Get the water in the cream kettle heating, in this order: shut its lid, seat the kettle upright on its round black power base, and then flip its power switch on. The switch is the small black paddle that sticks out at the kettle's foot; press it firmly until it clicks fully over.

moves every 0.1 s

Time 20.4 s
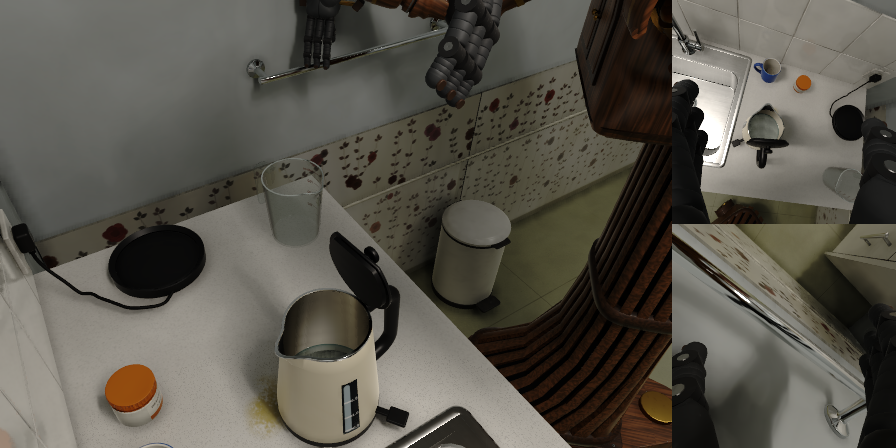C542 R495640566500600500476500403126t500425645i523574647m500574647r477574647e574610547 L512545360439573469439481577126t500576645i523426647m500426647r477426647e600548327

hold
L500500501
L499502503501500500500
R501499500 L497505507504501500500
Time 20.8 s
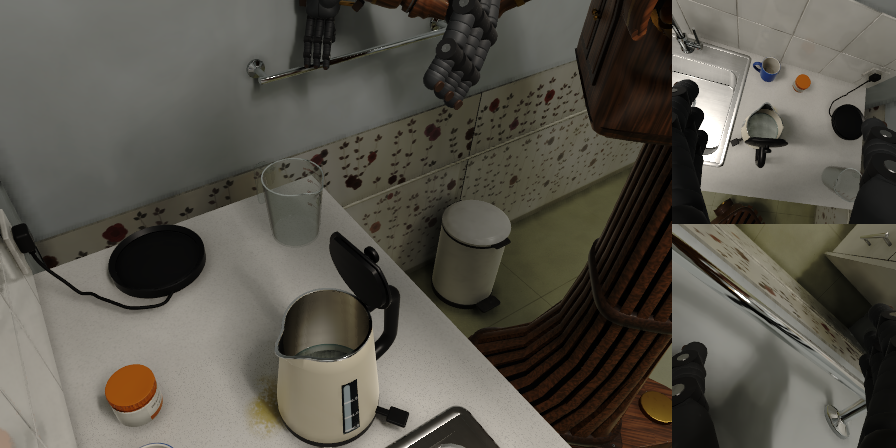C542 R495640566500600500476500403126t500425645i523574647m500574647r477574647e574610547 L512546361439574470439480577126t500576645i523426647m500426647r477426647e601546327

L493510513506502501500
L490514517508502501500
L488518522511502500500
L488521528514502500500
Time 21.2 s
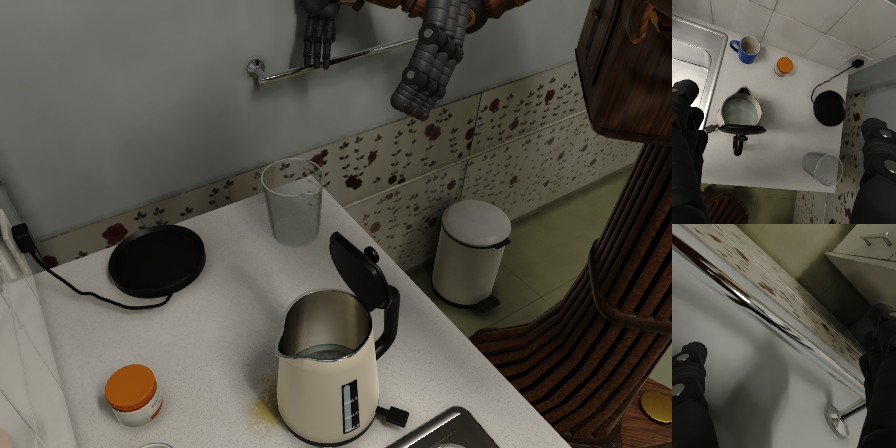C542 R495640566500600500476500403126t500425645i523574647m500574647r477574647e574610547 L507553370438577483441469575126t500576645i523426647m500426647r477426647e598549327

L490523533516502499500e493509501
L490526538519502498500e492511501
L490529542522502497500e491513501
L492530545525500496500e491515502
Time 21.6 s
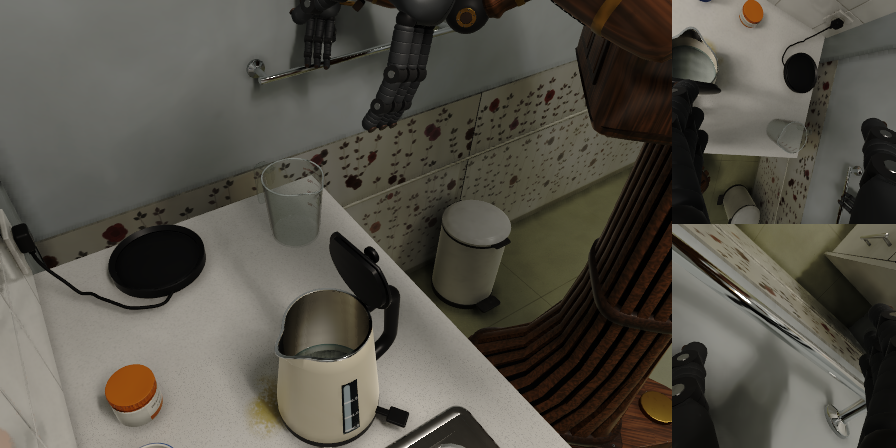C542 R495640566500600500476500403126t500425645i523574647m500574647r477574647e574610547 L503566388441580509441449563126t500576645i523426647m500426647r477426647e594554328

L495530548528499494500e491516502
L499529551530498491500e493519502
L503527552532496489500e492519502
L506525552534494486500e495521502
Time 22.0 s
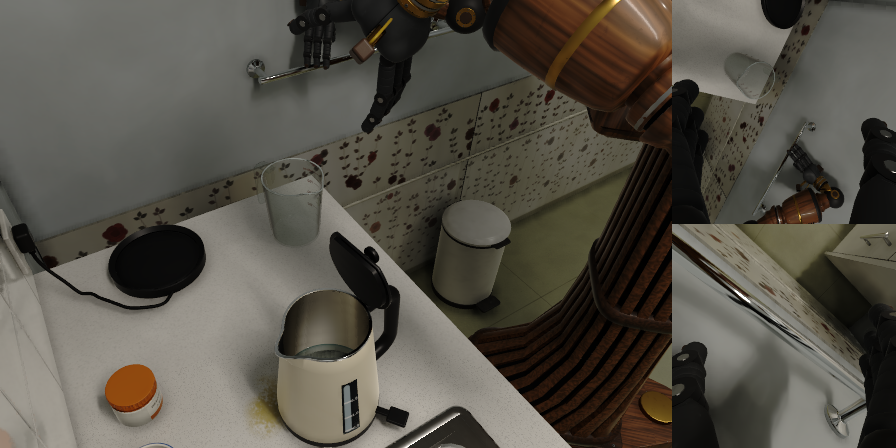C542 R495640566500600500476500403126t500425645i523574647m500574647r477574647e574610547 L503579411451575543430436531126t500576645i523426647m500426647r477426647e590561329

L508522550536493483500e495520502
L509518547536491481500e496522503
L509515544537489478500e499524502
L509511539537488476500
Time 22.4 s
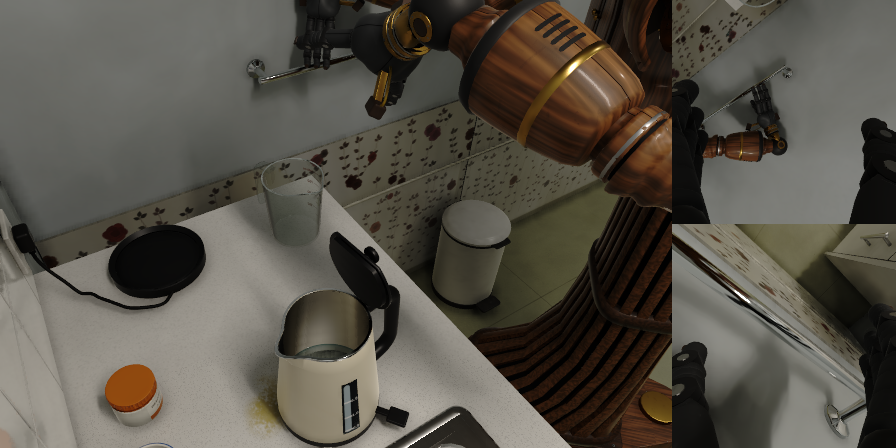C542 R495640566500600500476500403126t500425645i523574647m500574647r477574647e574610547 L507586432462555574411457487126t500576645i523426647m500426647r477426647e589571330

L508507533537487473500
L505505526537486471500
L502505520536485470500
L499506513534485469500
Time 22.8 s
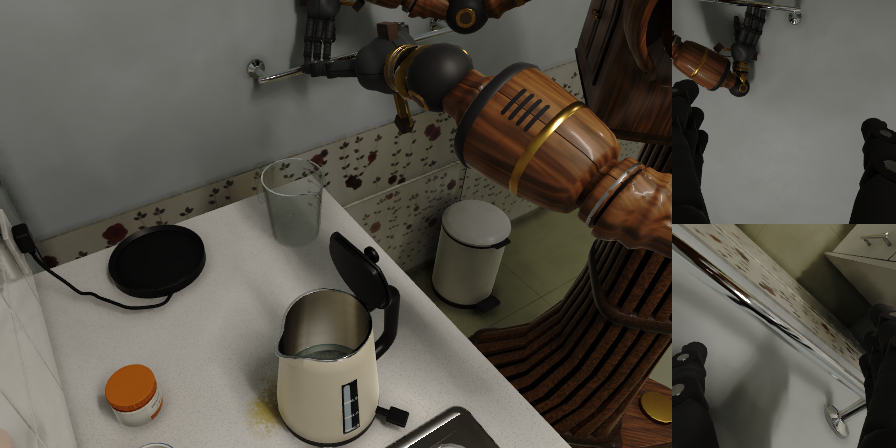C542 R495640566500600500476500403126t500425645i523574647m500574647r477574647e574610547 L509588443462525589411516457126t500576645i523426647m500426647r477426647e591582331

L497507506534484469500
L495509499533484469500
L493511494531484470500
L492514490529484471500
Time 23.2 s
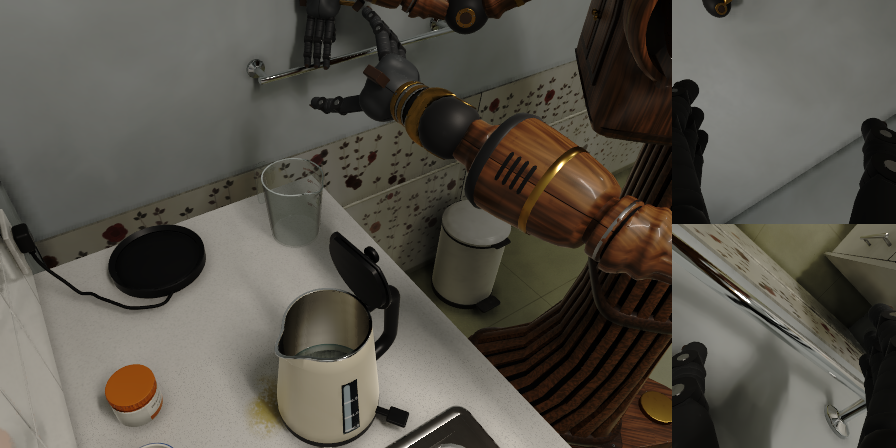C542 R495640566500600500476500403126t500425645i523574647m500574647r477574647e574610547 L506592442446503584445574462126t500576645i523426647m500426647r477426647e597590332

L492518486528484472500
L492521483526484474500
L494522481524485476500
Re500500500 L496523481522486478500e515509501
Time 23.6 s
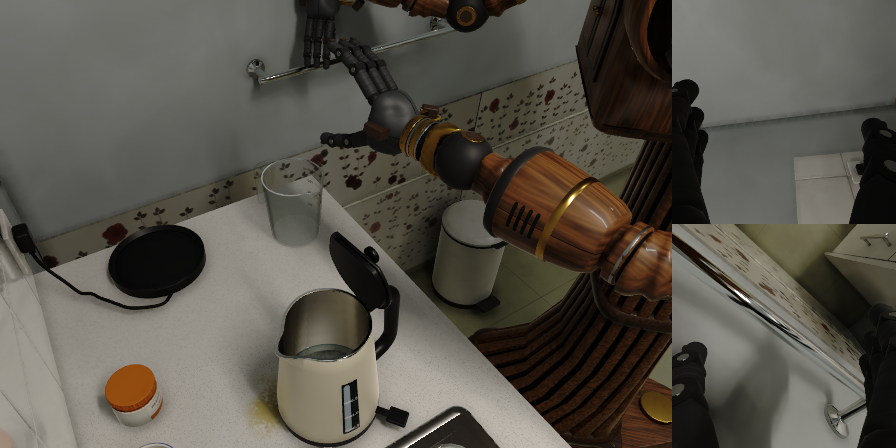C542 R495640566500600500476500403126t500425645i523574647m500574647r477574647e574609547 L502602434427498569487598489126t500576645i523426647m500426647r477426647e605599334

L498524481520486480500
L499523481517487482500
L500521483515488484500
L501520485513490487500
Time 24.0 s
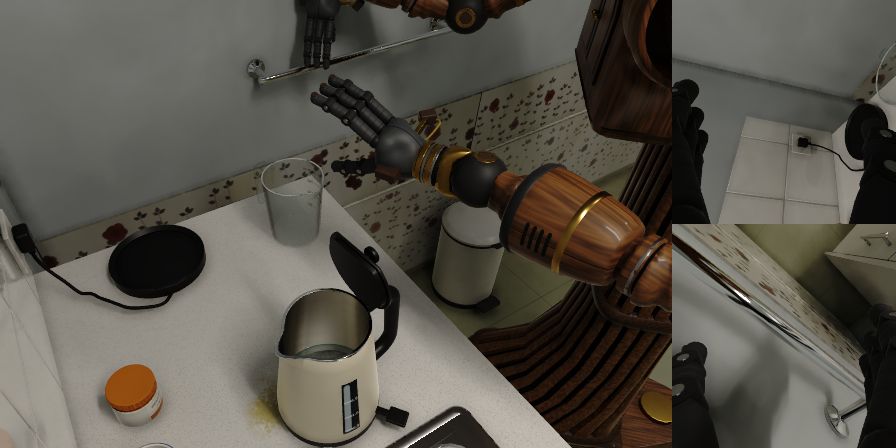C542 R495640566500600500476500403126t500425645i523574647m500574647r477574647e574610547 L501612425415503553513598516126t500576645i523426647m500426647r477426647e609601333

L502516487510492490500
L502512490507493493500
L502509493505495495500
L501505496503497497500
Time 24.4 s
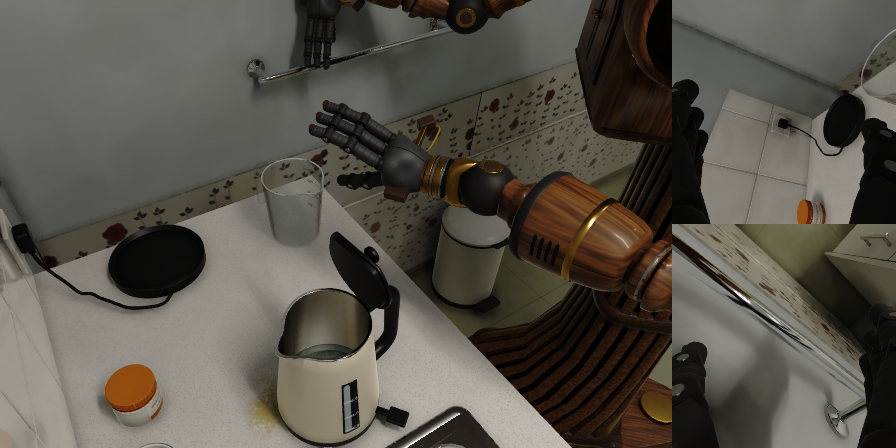C542 R495640566500600500476500403126t500425645i523574647m500574647r477574647e574610547 L502618421411506546521594527126t500576645i523426647m500426647r477426647e613603334

hold
hold
L501499500
hold
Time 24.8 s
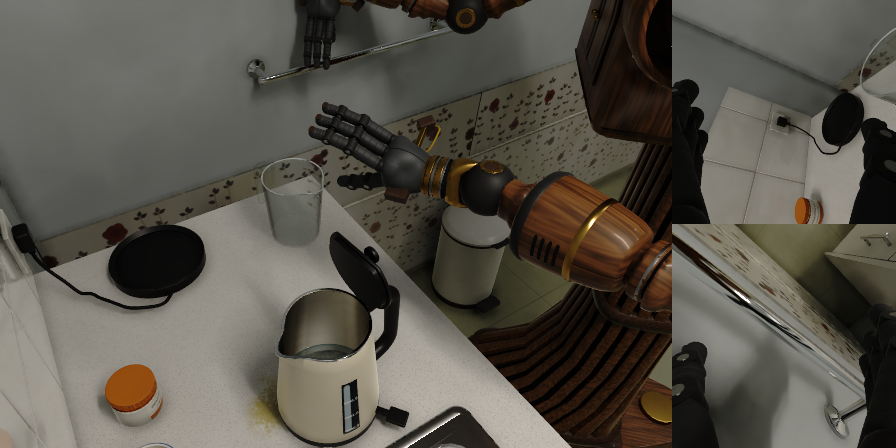C542 R495640566500600500476500403126t500425645i523574647m500574647r477574647e574610547 L502618421411507545521594528126t500576645i523426647m500426647r477426647e613603334

hold
L501500498502498499500
L502500496504495499500
L504501494507491500500
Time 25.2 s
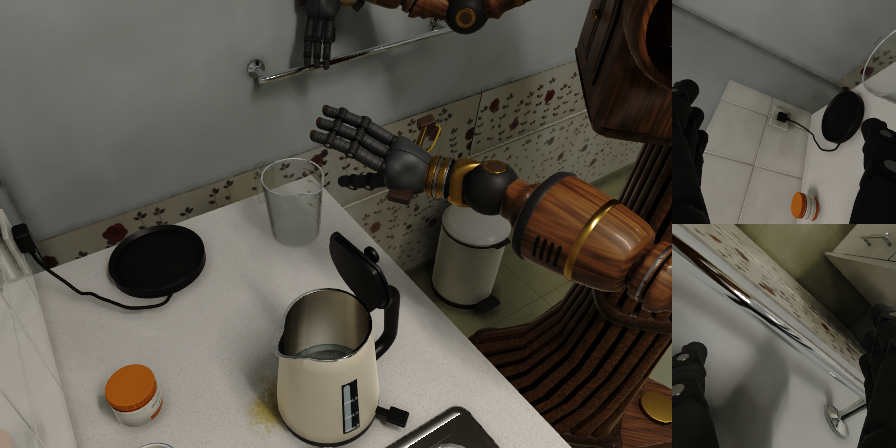C542 R495640566500600500476500403126t500425645i523574647m500574647r477574647e574610547 L502618420409506541520592533126t500576645i523426647m500426647r477426647e614604334

L505501491510488500500
L505500490511487499500
L505500490512486499500
L504501490512485499500
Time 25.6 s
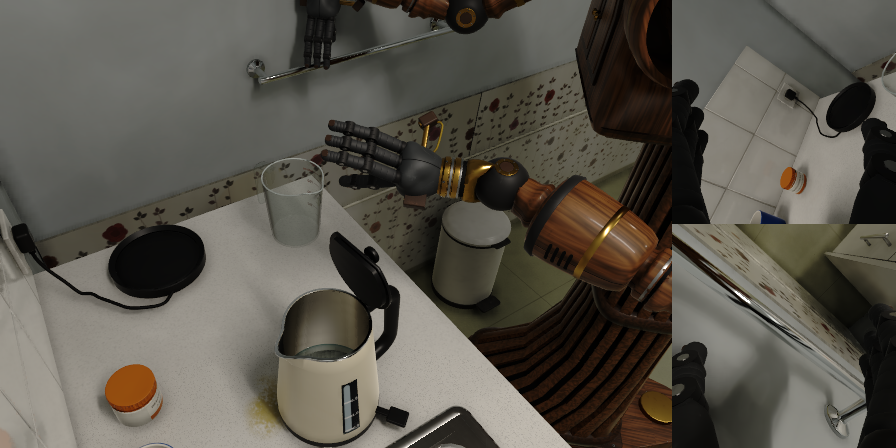C542 R495640566500600500476500403126t500425645i523574647m500574647r477574647e574610547 L504618415402501521512584552126t500576645i523426647m500426647r477426647e624619344

L504501489512486499500
L504500489512486500500
L505500490512485500500
L505500490512485499500
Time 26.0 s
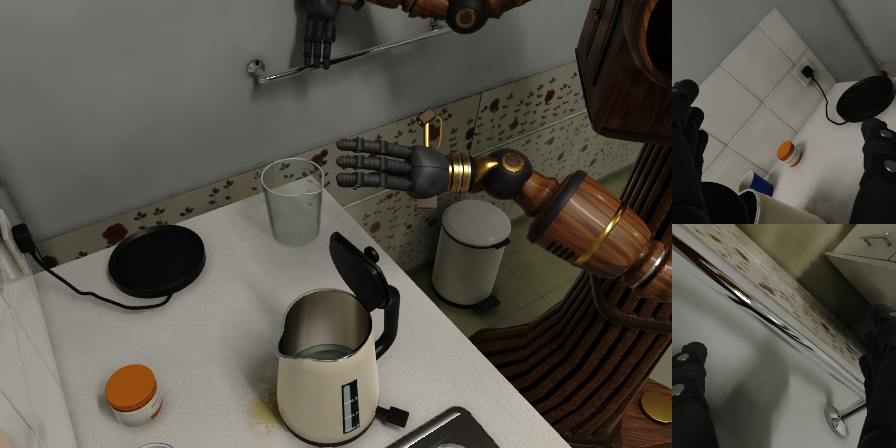C542 R495640566500600500476500403126t500425645i523574647m500574647r477574647e574610547 L506619409400500499499573569126t500576645i523426647m500426647r477426647e634634361

L504500490512486499500
L504500489512486499500
L504501489512486499500
L503500489512486499500
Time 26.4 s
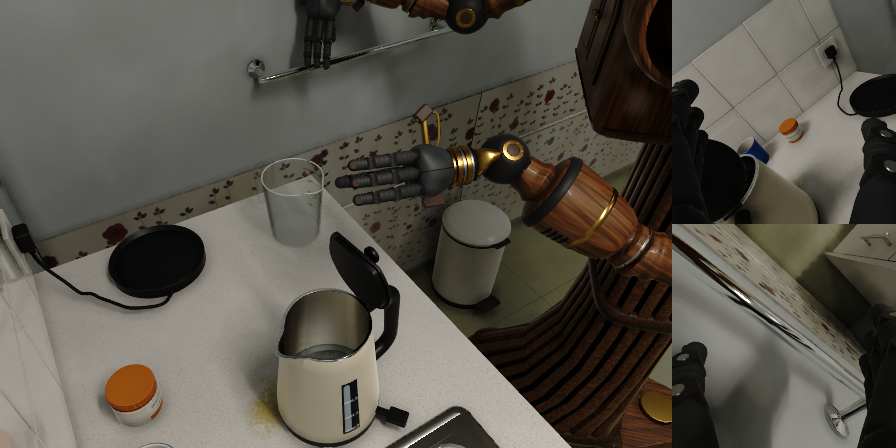C542 R495640566500600500476500403126t500425645i523574647m500574647r477574647e574610547 L508619404403504478484559579126t500576645i523426647m500426647r477426647e637643379

L503500489511485499500
L504500489512485499500
L503501489512486499500
L502501489512486499500
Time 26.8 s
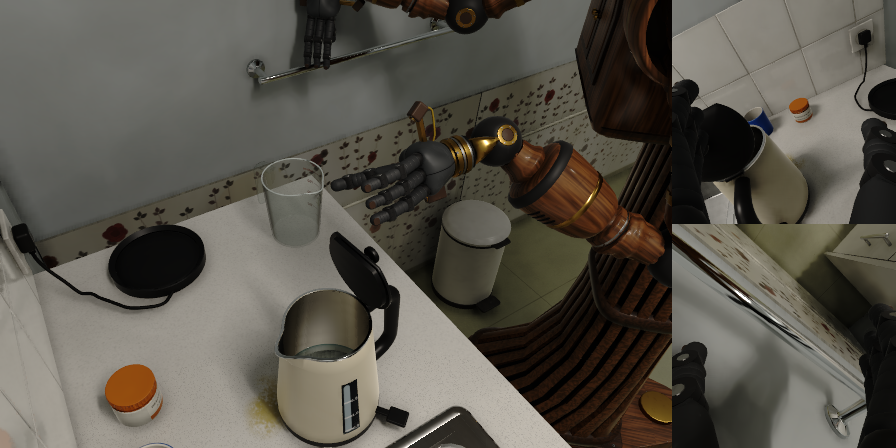C542 R495640566500600500476500403126t500425645i523574647m500574647r477574647e574610547 L509620399410512458467544583126t500576645i523426647m500426647r477426647e635648395

L502500488512485499500
L502500487512485499500
L502501487511485499500
L501501487511485499500
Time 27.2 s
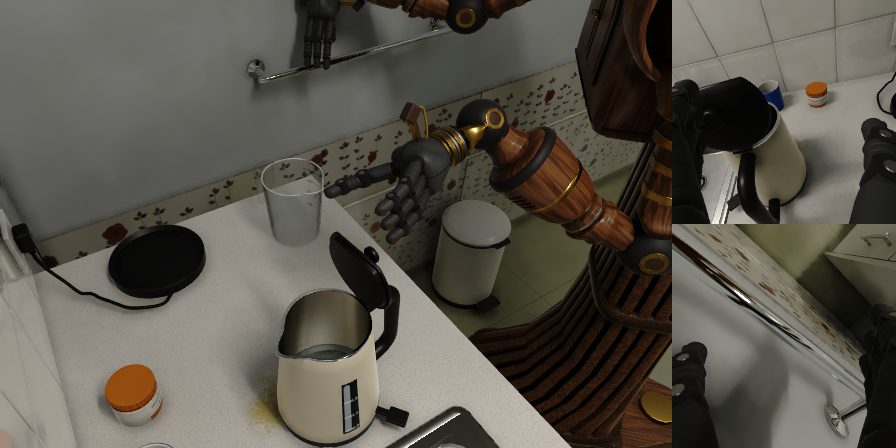C542 R495640566500600500476500403126t500425645i523574647m500574647r477574647e574610547 L510620393422522442448530580126t500576645i523426647m500426647r477426647e628651404

L501501487512486500500
L500502486512486499500
L500502485512486499500
L499501487511487499500
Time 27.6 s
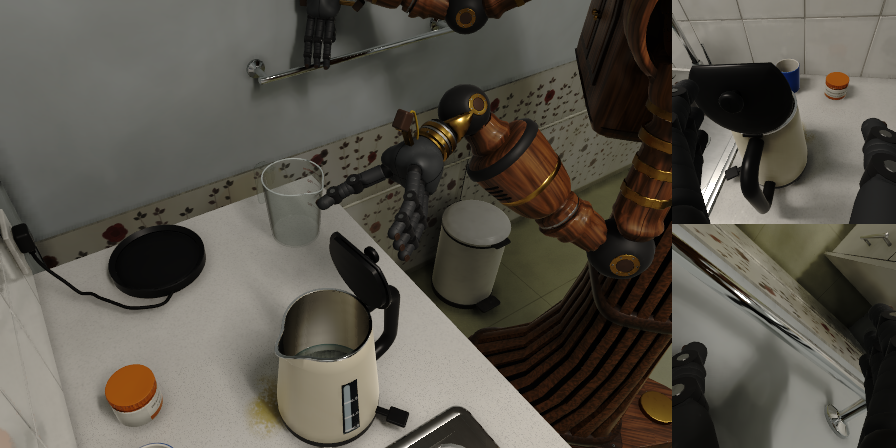C542 R495640566500600500476500403126t500425645i523574647m500574647r477574647e574610547 L511621386436534432432515572126t500576645i523426647m500426647r477426647e616651403

L499501489509488499500
L500501491507491499500
L500501494505494499500
hold
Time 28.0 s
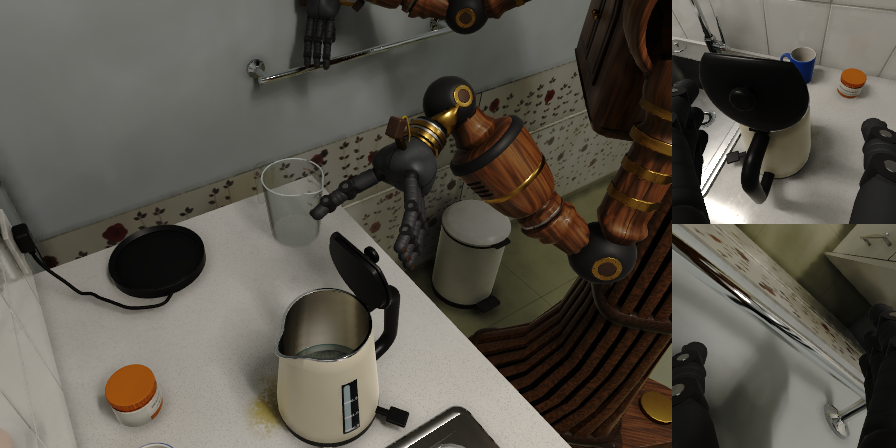C542 R495640566500600500476500403126t500425645i523574647m500574647r477574647e574610547 L510622383445542428424510564126t500576645i523426647m500426647r477426647e606650399

L501499499501499500500
hold
hold
L493500495
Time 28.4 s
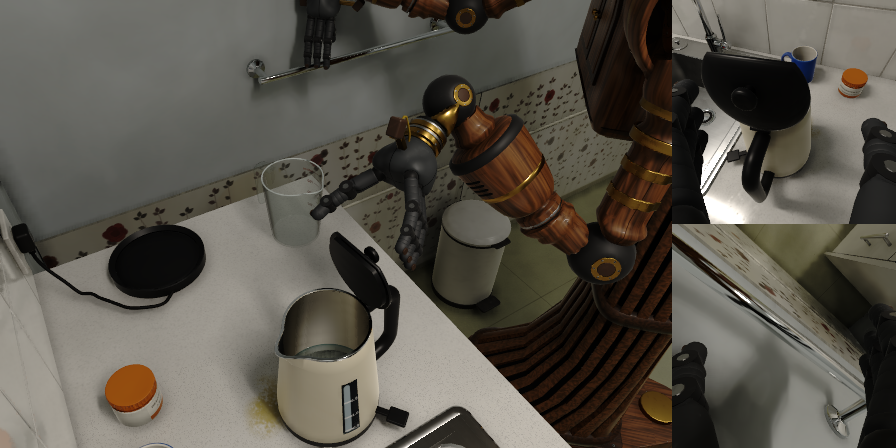C542 R495640566500600500476500403126t500425645i523574647m500574647r477574647e574610547 L510622383445542428424509564126t500576645i523426647m500426647r477426647e606650399

L485501489
L480501483501501500500
L477500480502501499500
L475497480505502498500
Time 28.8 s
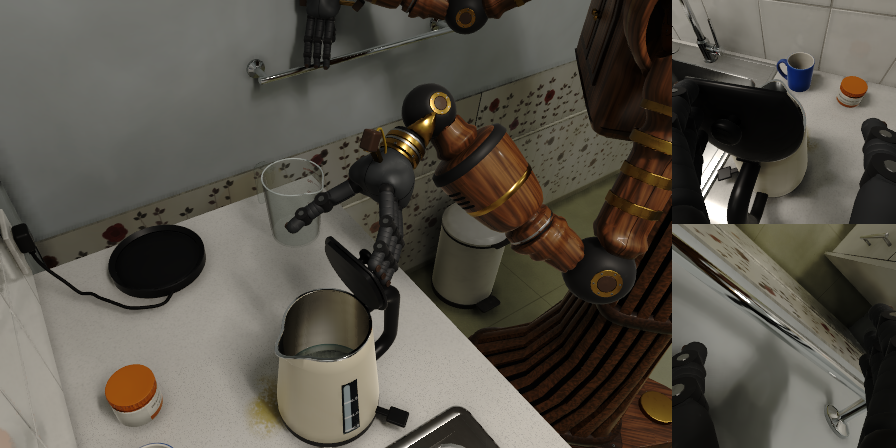C542 R495640566500600500476500403126t500425645i523574647m500574647r477574647e574610547 L500623375444544430425509565126t500576645i523426647m500426647r477426647e598644385

L476495481509504497500
L477497481510504496500
L479502482511504495500
L482509484511504495500
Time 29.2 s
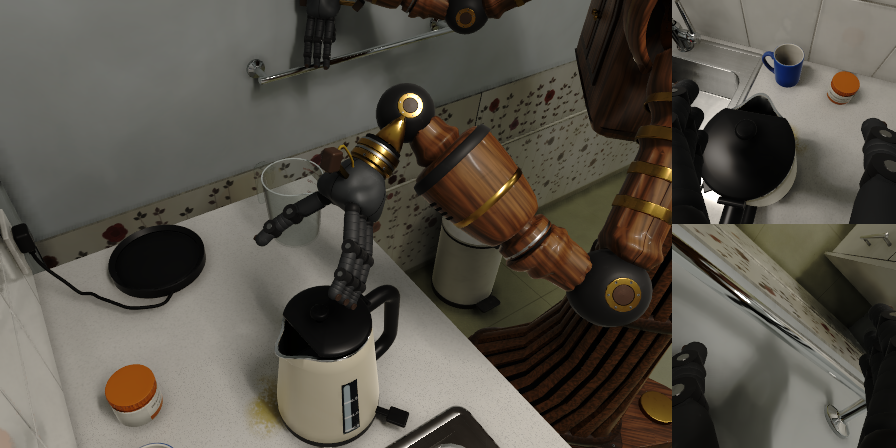C542 R495640566500600500476500403126t500425645i523574647m500574647r477574647e574610547 L490623367444558441429503570126t500576645i523426647m500426647r477426647e588630364

L485513486509504495500
L490514491507503496500
L494513495504502498500
L496513497502501499500
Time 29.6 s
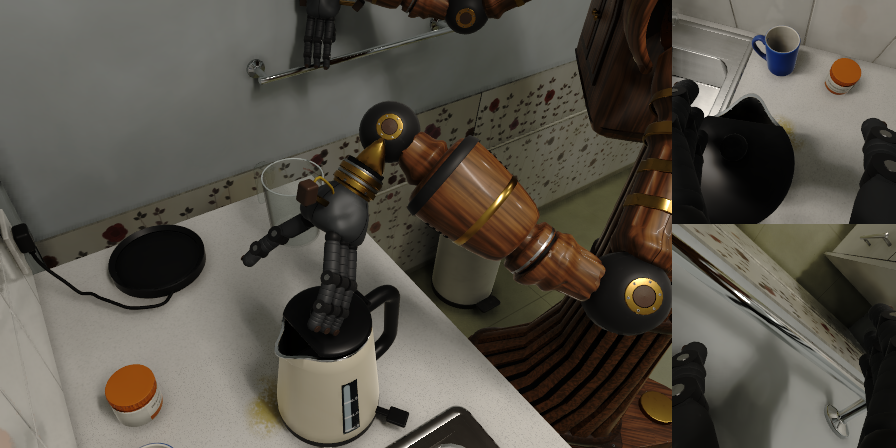C542 R495640566500600500476500403126t500425645i523574647m500574647r477574647e574610547 L486630363445565448431500573126t500576645i523426647m500426647r477426647e588623355

L497512498
L499511499
L499510499
hold
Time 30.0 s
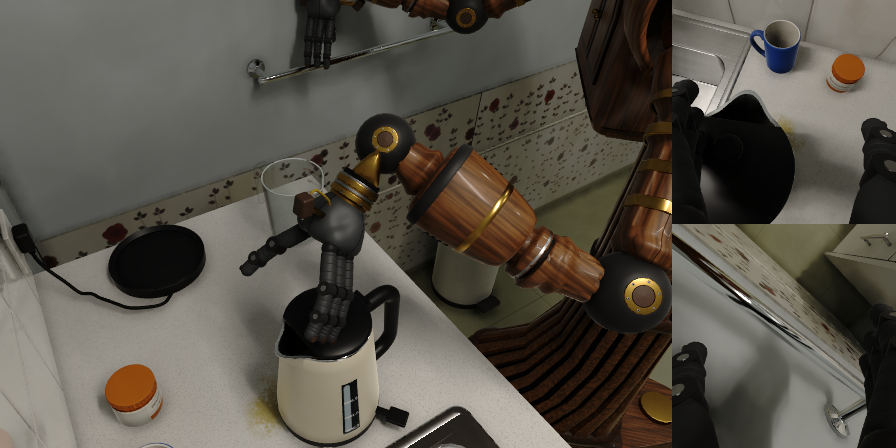C542 R495640566500600500476500403126t500425645i523574647m500574647r477574647e574610547 L485633363445566448431501573126t500576645i523426647m500426647r477425646e589624357

L500504499
L501496499r500502501
L504490499
L512488498500497501500
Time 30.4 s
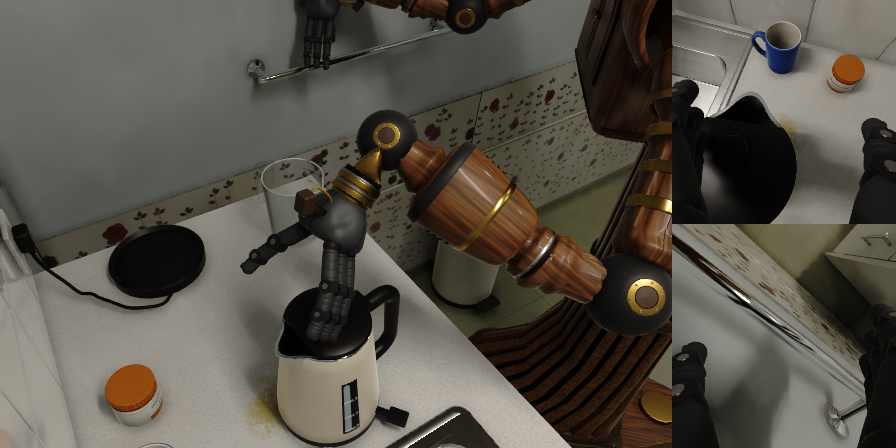C542 R495641566500600500476500403126t500425645i523574647m500574647r477574647e574610547 L486631362446566448431500572126t500576645i523426647m500426647r477426647e589623355

L521492499500493501500
L525498500499491501500
L525503500499490501500r500499500
L520505499500492501500
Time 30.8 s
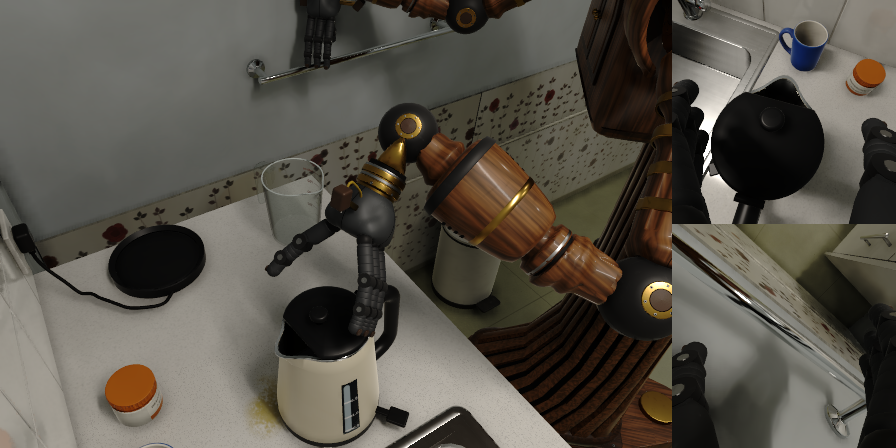C542 R495640566500600500476500403126t500425645i523574647m500574647r477574647e574610547 L497631362452564440422500562126t500576645i523426647m500426647r477426647e592623353

L514504499500495500500
L508502499
L502501500500499500500
hold
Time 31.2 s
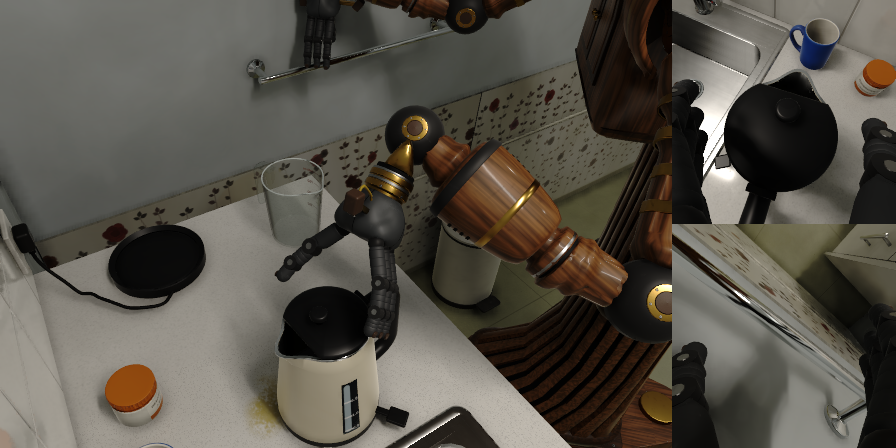C542 R495640566500600500476500403126t500425645i523574647m500574647r477574647e574610547 L500632362454564439420500560126t500576645i523426647m500426647r477425647e594623353

hold
L501507500
L501516500
L500519499499499500500
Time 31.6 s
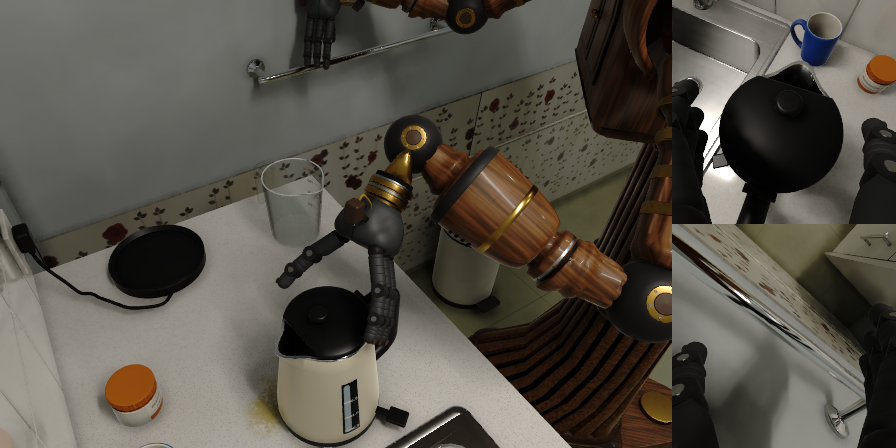C542 R495640566500600500476500403126t500425645i523574647m500574647r477574647e574610547 L500636362454564438420500560126t500576645i523426647m500426647r477425647e596625354

L499518499
L499517499
L500516499
L500514498
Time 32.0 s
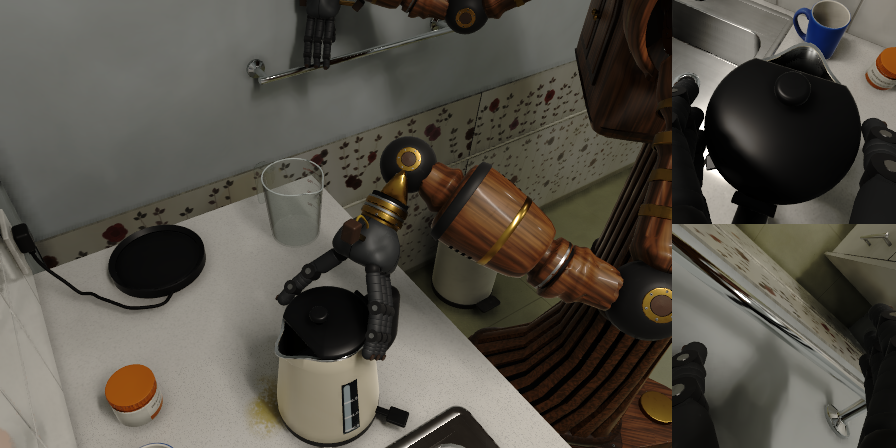C542 R495640566500600500476500403126t500425645i523574647m500574647r477574647e574610547 L499644361455564438419500559126t500576645i523426647m500426647r477425647e598629358

L499511498
L499506499
L500502500
hold
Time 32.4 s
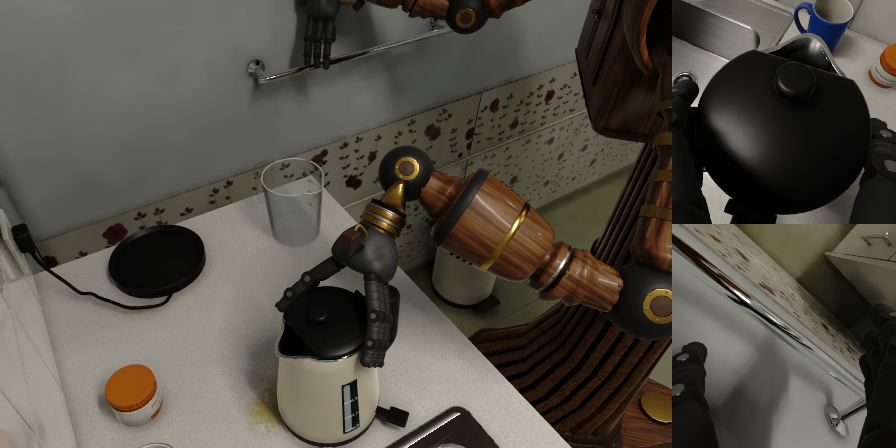C542 R495640566500600500476500403126t500425645i523574647m500574647r477574647e574610547 L499647361455564438419500559126t500576645i523426647m500426647r477425647e599631359

Lt500496500i500504500m500504500r500505500
Lt500488500i500512500m500512500r500513500
Lt500488500i500512500m500512500
Lt500490499i500511499m500511499r500510499
Lt500501500i500511500m500498500r500496500
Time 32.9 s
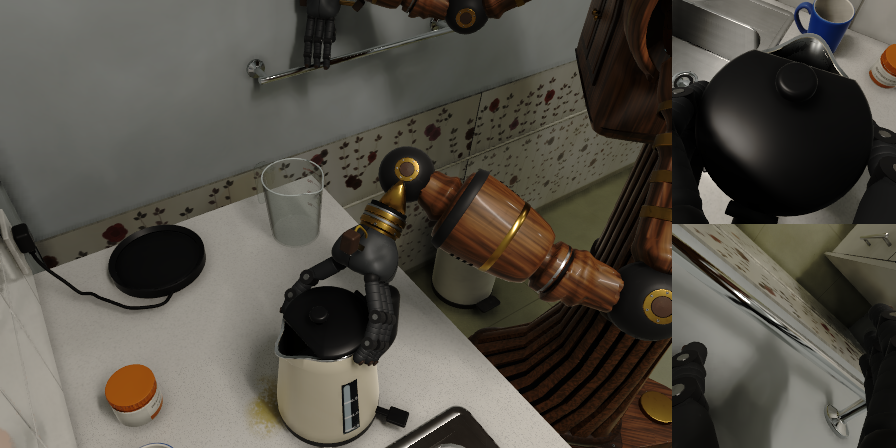C542 R495640566500600500476500403126t500425645i523574647m500574647r477574647e574610547 L499647360455564438419500559117t500568644i523438647m500434646r477434646e600631359

Lt500494503i500501501m500505502r500504502
Lt500483505i500504502m500510503r500510503
Lt500473505i500509503m500515503r500516503
L500498501t500475504i500512502r500514502
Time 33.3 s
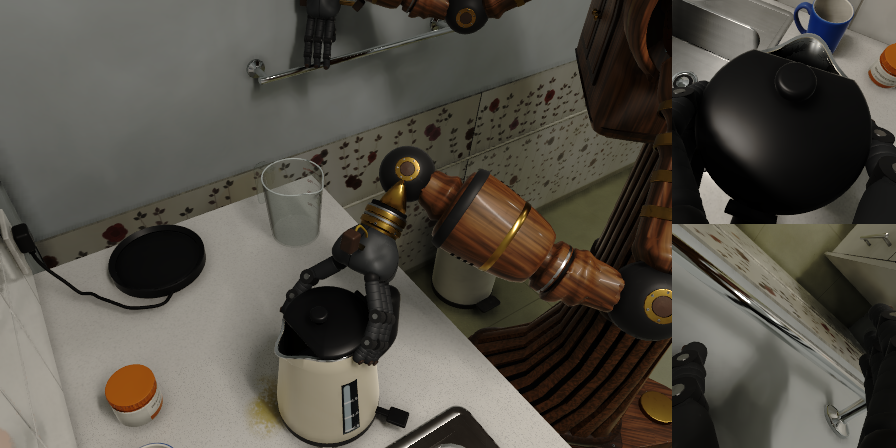C542 R495640566500600500476500403126t500425645i523574647m500574647r477574647e574610547 L499647361455564438419500559116t500567646i523438647m500433646r477434647e600630359

L500493501t500475503i500513502m500516503r500516502
L499486501
L498477502
L499471504m500516502r500515502
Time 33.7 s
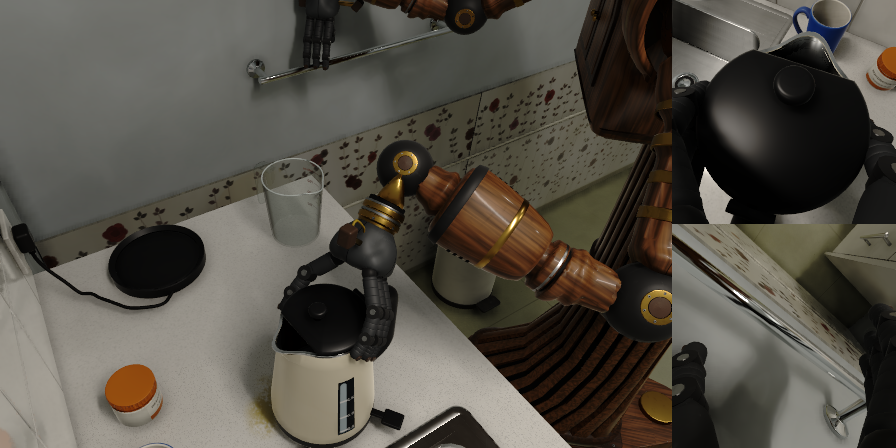C542 R494641566500600500476500403126t500425645i523574647m500574647r477574647e574610547 L498643360455564438419500559115t500566646i523438647m500434647r477435647e597629358

L502472505
L503478504
L502487502
hold
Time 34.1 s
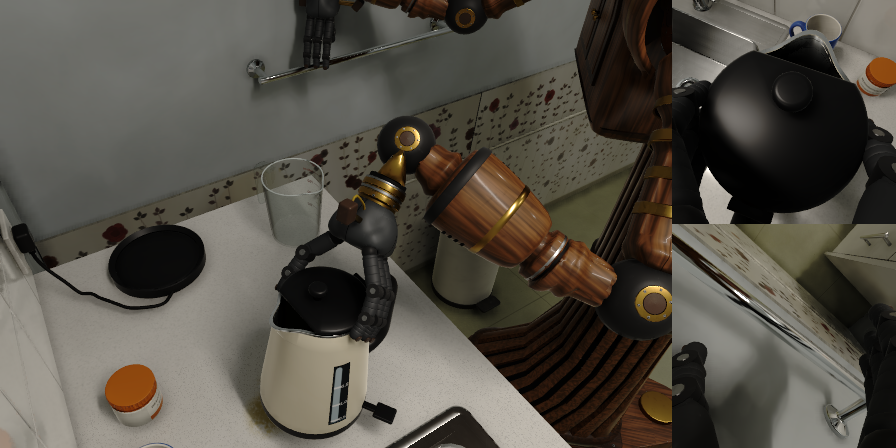C542 R495640566500600500476500403126t500425645i523574647m500574647r477574647e574610547 L498636361455564438419500559114t500566646i523438647m500435646r477436647e594627357

Li500514502m500514502r500513502
hold
L502495503
L499494506500501500500
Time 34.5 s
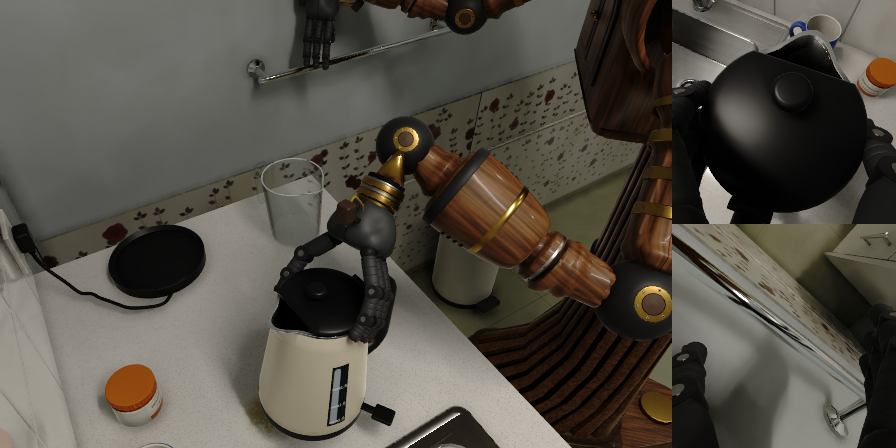C542 R494641566500600500476500403126t500425645i523574647m500574647r477574647e574610547 L498636361455564438419500559114t500566646i523438647m500435646r477436647e594627357

L495493509500503500500
L490494513500504500500
L486494517500505500500
L482493521500506501500
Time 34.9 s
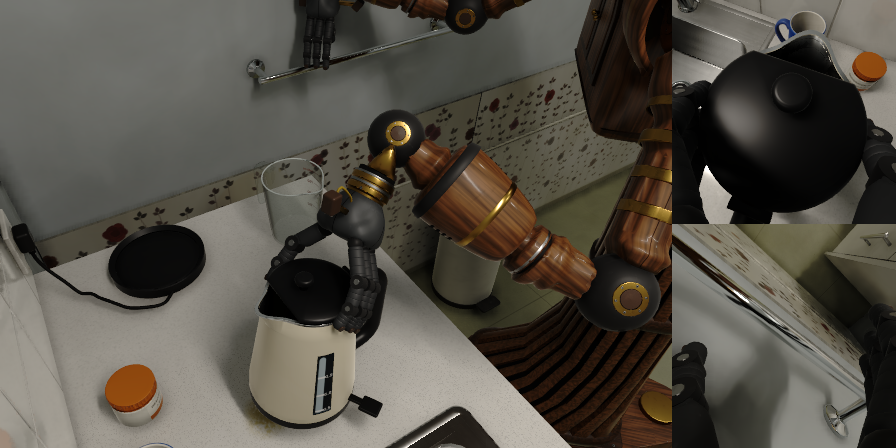C542 R495640566500600500476500403126t500425645i523574647m500574647r477574647e574610547 L493635366452565441423501564114t500566646i523437647m500434646r477436647e590631364

L478492524499507501500
L474492528499508501500
L471492531500509501500
L469493533500510501500
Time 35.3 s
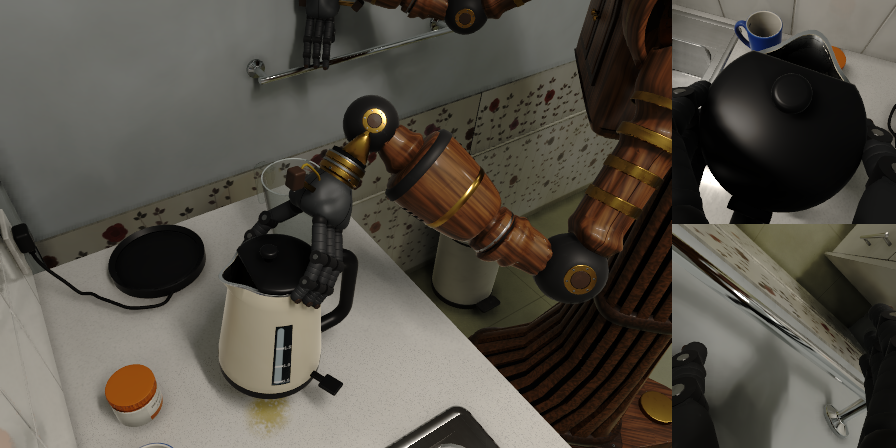C542 R495640566500600500476500403126t500425645i523574647m500574647r477574647e574610547 L480634378445564447431501572114t500566646i523437647m500434646r477436647e582637381

L468493534500512501500
L468493534500513501500
L468493533500513501500
L468494533500513501500
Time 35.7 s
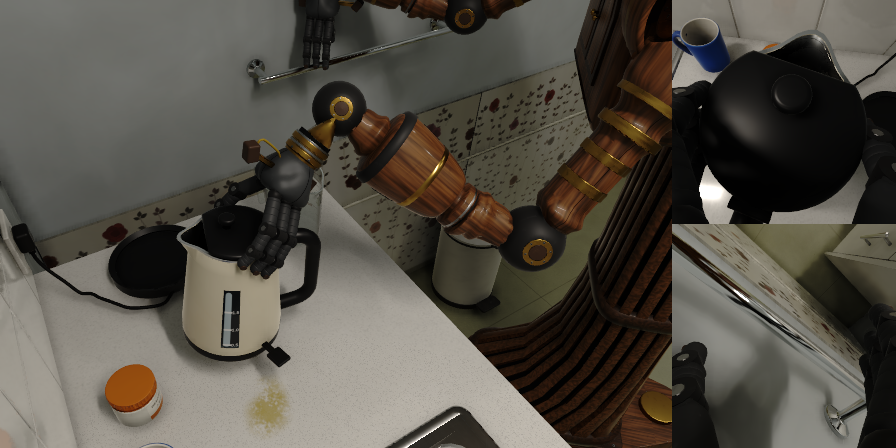C542 R494641566500600500476500403126t500425645i523574647m500574647r477574647e574610547 L464633392436564458445501584114t500566646i523437647m500435646r477436647e574637396

L468495534501512501500
L468495534501513501500
L467495533500514501500
L468495533500513501500
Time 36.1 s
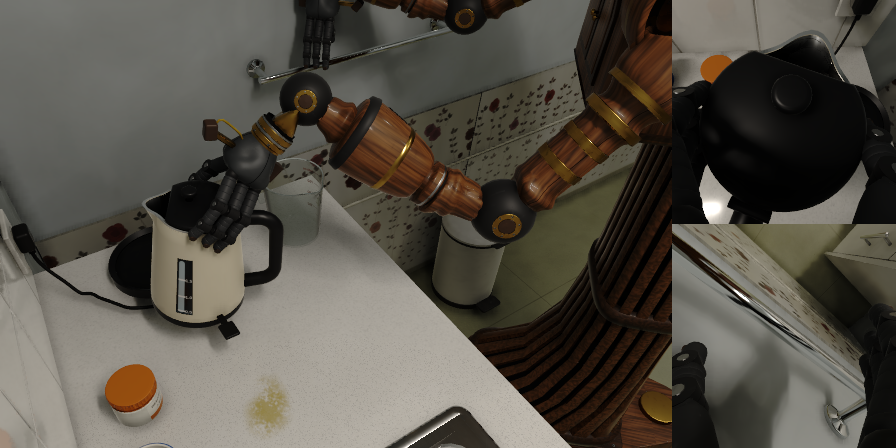C542 R494641566500600500476500403126t500425645i523574647m500574647r477574647e574610547 L448633407429564471463501593114t500566646i523437647m500435646r477436647e565633407

L469495533500511501500
L470495532501510501500
L471495530501509501500t500477502i500516501r500514502
L475495526500508501500
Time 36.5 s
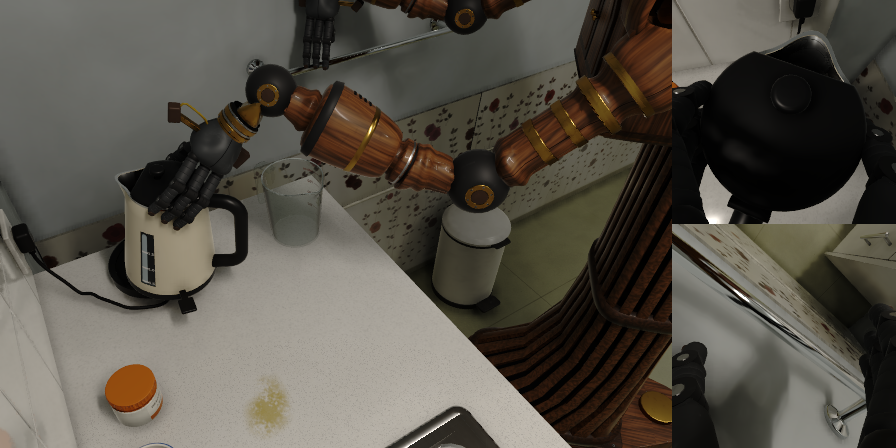C542 R494641566500600500476500403126t500425645i523574647m500574647r477574647e574610547 L433634421426564483478501598113t500566646i523437647m500435646r477436647e556625416

L479495522500507501500
L484494518501506501500
L488494515501505501500
L492494511500504501500
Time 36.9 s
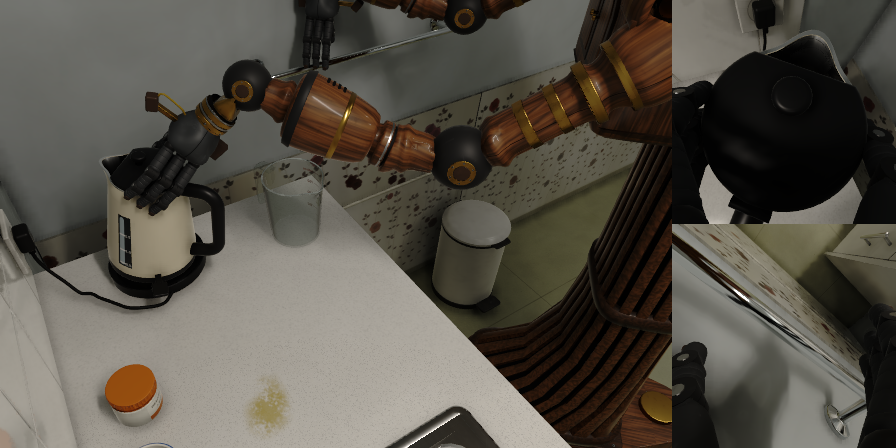C542 R494641566500600500476500403126t500425645i523574647m500574647r477574647e574610547 L423635430424564490487501599113t500566645i523438647m500435646r477437647e550618421

L496494507
L500493504500501501500
hold
hold
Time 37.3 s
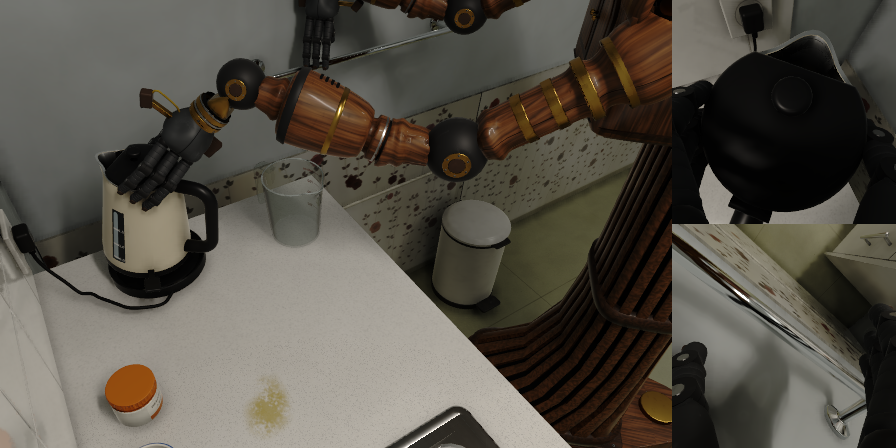C542 R494641566500600500476500403126t500425645i523574647m500574647r477574647e574610547 L421634432424564491489501599113t500566645i523438647m500435646r477437647e549617422

hold
L503494500
L503495500
L505500500
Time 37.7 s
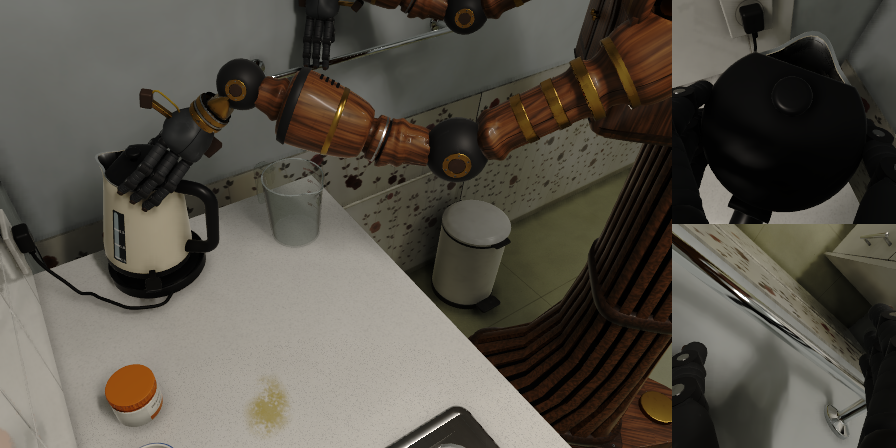C542 R494641566500600500476500403126t500425645i523574647m500574647r477574647e574610547 L421635432424564491489501599113t500566645i523438647m500435646r477437647e548616422

L508505500500500500500
L505505501500500498500
L499501502500500497500
L495498502499500496500
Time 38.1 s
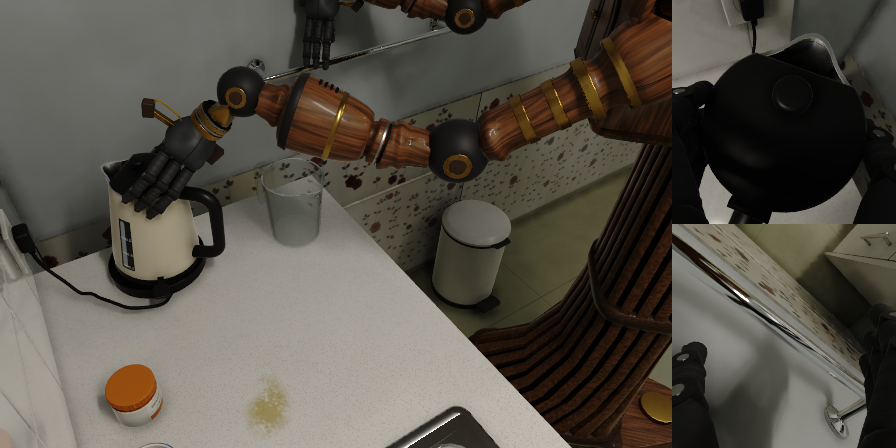C542 R494641566500600500476500403126t500425645i523574647m500574647r477574647e574610547 L421639432426566491489501599113t500566645i523438647m500435646r477437647e548616422

L495499502499500495500
L494501502499500495500
L494501502499500494500
L495502501499500494500
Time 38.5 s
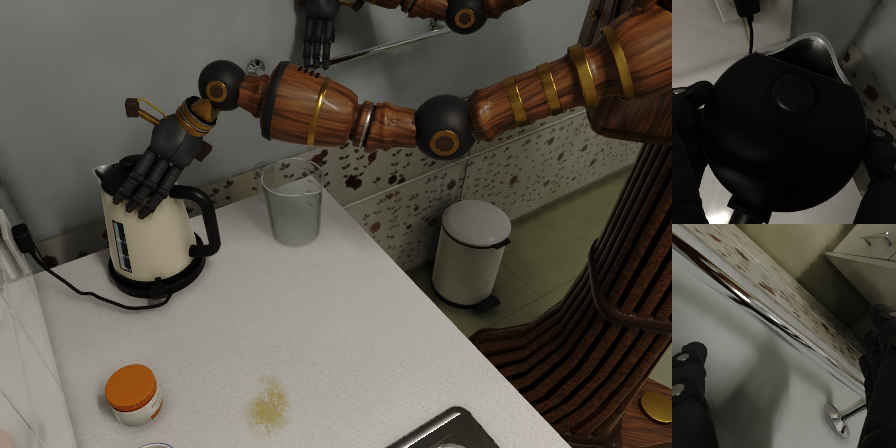C542 R495641566500600500476500403126t500425645i523574647m500574647r477574647e574610547 L417640433431572490490504599113t500566645i523438647m500435646r477437647e542606424

L495505501500500495500t500483503i500511502m500510502r500510502
L498504500500500497500t500494502i500504501m500503501r500503501
Lt500501500i500499500m500499500r500499500
Lt500502500i500498500m500498500r500498500
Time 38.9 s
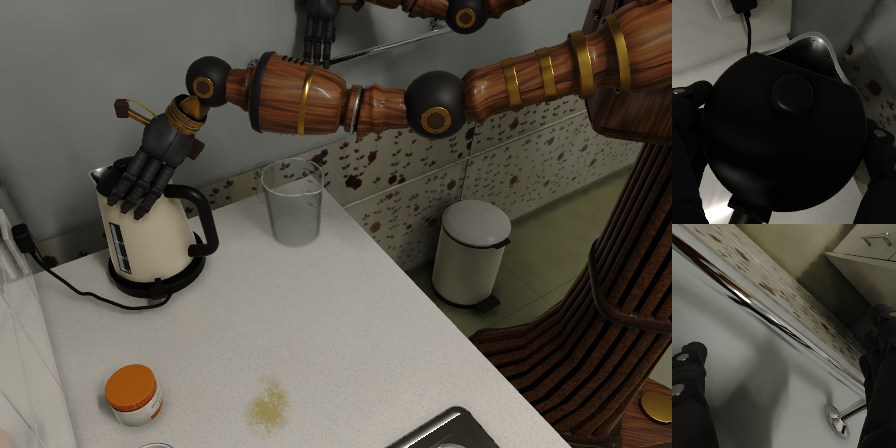C542 R495641566500600500476500403126t500425645i523574647m500574647r477574647e574610547 L415641433434575490490505599116t500568645i523437647m500434646r477436647e539599425

Lt500503500i500497500m500497500r500497500
Lt500503500i500496500m500496500r500496500
Lt500504501i500494501m500495501r500494501
Lt500505500i500494500m500495500r500494500
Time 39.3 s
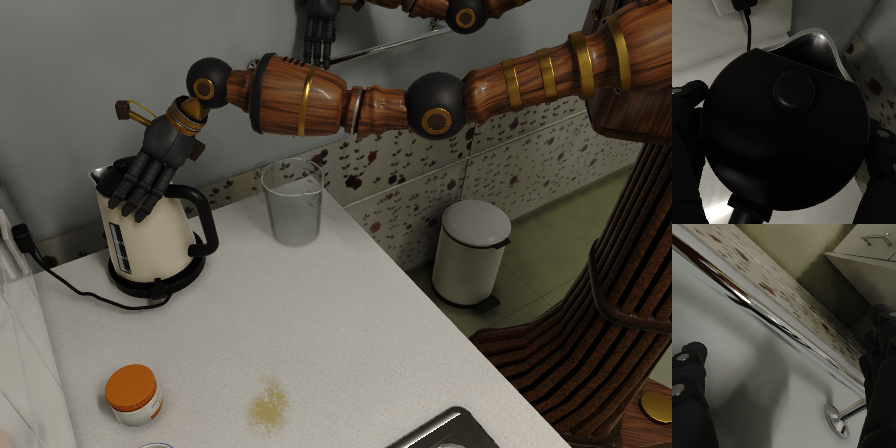C542 R495641566500600500476500403126t500425645i523574647m500574647r477574647e574610547 L416641433435575490490504599125t500572645i523432647m500430646r477431647e539600425

Lt500504500i500494500r500495500
Lt500503500
L501499500m500499500
L505494501
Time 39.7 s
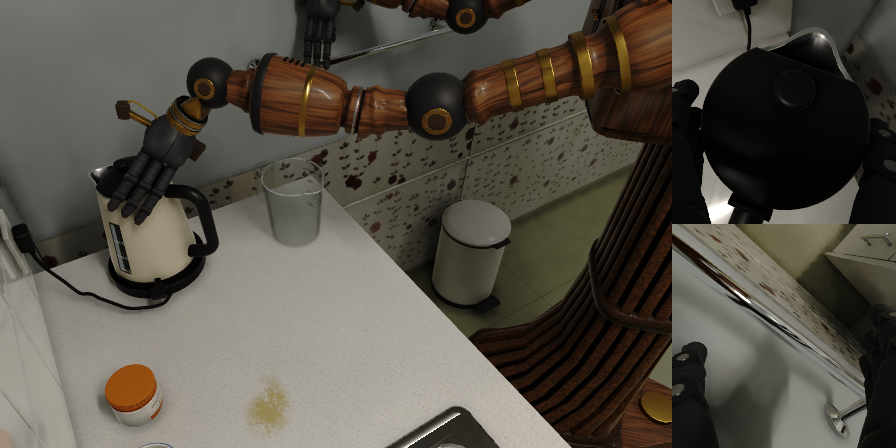C542 R495640566500600500476500403126t500425645i523574647m500574647r477574647e574610547 L416641433435575490490504599126t500577645i523426647m500427646r477426647e539600425

L510488502t500499500
L513485502
L515483502t500499500
L516481502
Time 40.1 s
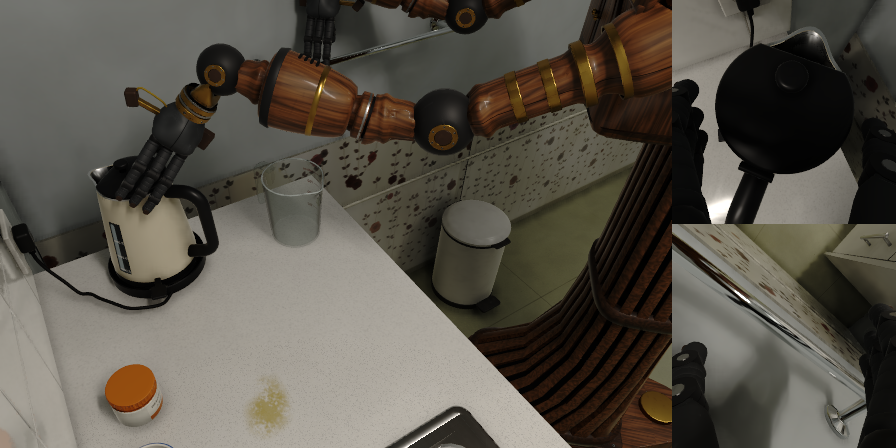C542 R495640566500600500476500403126t500425645i523574647m500574647r477574647e574610547 L421635434435575490490504599126t500576645i523426647m500426646r477426647e543607425

L517480502
L518479503
L518479503
L515482502
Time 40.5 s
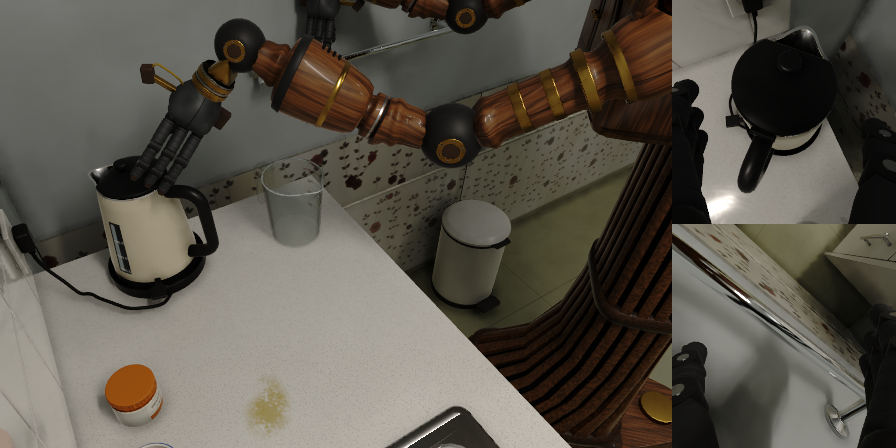C542 R495640566500600500476500403126t500425645i523574647m500574647r477574647e574610547 L429626435434575490490504599126t500576645i523426647m500426646r477426647e546613425

L511487502
L505493501
hold
hold
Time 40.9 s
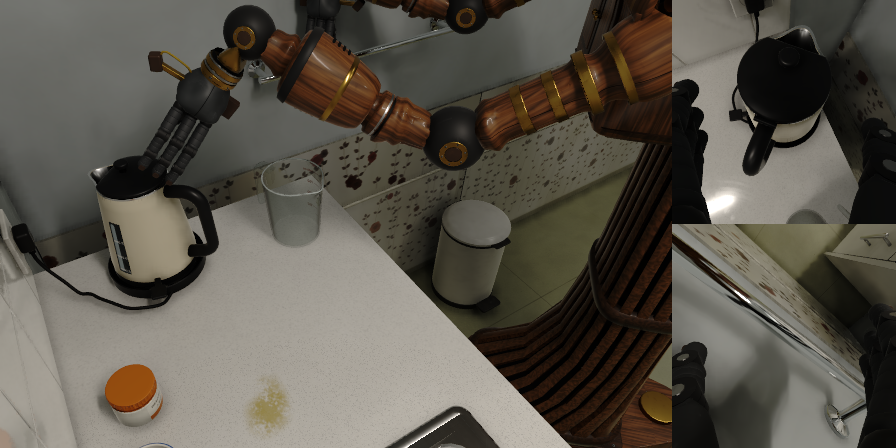C542 R495640566500600500476500403126t500425645i523574647m500574647r477574647e574610547 L432623435435575490490504599126t500576645i523426647m500426646r477426647e547614425

L500499500
hold
hold
L501499500
L501498500
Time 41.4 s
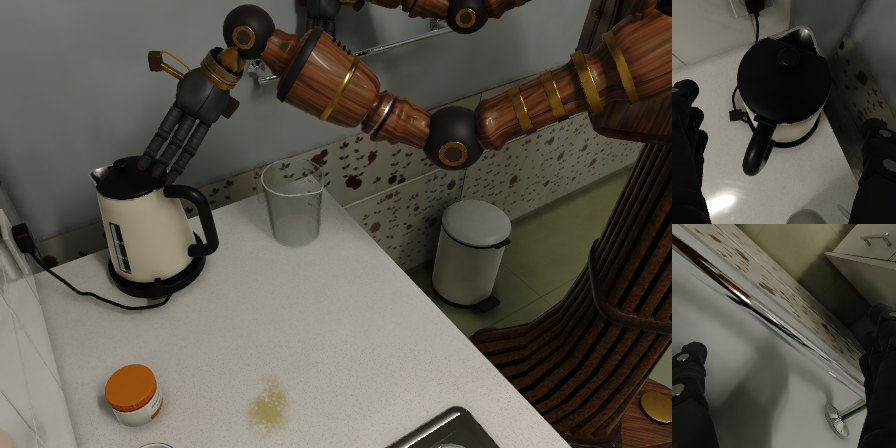C542 R495640566500600500476500403126t500425645i523574647m500574647r477574647e574610547 L432623435435575490490504599126t500576645i523426647m500426646r477426647e547614425

hold
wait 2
Lt500494503i500503501m500503502r500504501
Lt500466510i500517506m500519507r500518506
Lt500433508i500539510m500542510r500540510
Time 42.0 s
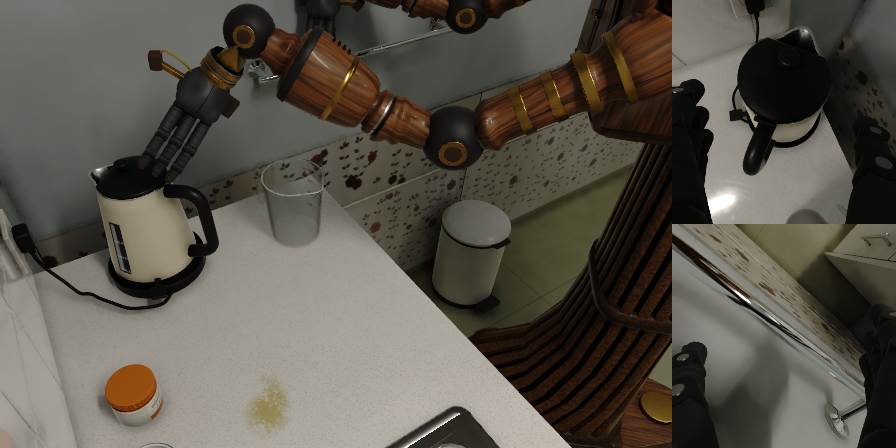C542 R495640566500600500476500403126t500425645i523574647m500574647r477574647e574610547 L432622435435575490490504599111t500562651i523434650m500434650r477434650e547614425

Lt500406493i500553508m500554508r500550509
Lt500406475i500549504m500549503r500546504
Lt500433473i500530500
Lm500515499
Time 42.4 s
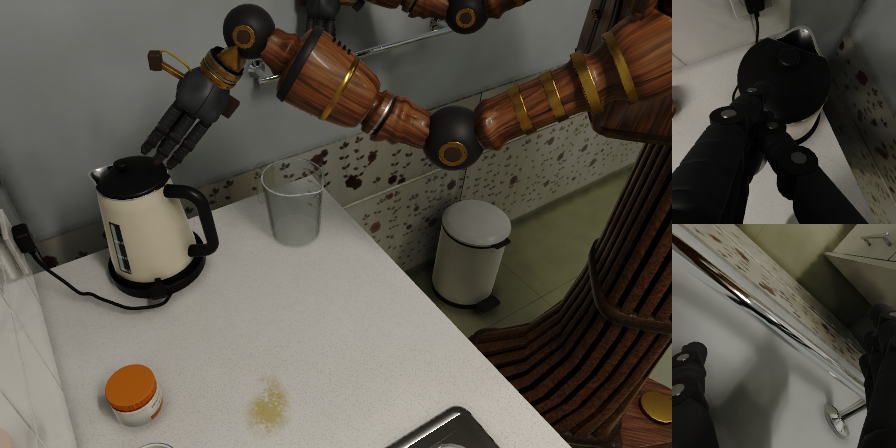C542 R495640566500600500476500403126t500425645i523574647m500574647r477574647e574610547 L432622435435575490490504599000t500480644i523484656m500470658r477483657e547614425

Lt500484490i500506499m500510498r500507499
Lt500492493i500513491m500526490r500514491
Lt500507499i500508476m500526475r500508475
Lt500520503i500505459m500520458r500505459
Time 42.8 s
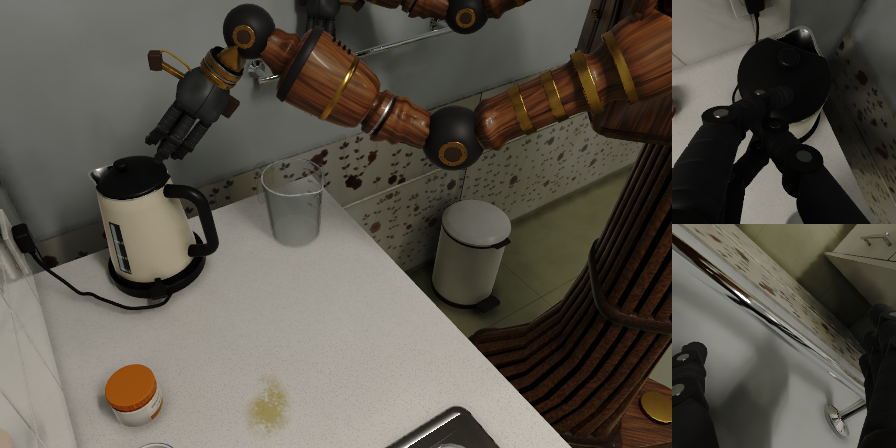C542 R495640566500600500476500403126t500425645i523574647m500574647r477574647e574610547 L432622435435575490490504599000t500481642i523499641m500473650r477499641e547614425

Lt500520501i500495462m500515457r500492461
Li500490478m500515464r500491478
Lt500508499i500492493m500507480
Lt500507500i500495497m500500495r500496497
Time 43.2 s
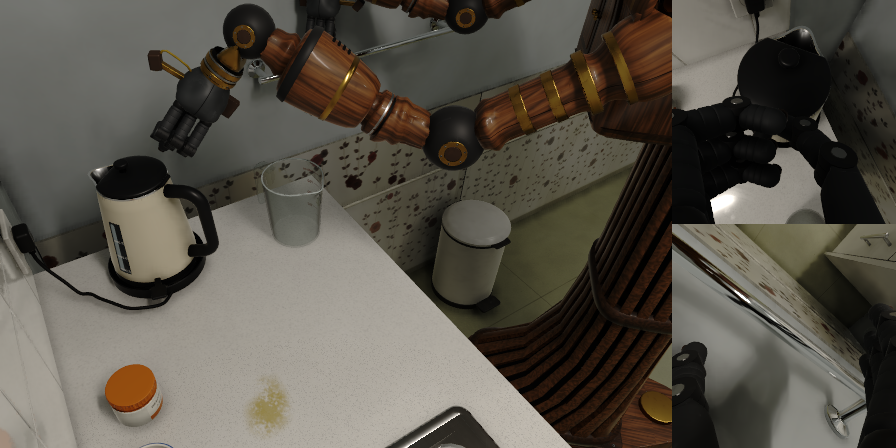C542 R495640566500600500476500403126t500425645i523574647m500574647r477574647e574610547 L432622435435575490490504599000t500498643i523491612m500487611r477491611e547614425

Lt500504500i500497497m500500498
L500501496500502500500t500503501i500498497m500501498r500498497
L498503487501504500500t500501501
L495505475501506500500t500500501m500501499
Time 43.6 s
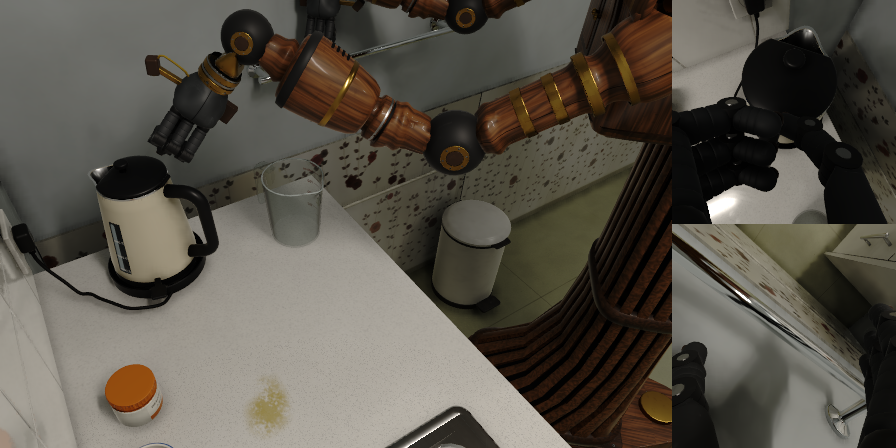C542 R495641567500600500476500403126t500425645i523574647m500574647r477574647e574610547 L431623432434575493494504600000t500501644i523489608m500487609r477489608e547614422

L493507465501509500500
L492510458502512500500t500499501
L491513453502514501500m500501499
L491520456502514501500
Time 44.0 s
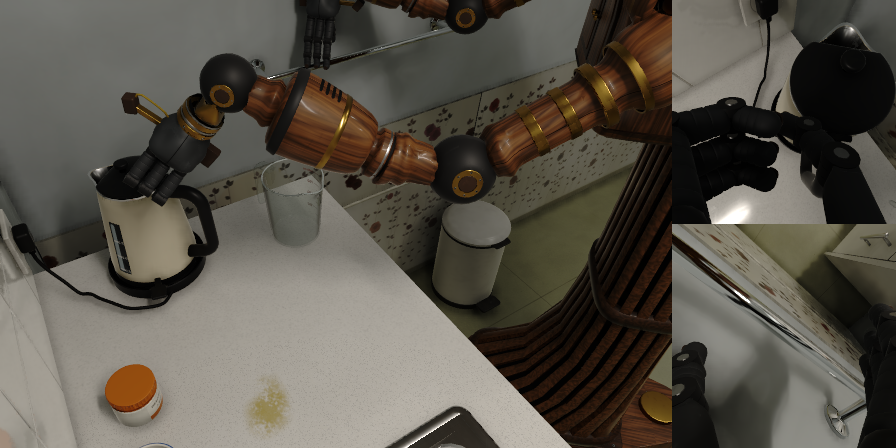C542 R495640566500600500476500403126t500425645i523574647m500574647r477574647e574610547 L427629413434575507513502599000t500501645i523489608m500488609r477489608e546614405

L493531465502511501500
L495540477501507500500
L497546490
L498549500
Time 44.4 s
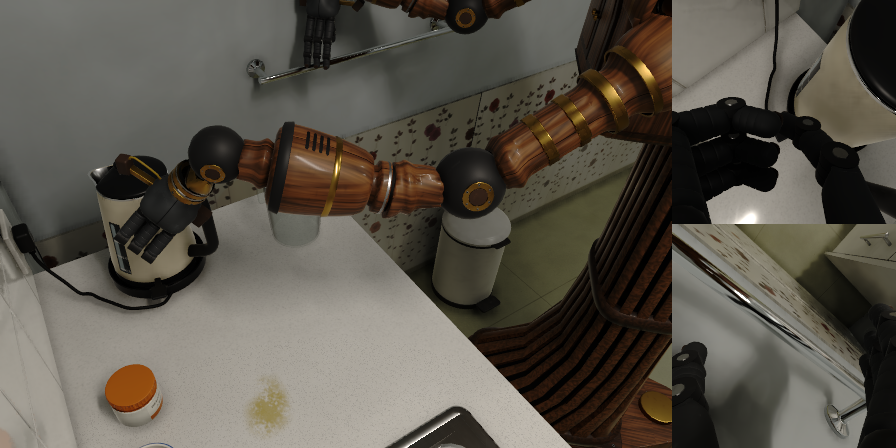C542 R495640566500600500476500403126t500425645i523574647m500574647r477574647e574610547 L425648405435575514522500598000t500500645i523489608m500489608r477489608e547613397

L499550504
L500545504500500501500
R500499500 L501538502
L501530502
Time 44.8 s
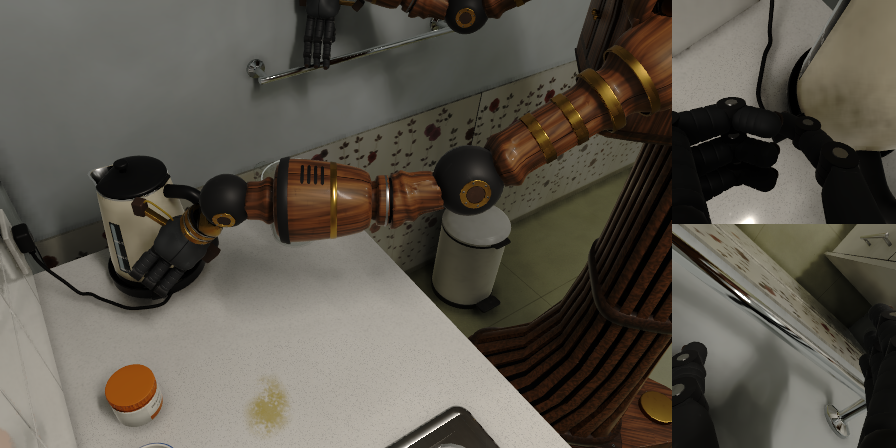C542 R495640566500600500476500403126t500425645i523574647m500574647r477574647e574610547 L425667406435575514522500598000t500500645i523489608m500489608r477489608e548615400

L500521502
R501500500 L500515501
L500512500
L500511500
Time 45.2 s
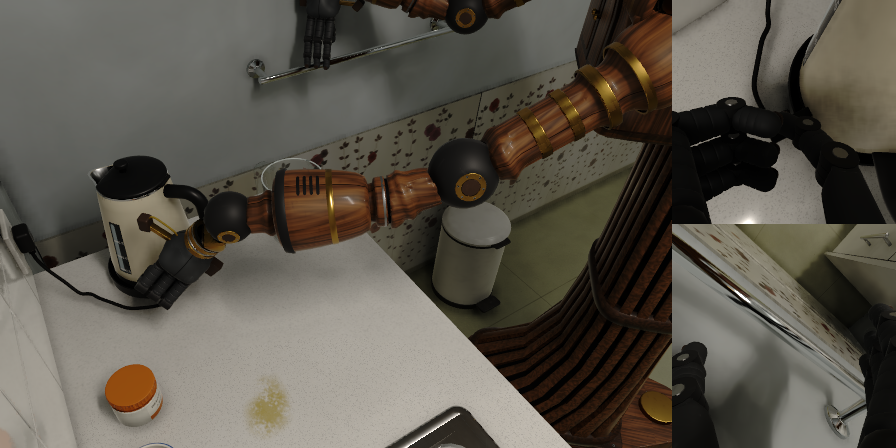C542 R495641566500600500476500403126t500425645i523574647m500574647r477574647e574610547 L424674407435574514522500598000t500500645i523489608m500489608r477489608e546613402

L500511500
L500511500
L501512500
L501509500
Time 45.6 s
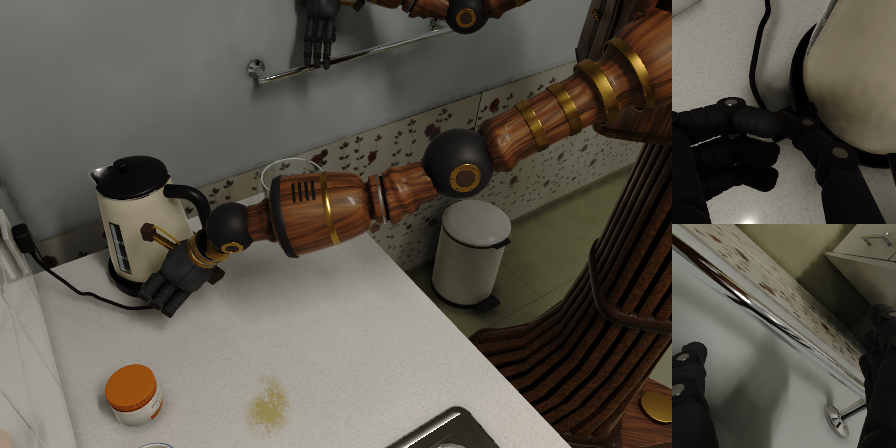C542 R495640566500600500476500403126t500425645i523574647m500574647r477574647e574610547 L425680406435574514522500598000t500500645i523489608m500489608r477489608e544610404

L500505500
L500497500
L501489500
L503478496
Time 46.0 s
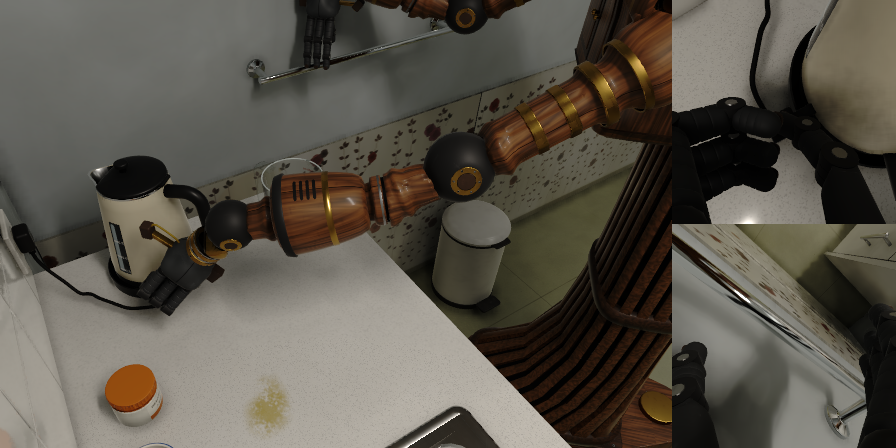C542 R495641566500600500476500403126t500425645i523574647m500574647r477574647e574610547 L424676406435574514522500598000t500500645i523489608m500489608r477489608e545611403

L506470492
L511465486
L515461481
L517461479
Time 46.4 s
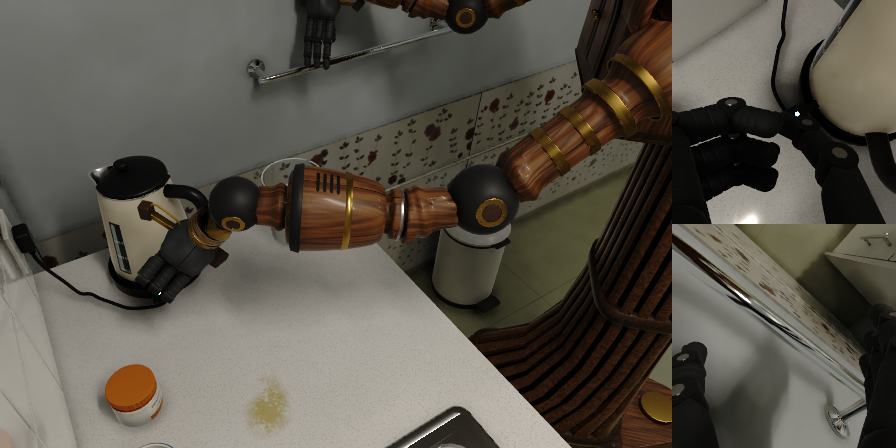C542 R495640566500600500476500403126t500425645i523574647m500574647r477574647e574610547 L430660400435574514522501598000t500500645i523489608m500489608r477489608e553619395

L517462477
L516466478
L514470481
L511476485
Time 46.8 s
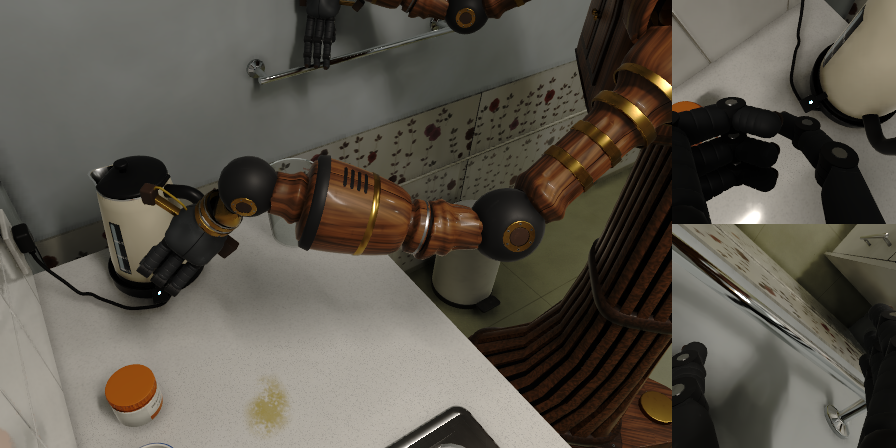C542 R495640566500600500476500403126t500425645i523574647m500574647r477574647e574610547 L436646390435574514522501598000t500500645i523489608m500489608r477489608e558620383

L508483489
L505489494
L502496497
hold
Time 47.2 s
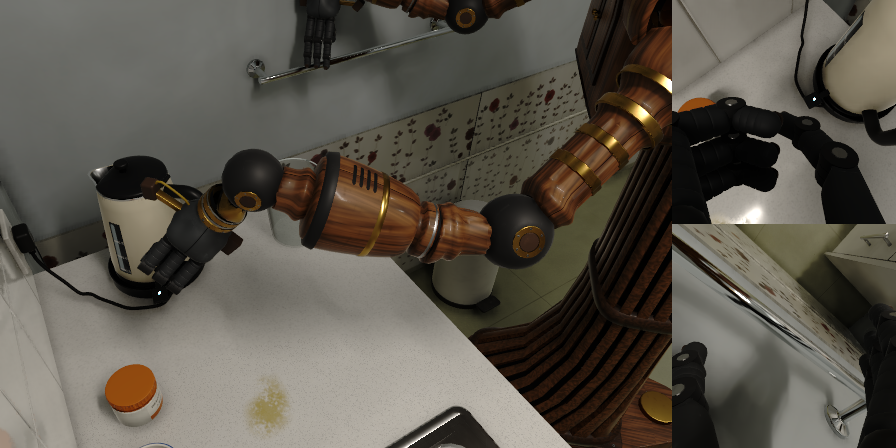C542 R495640566500600500476500403126t500425645i523574647m500574647r477574647e574610547 L438643388435574514522500598000t500500645i523489608m500489608r477489608e560619379

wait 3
Lm500500501r500500501
Lt500511504i500497511m500497511r500497511
Lt500530508i500480531m500480531r500480531
Lt500552507i500454538m500454538r500454538
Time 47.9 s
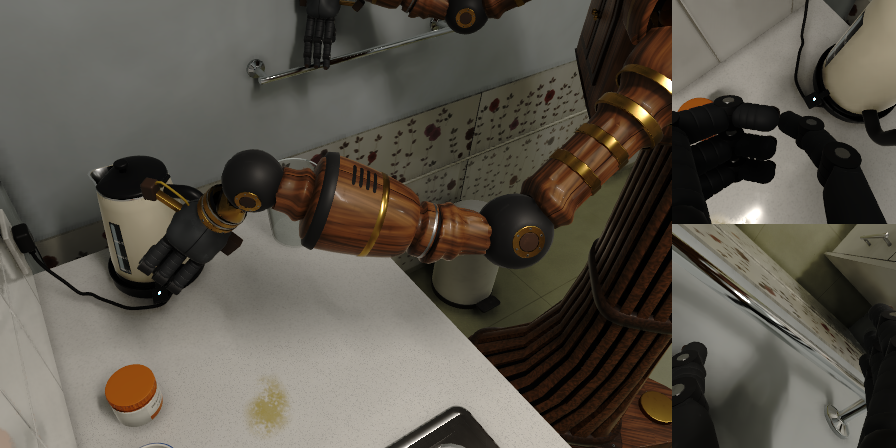C542 R495640566500600500476500403126t500425645i523574647m500574647r477574647e574610547 L438643388435574514522500598006t500508648i523485621m500485621r477485620e560619379

Lt500564499i500444527m500444527r500444527
Lt500549494i500458510m500459510r500458510
Lt500532493i500480500r500480500
Lt500518493i500491498m500491498r500492498
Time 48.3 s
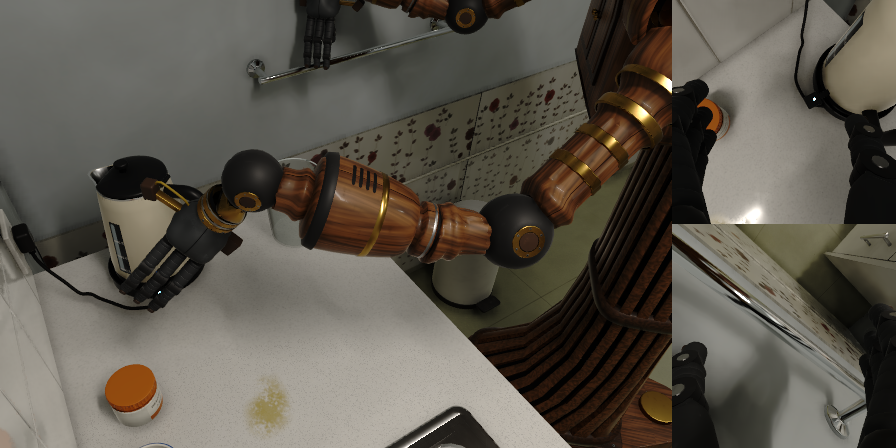C542 R495640566500600500476500403126t500425645i523574647m500574647r477574647e574610547 L438643388435574514522500598117t500566649i523431648m500432648r477432648e560619379

Lr500494499
hold
Lt500502499
hold
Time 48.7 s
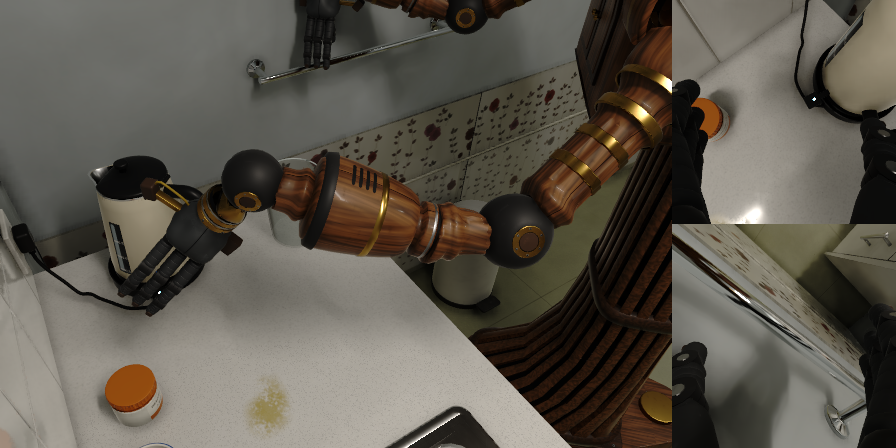C542 R495640566500600500476500403126t500425645i523574647m500574647r477574647e574610547 L438643388435574514522500598126t500575645i523427647m500426647r477425647e560619379

hold
hold
hold
hold
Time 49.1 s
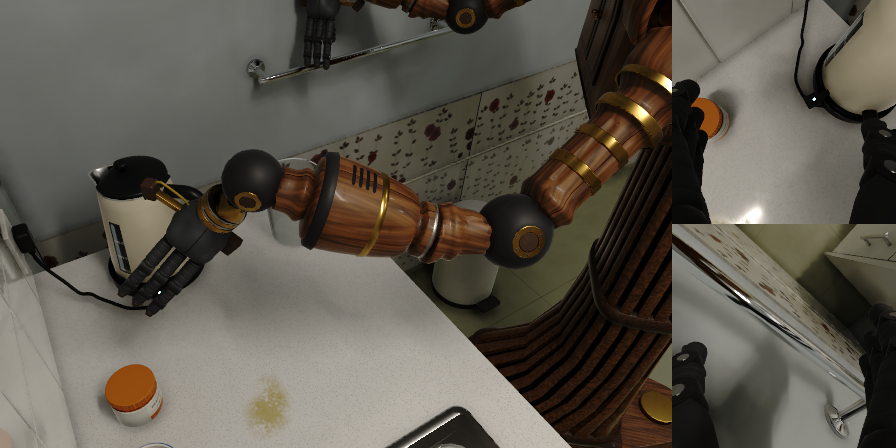C542 R495640566500600500476500403126t500425645i523574647m500574647r477574647e574610547 L438643388435574514522500598126t500576645i523427647m500426647r477425647e560619379

hold
hold
hold
hold
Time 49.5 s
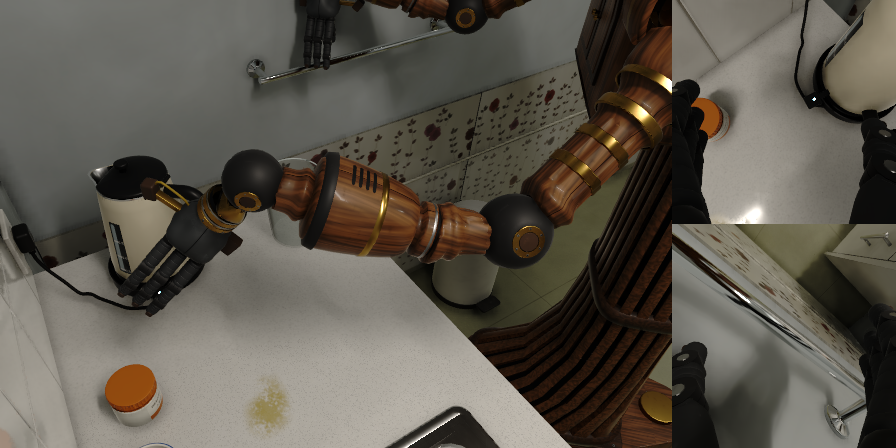C542 R495640566500600500476500403126t500425645i523574647m500574647r477574647e574610547 L438643388435574514522500598126t500576645i523427647m500426647r477425647e560619379

done
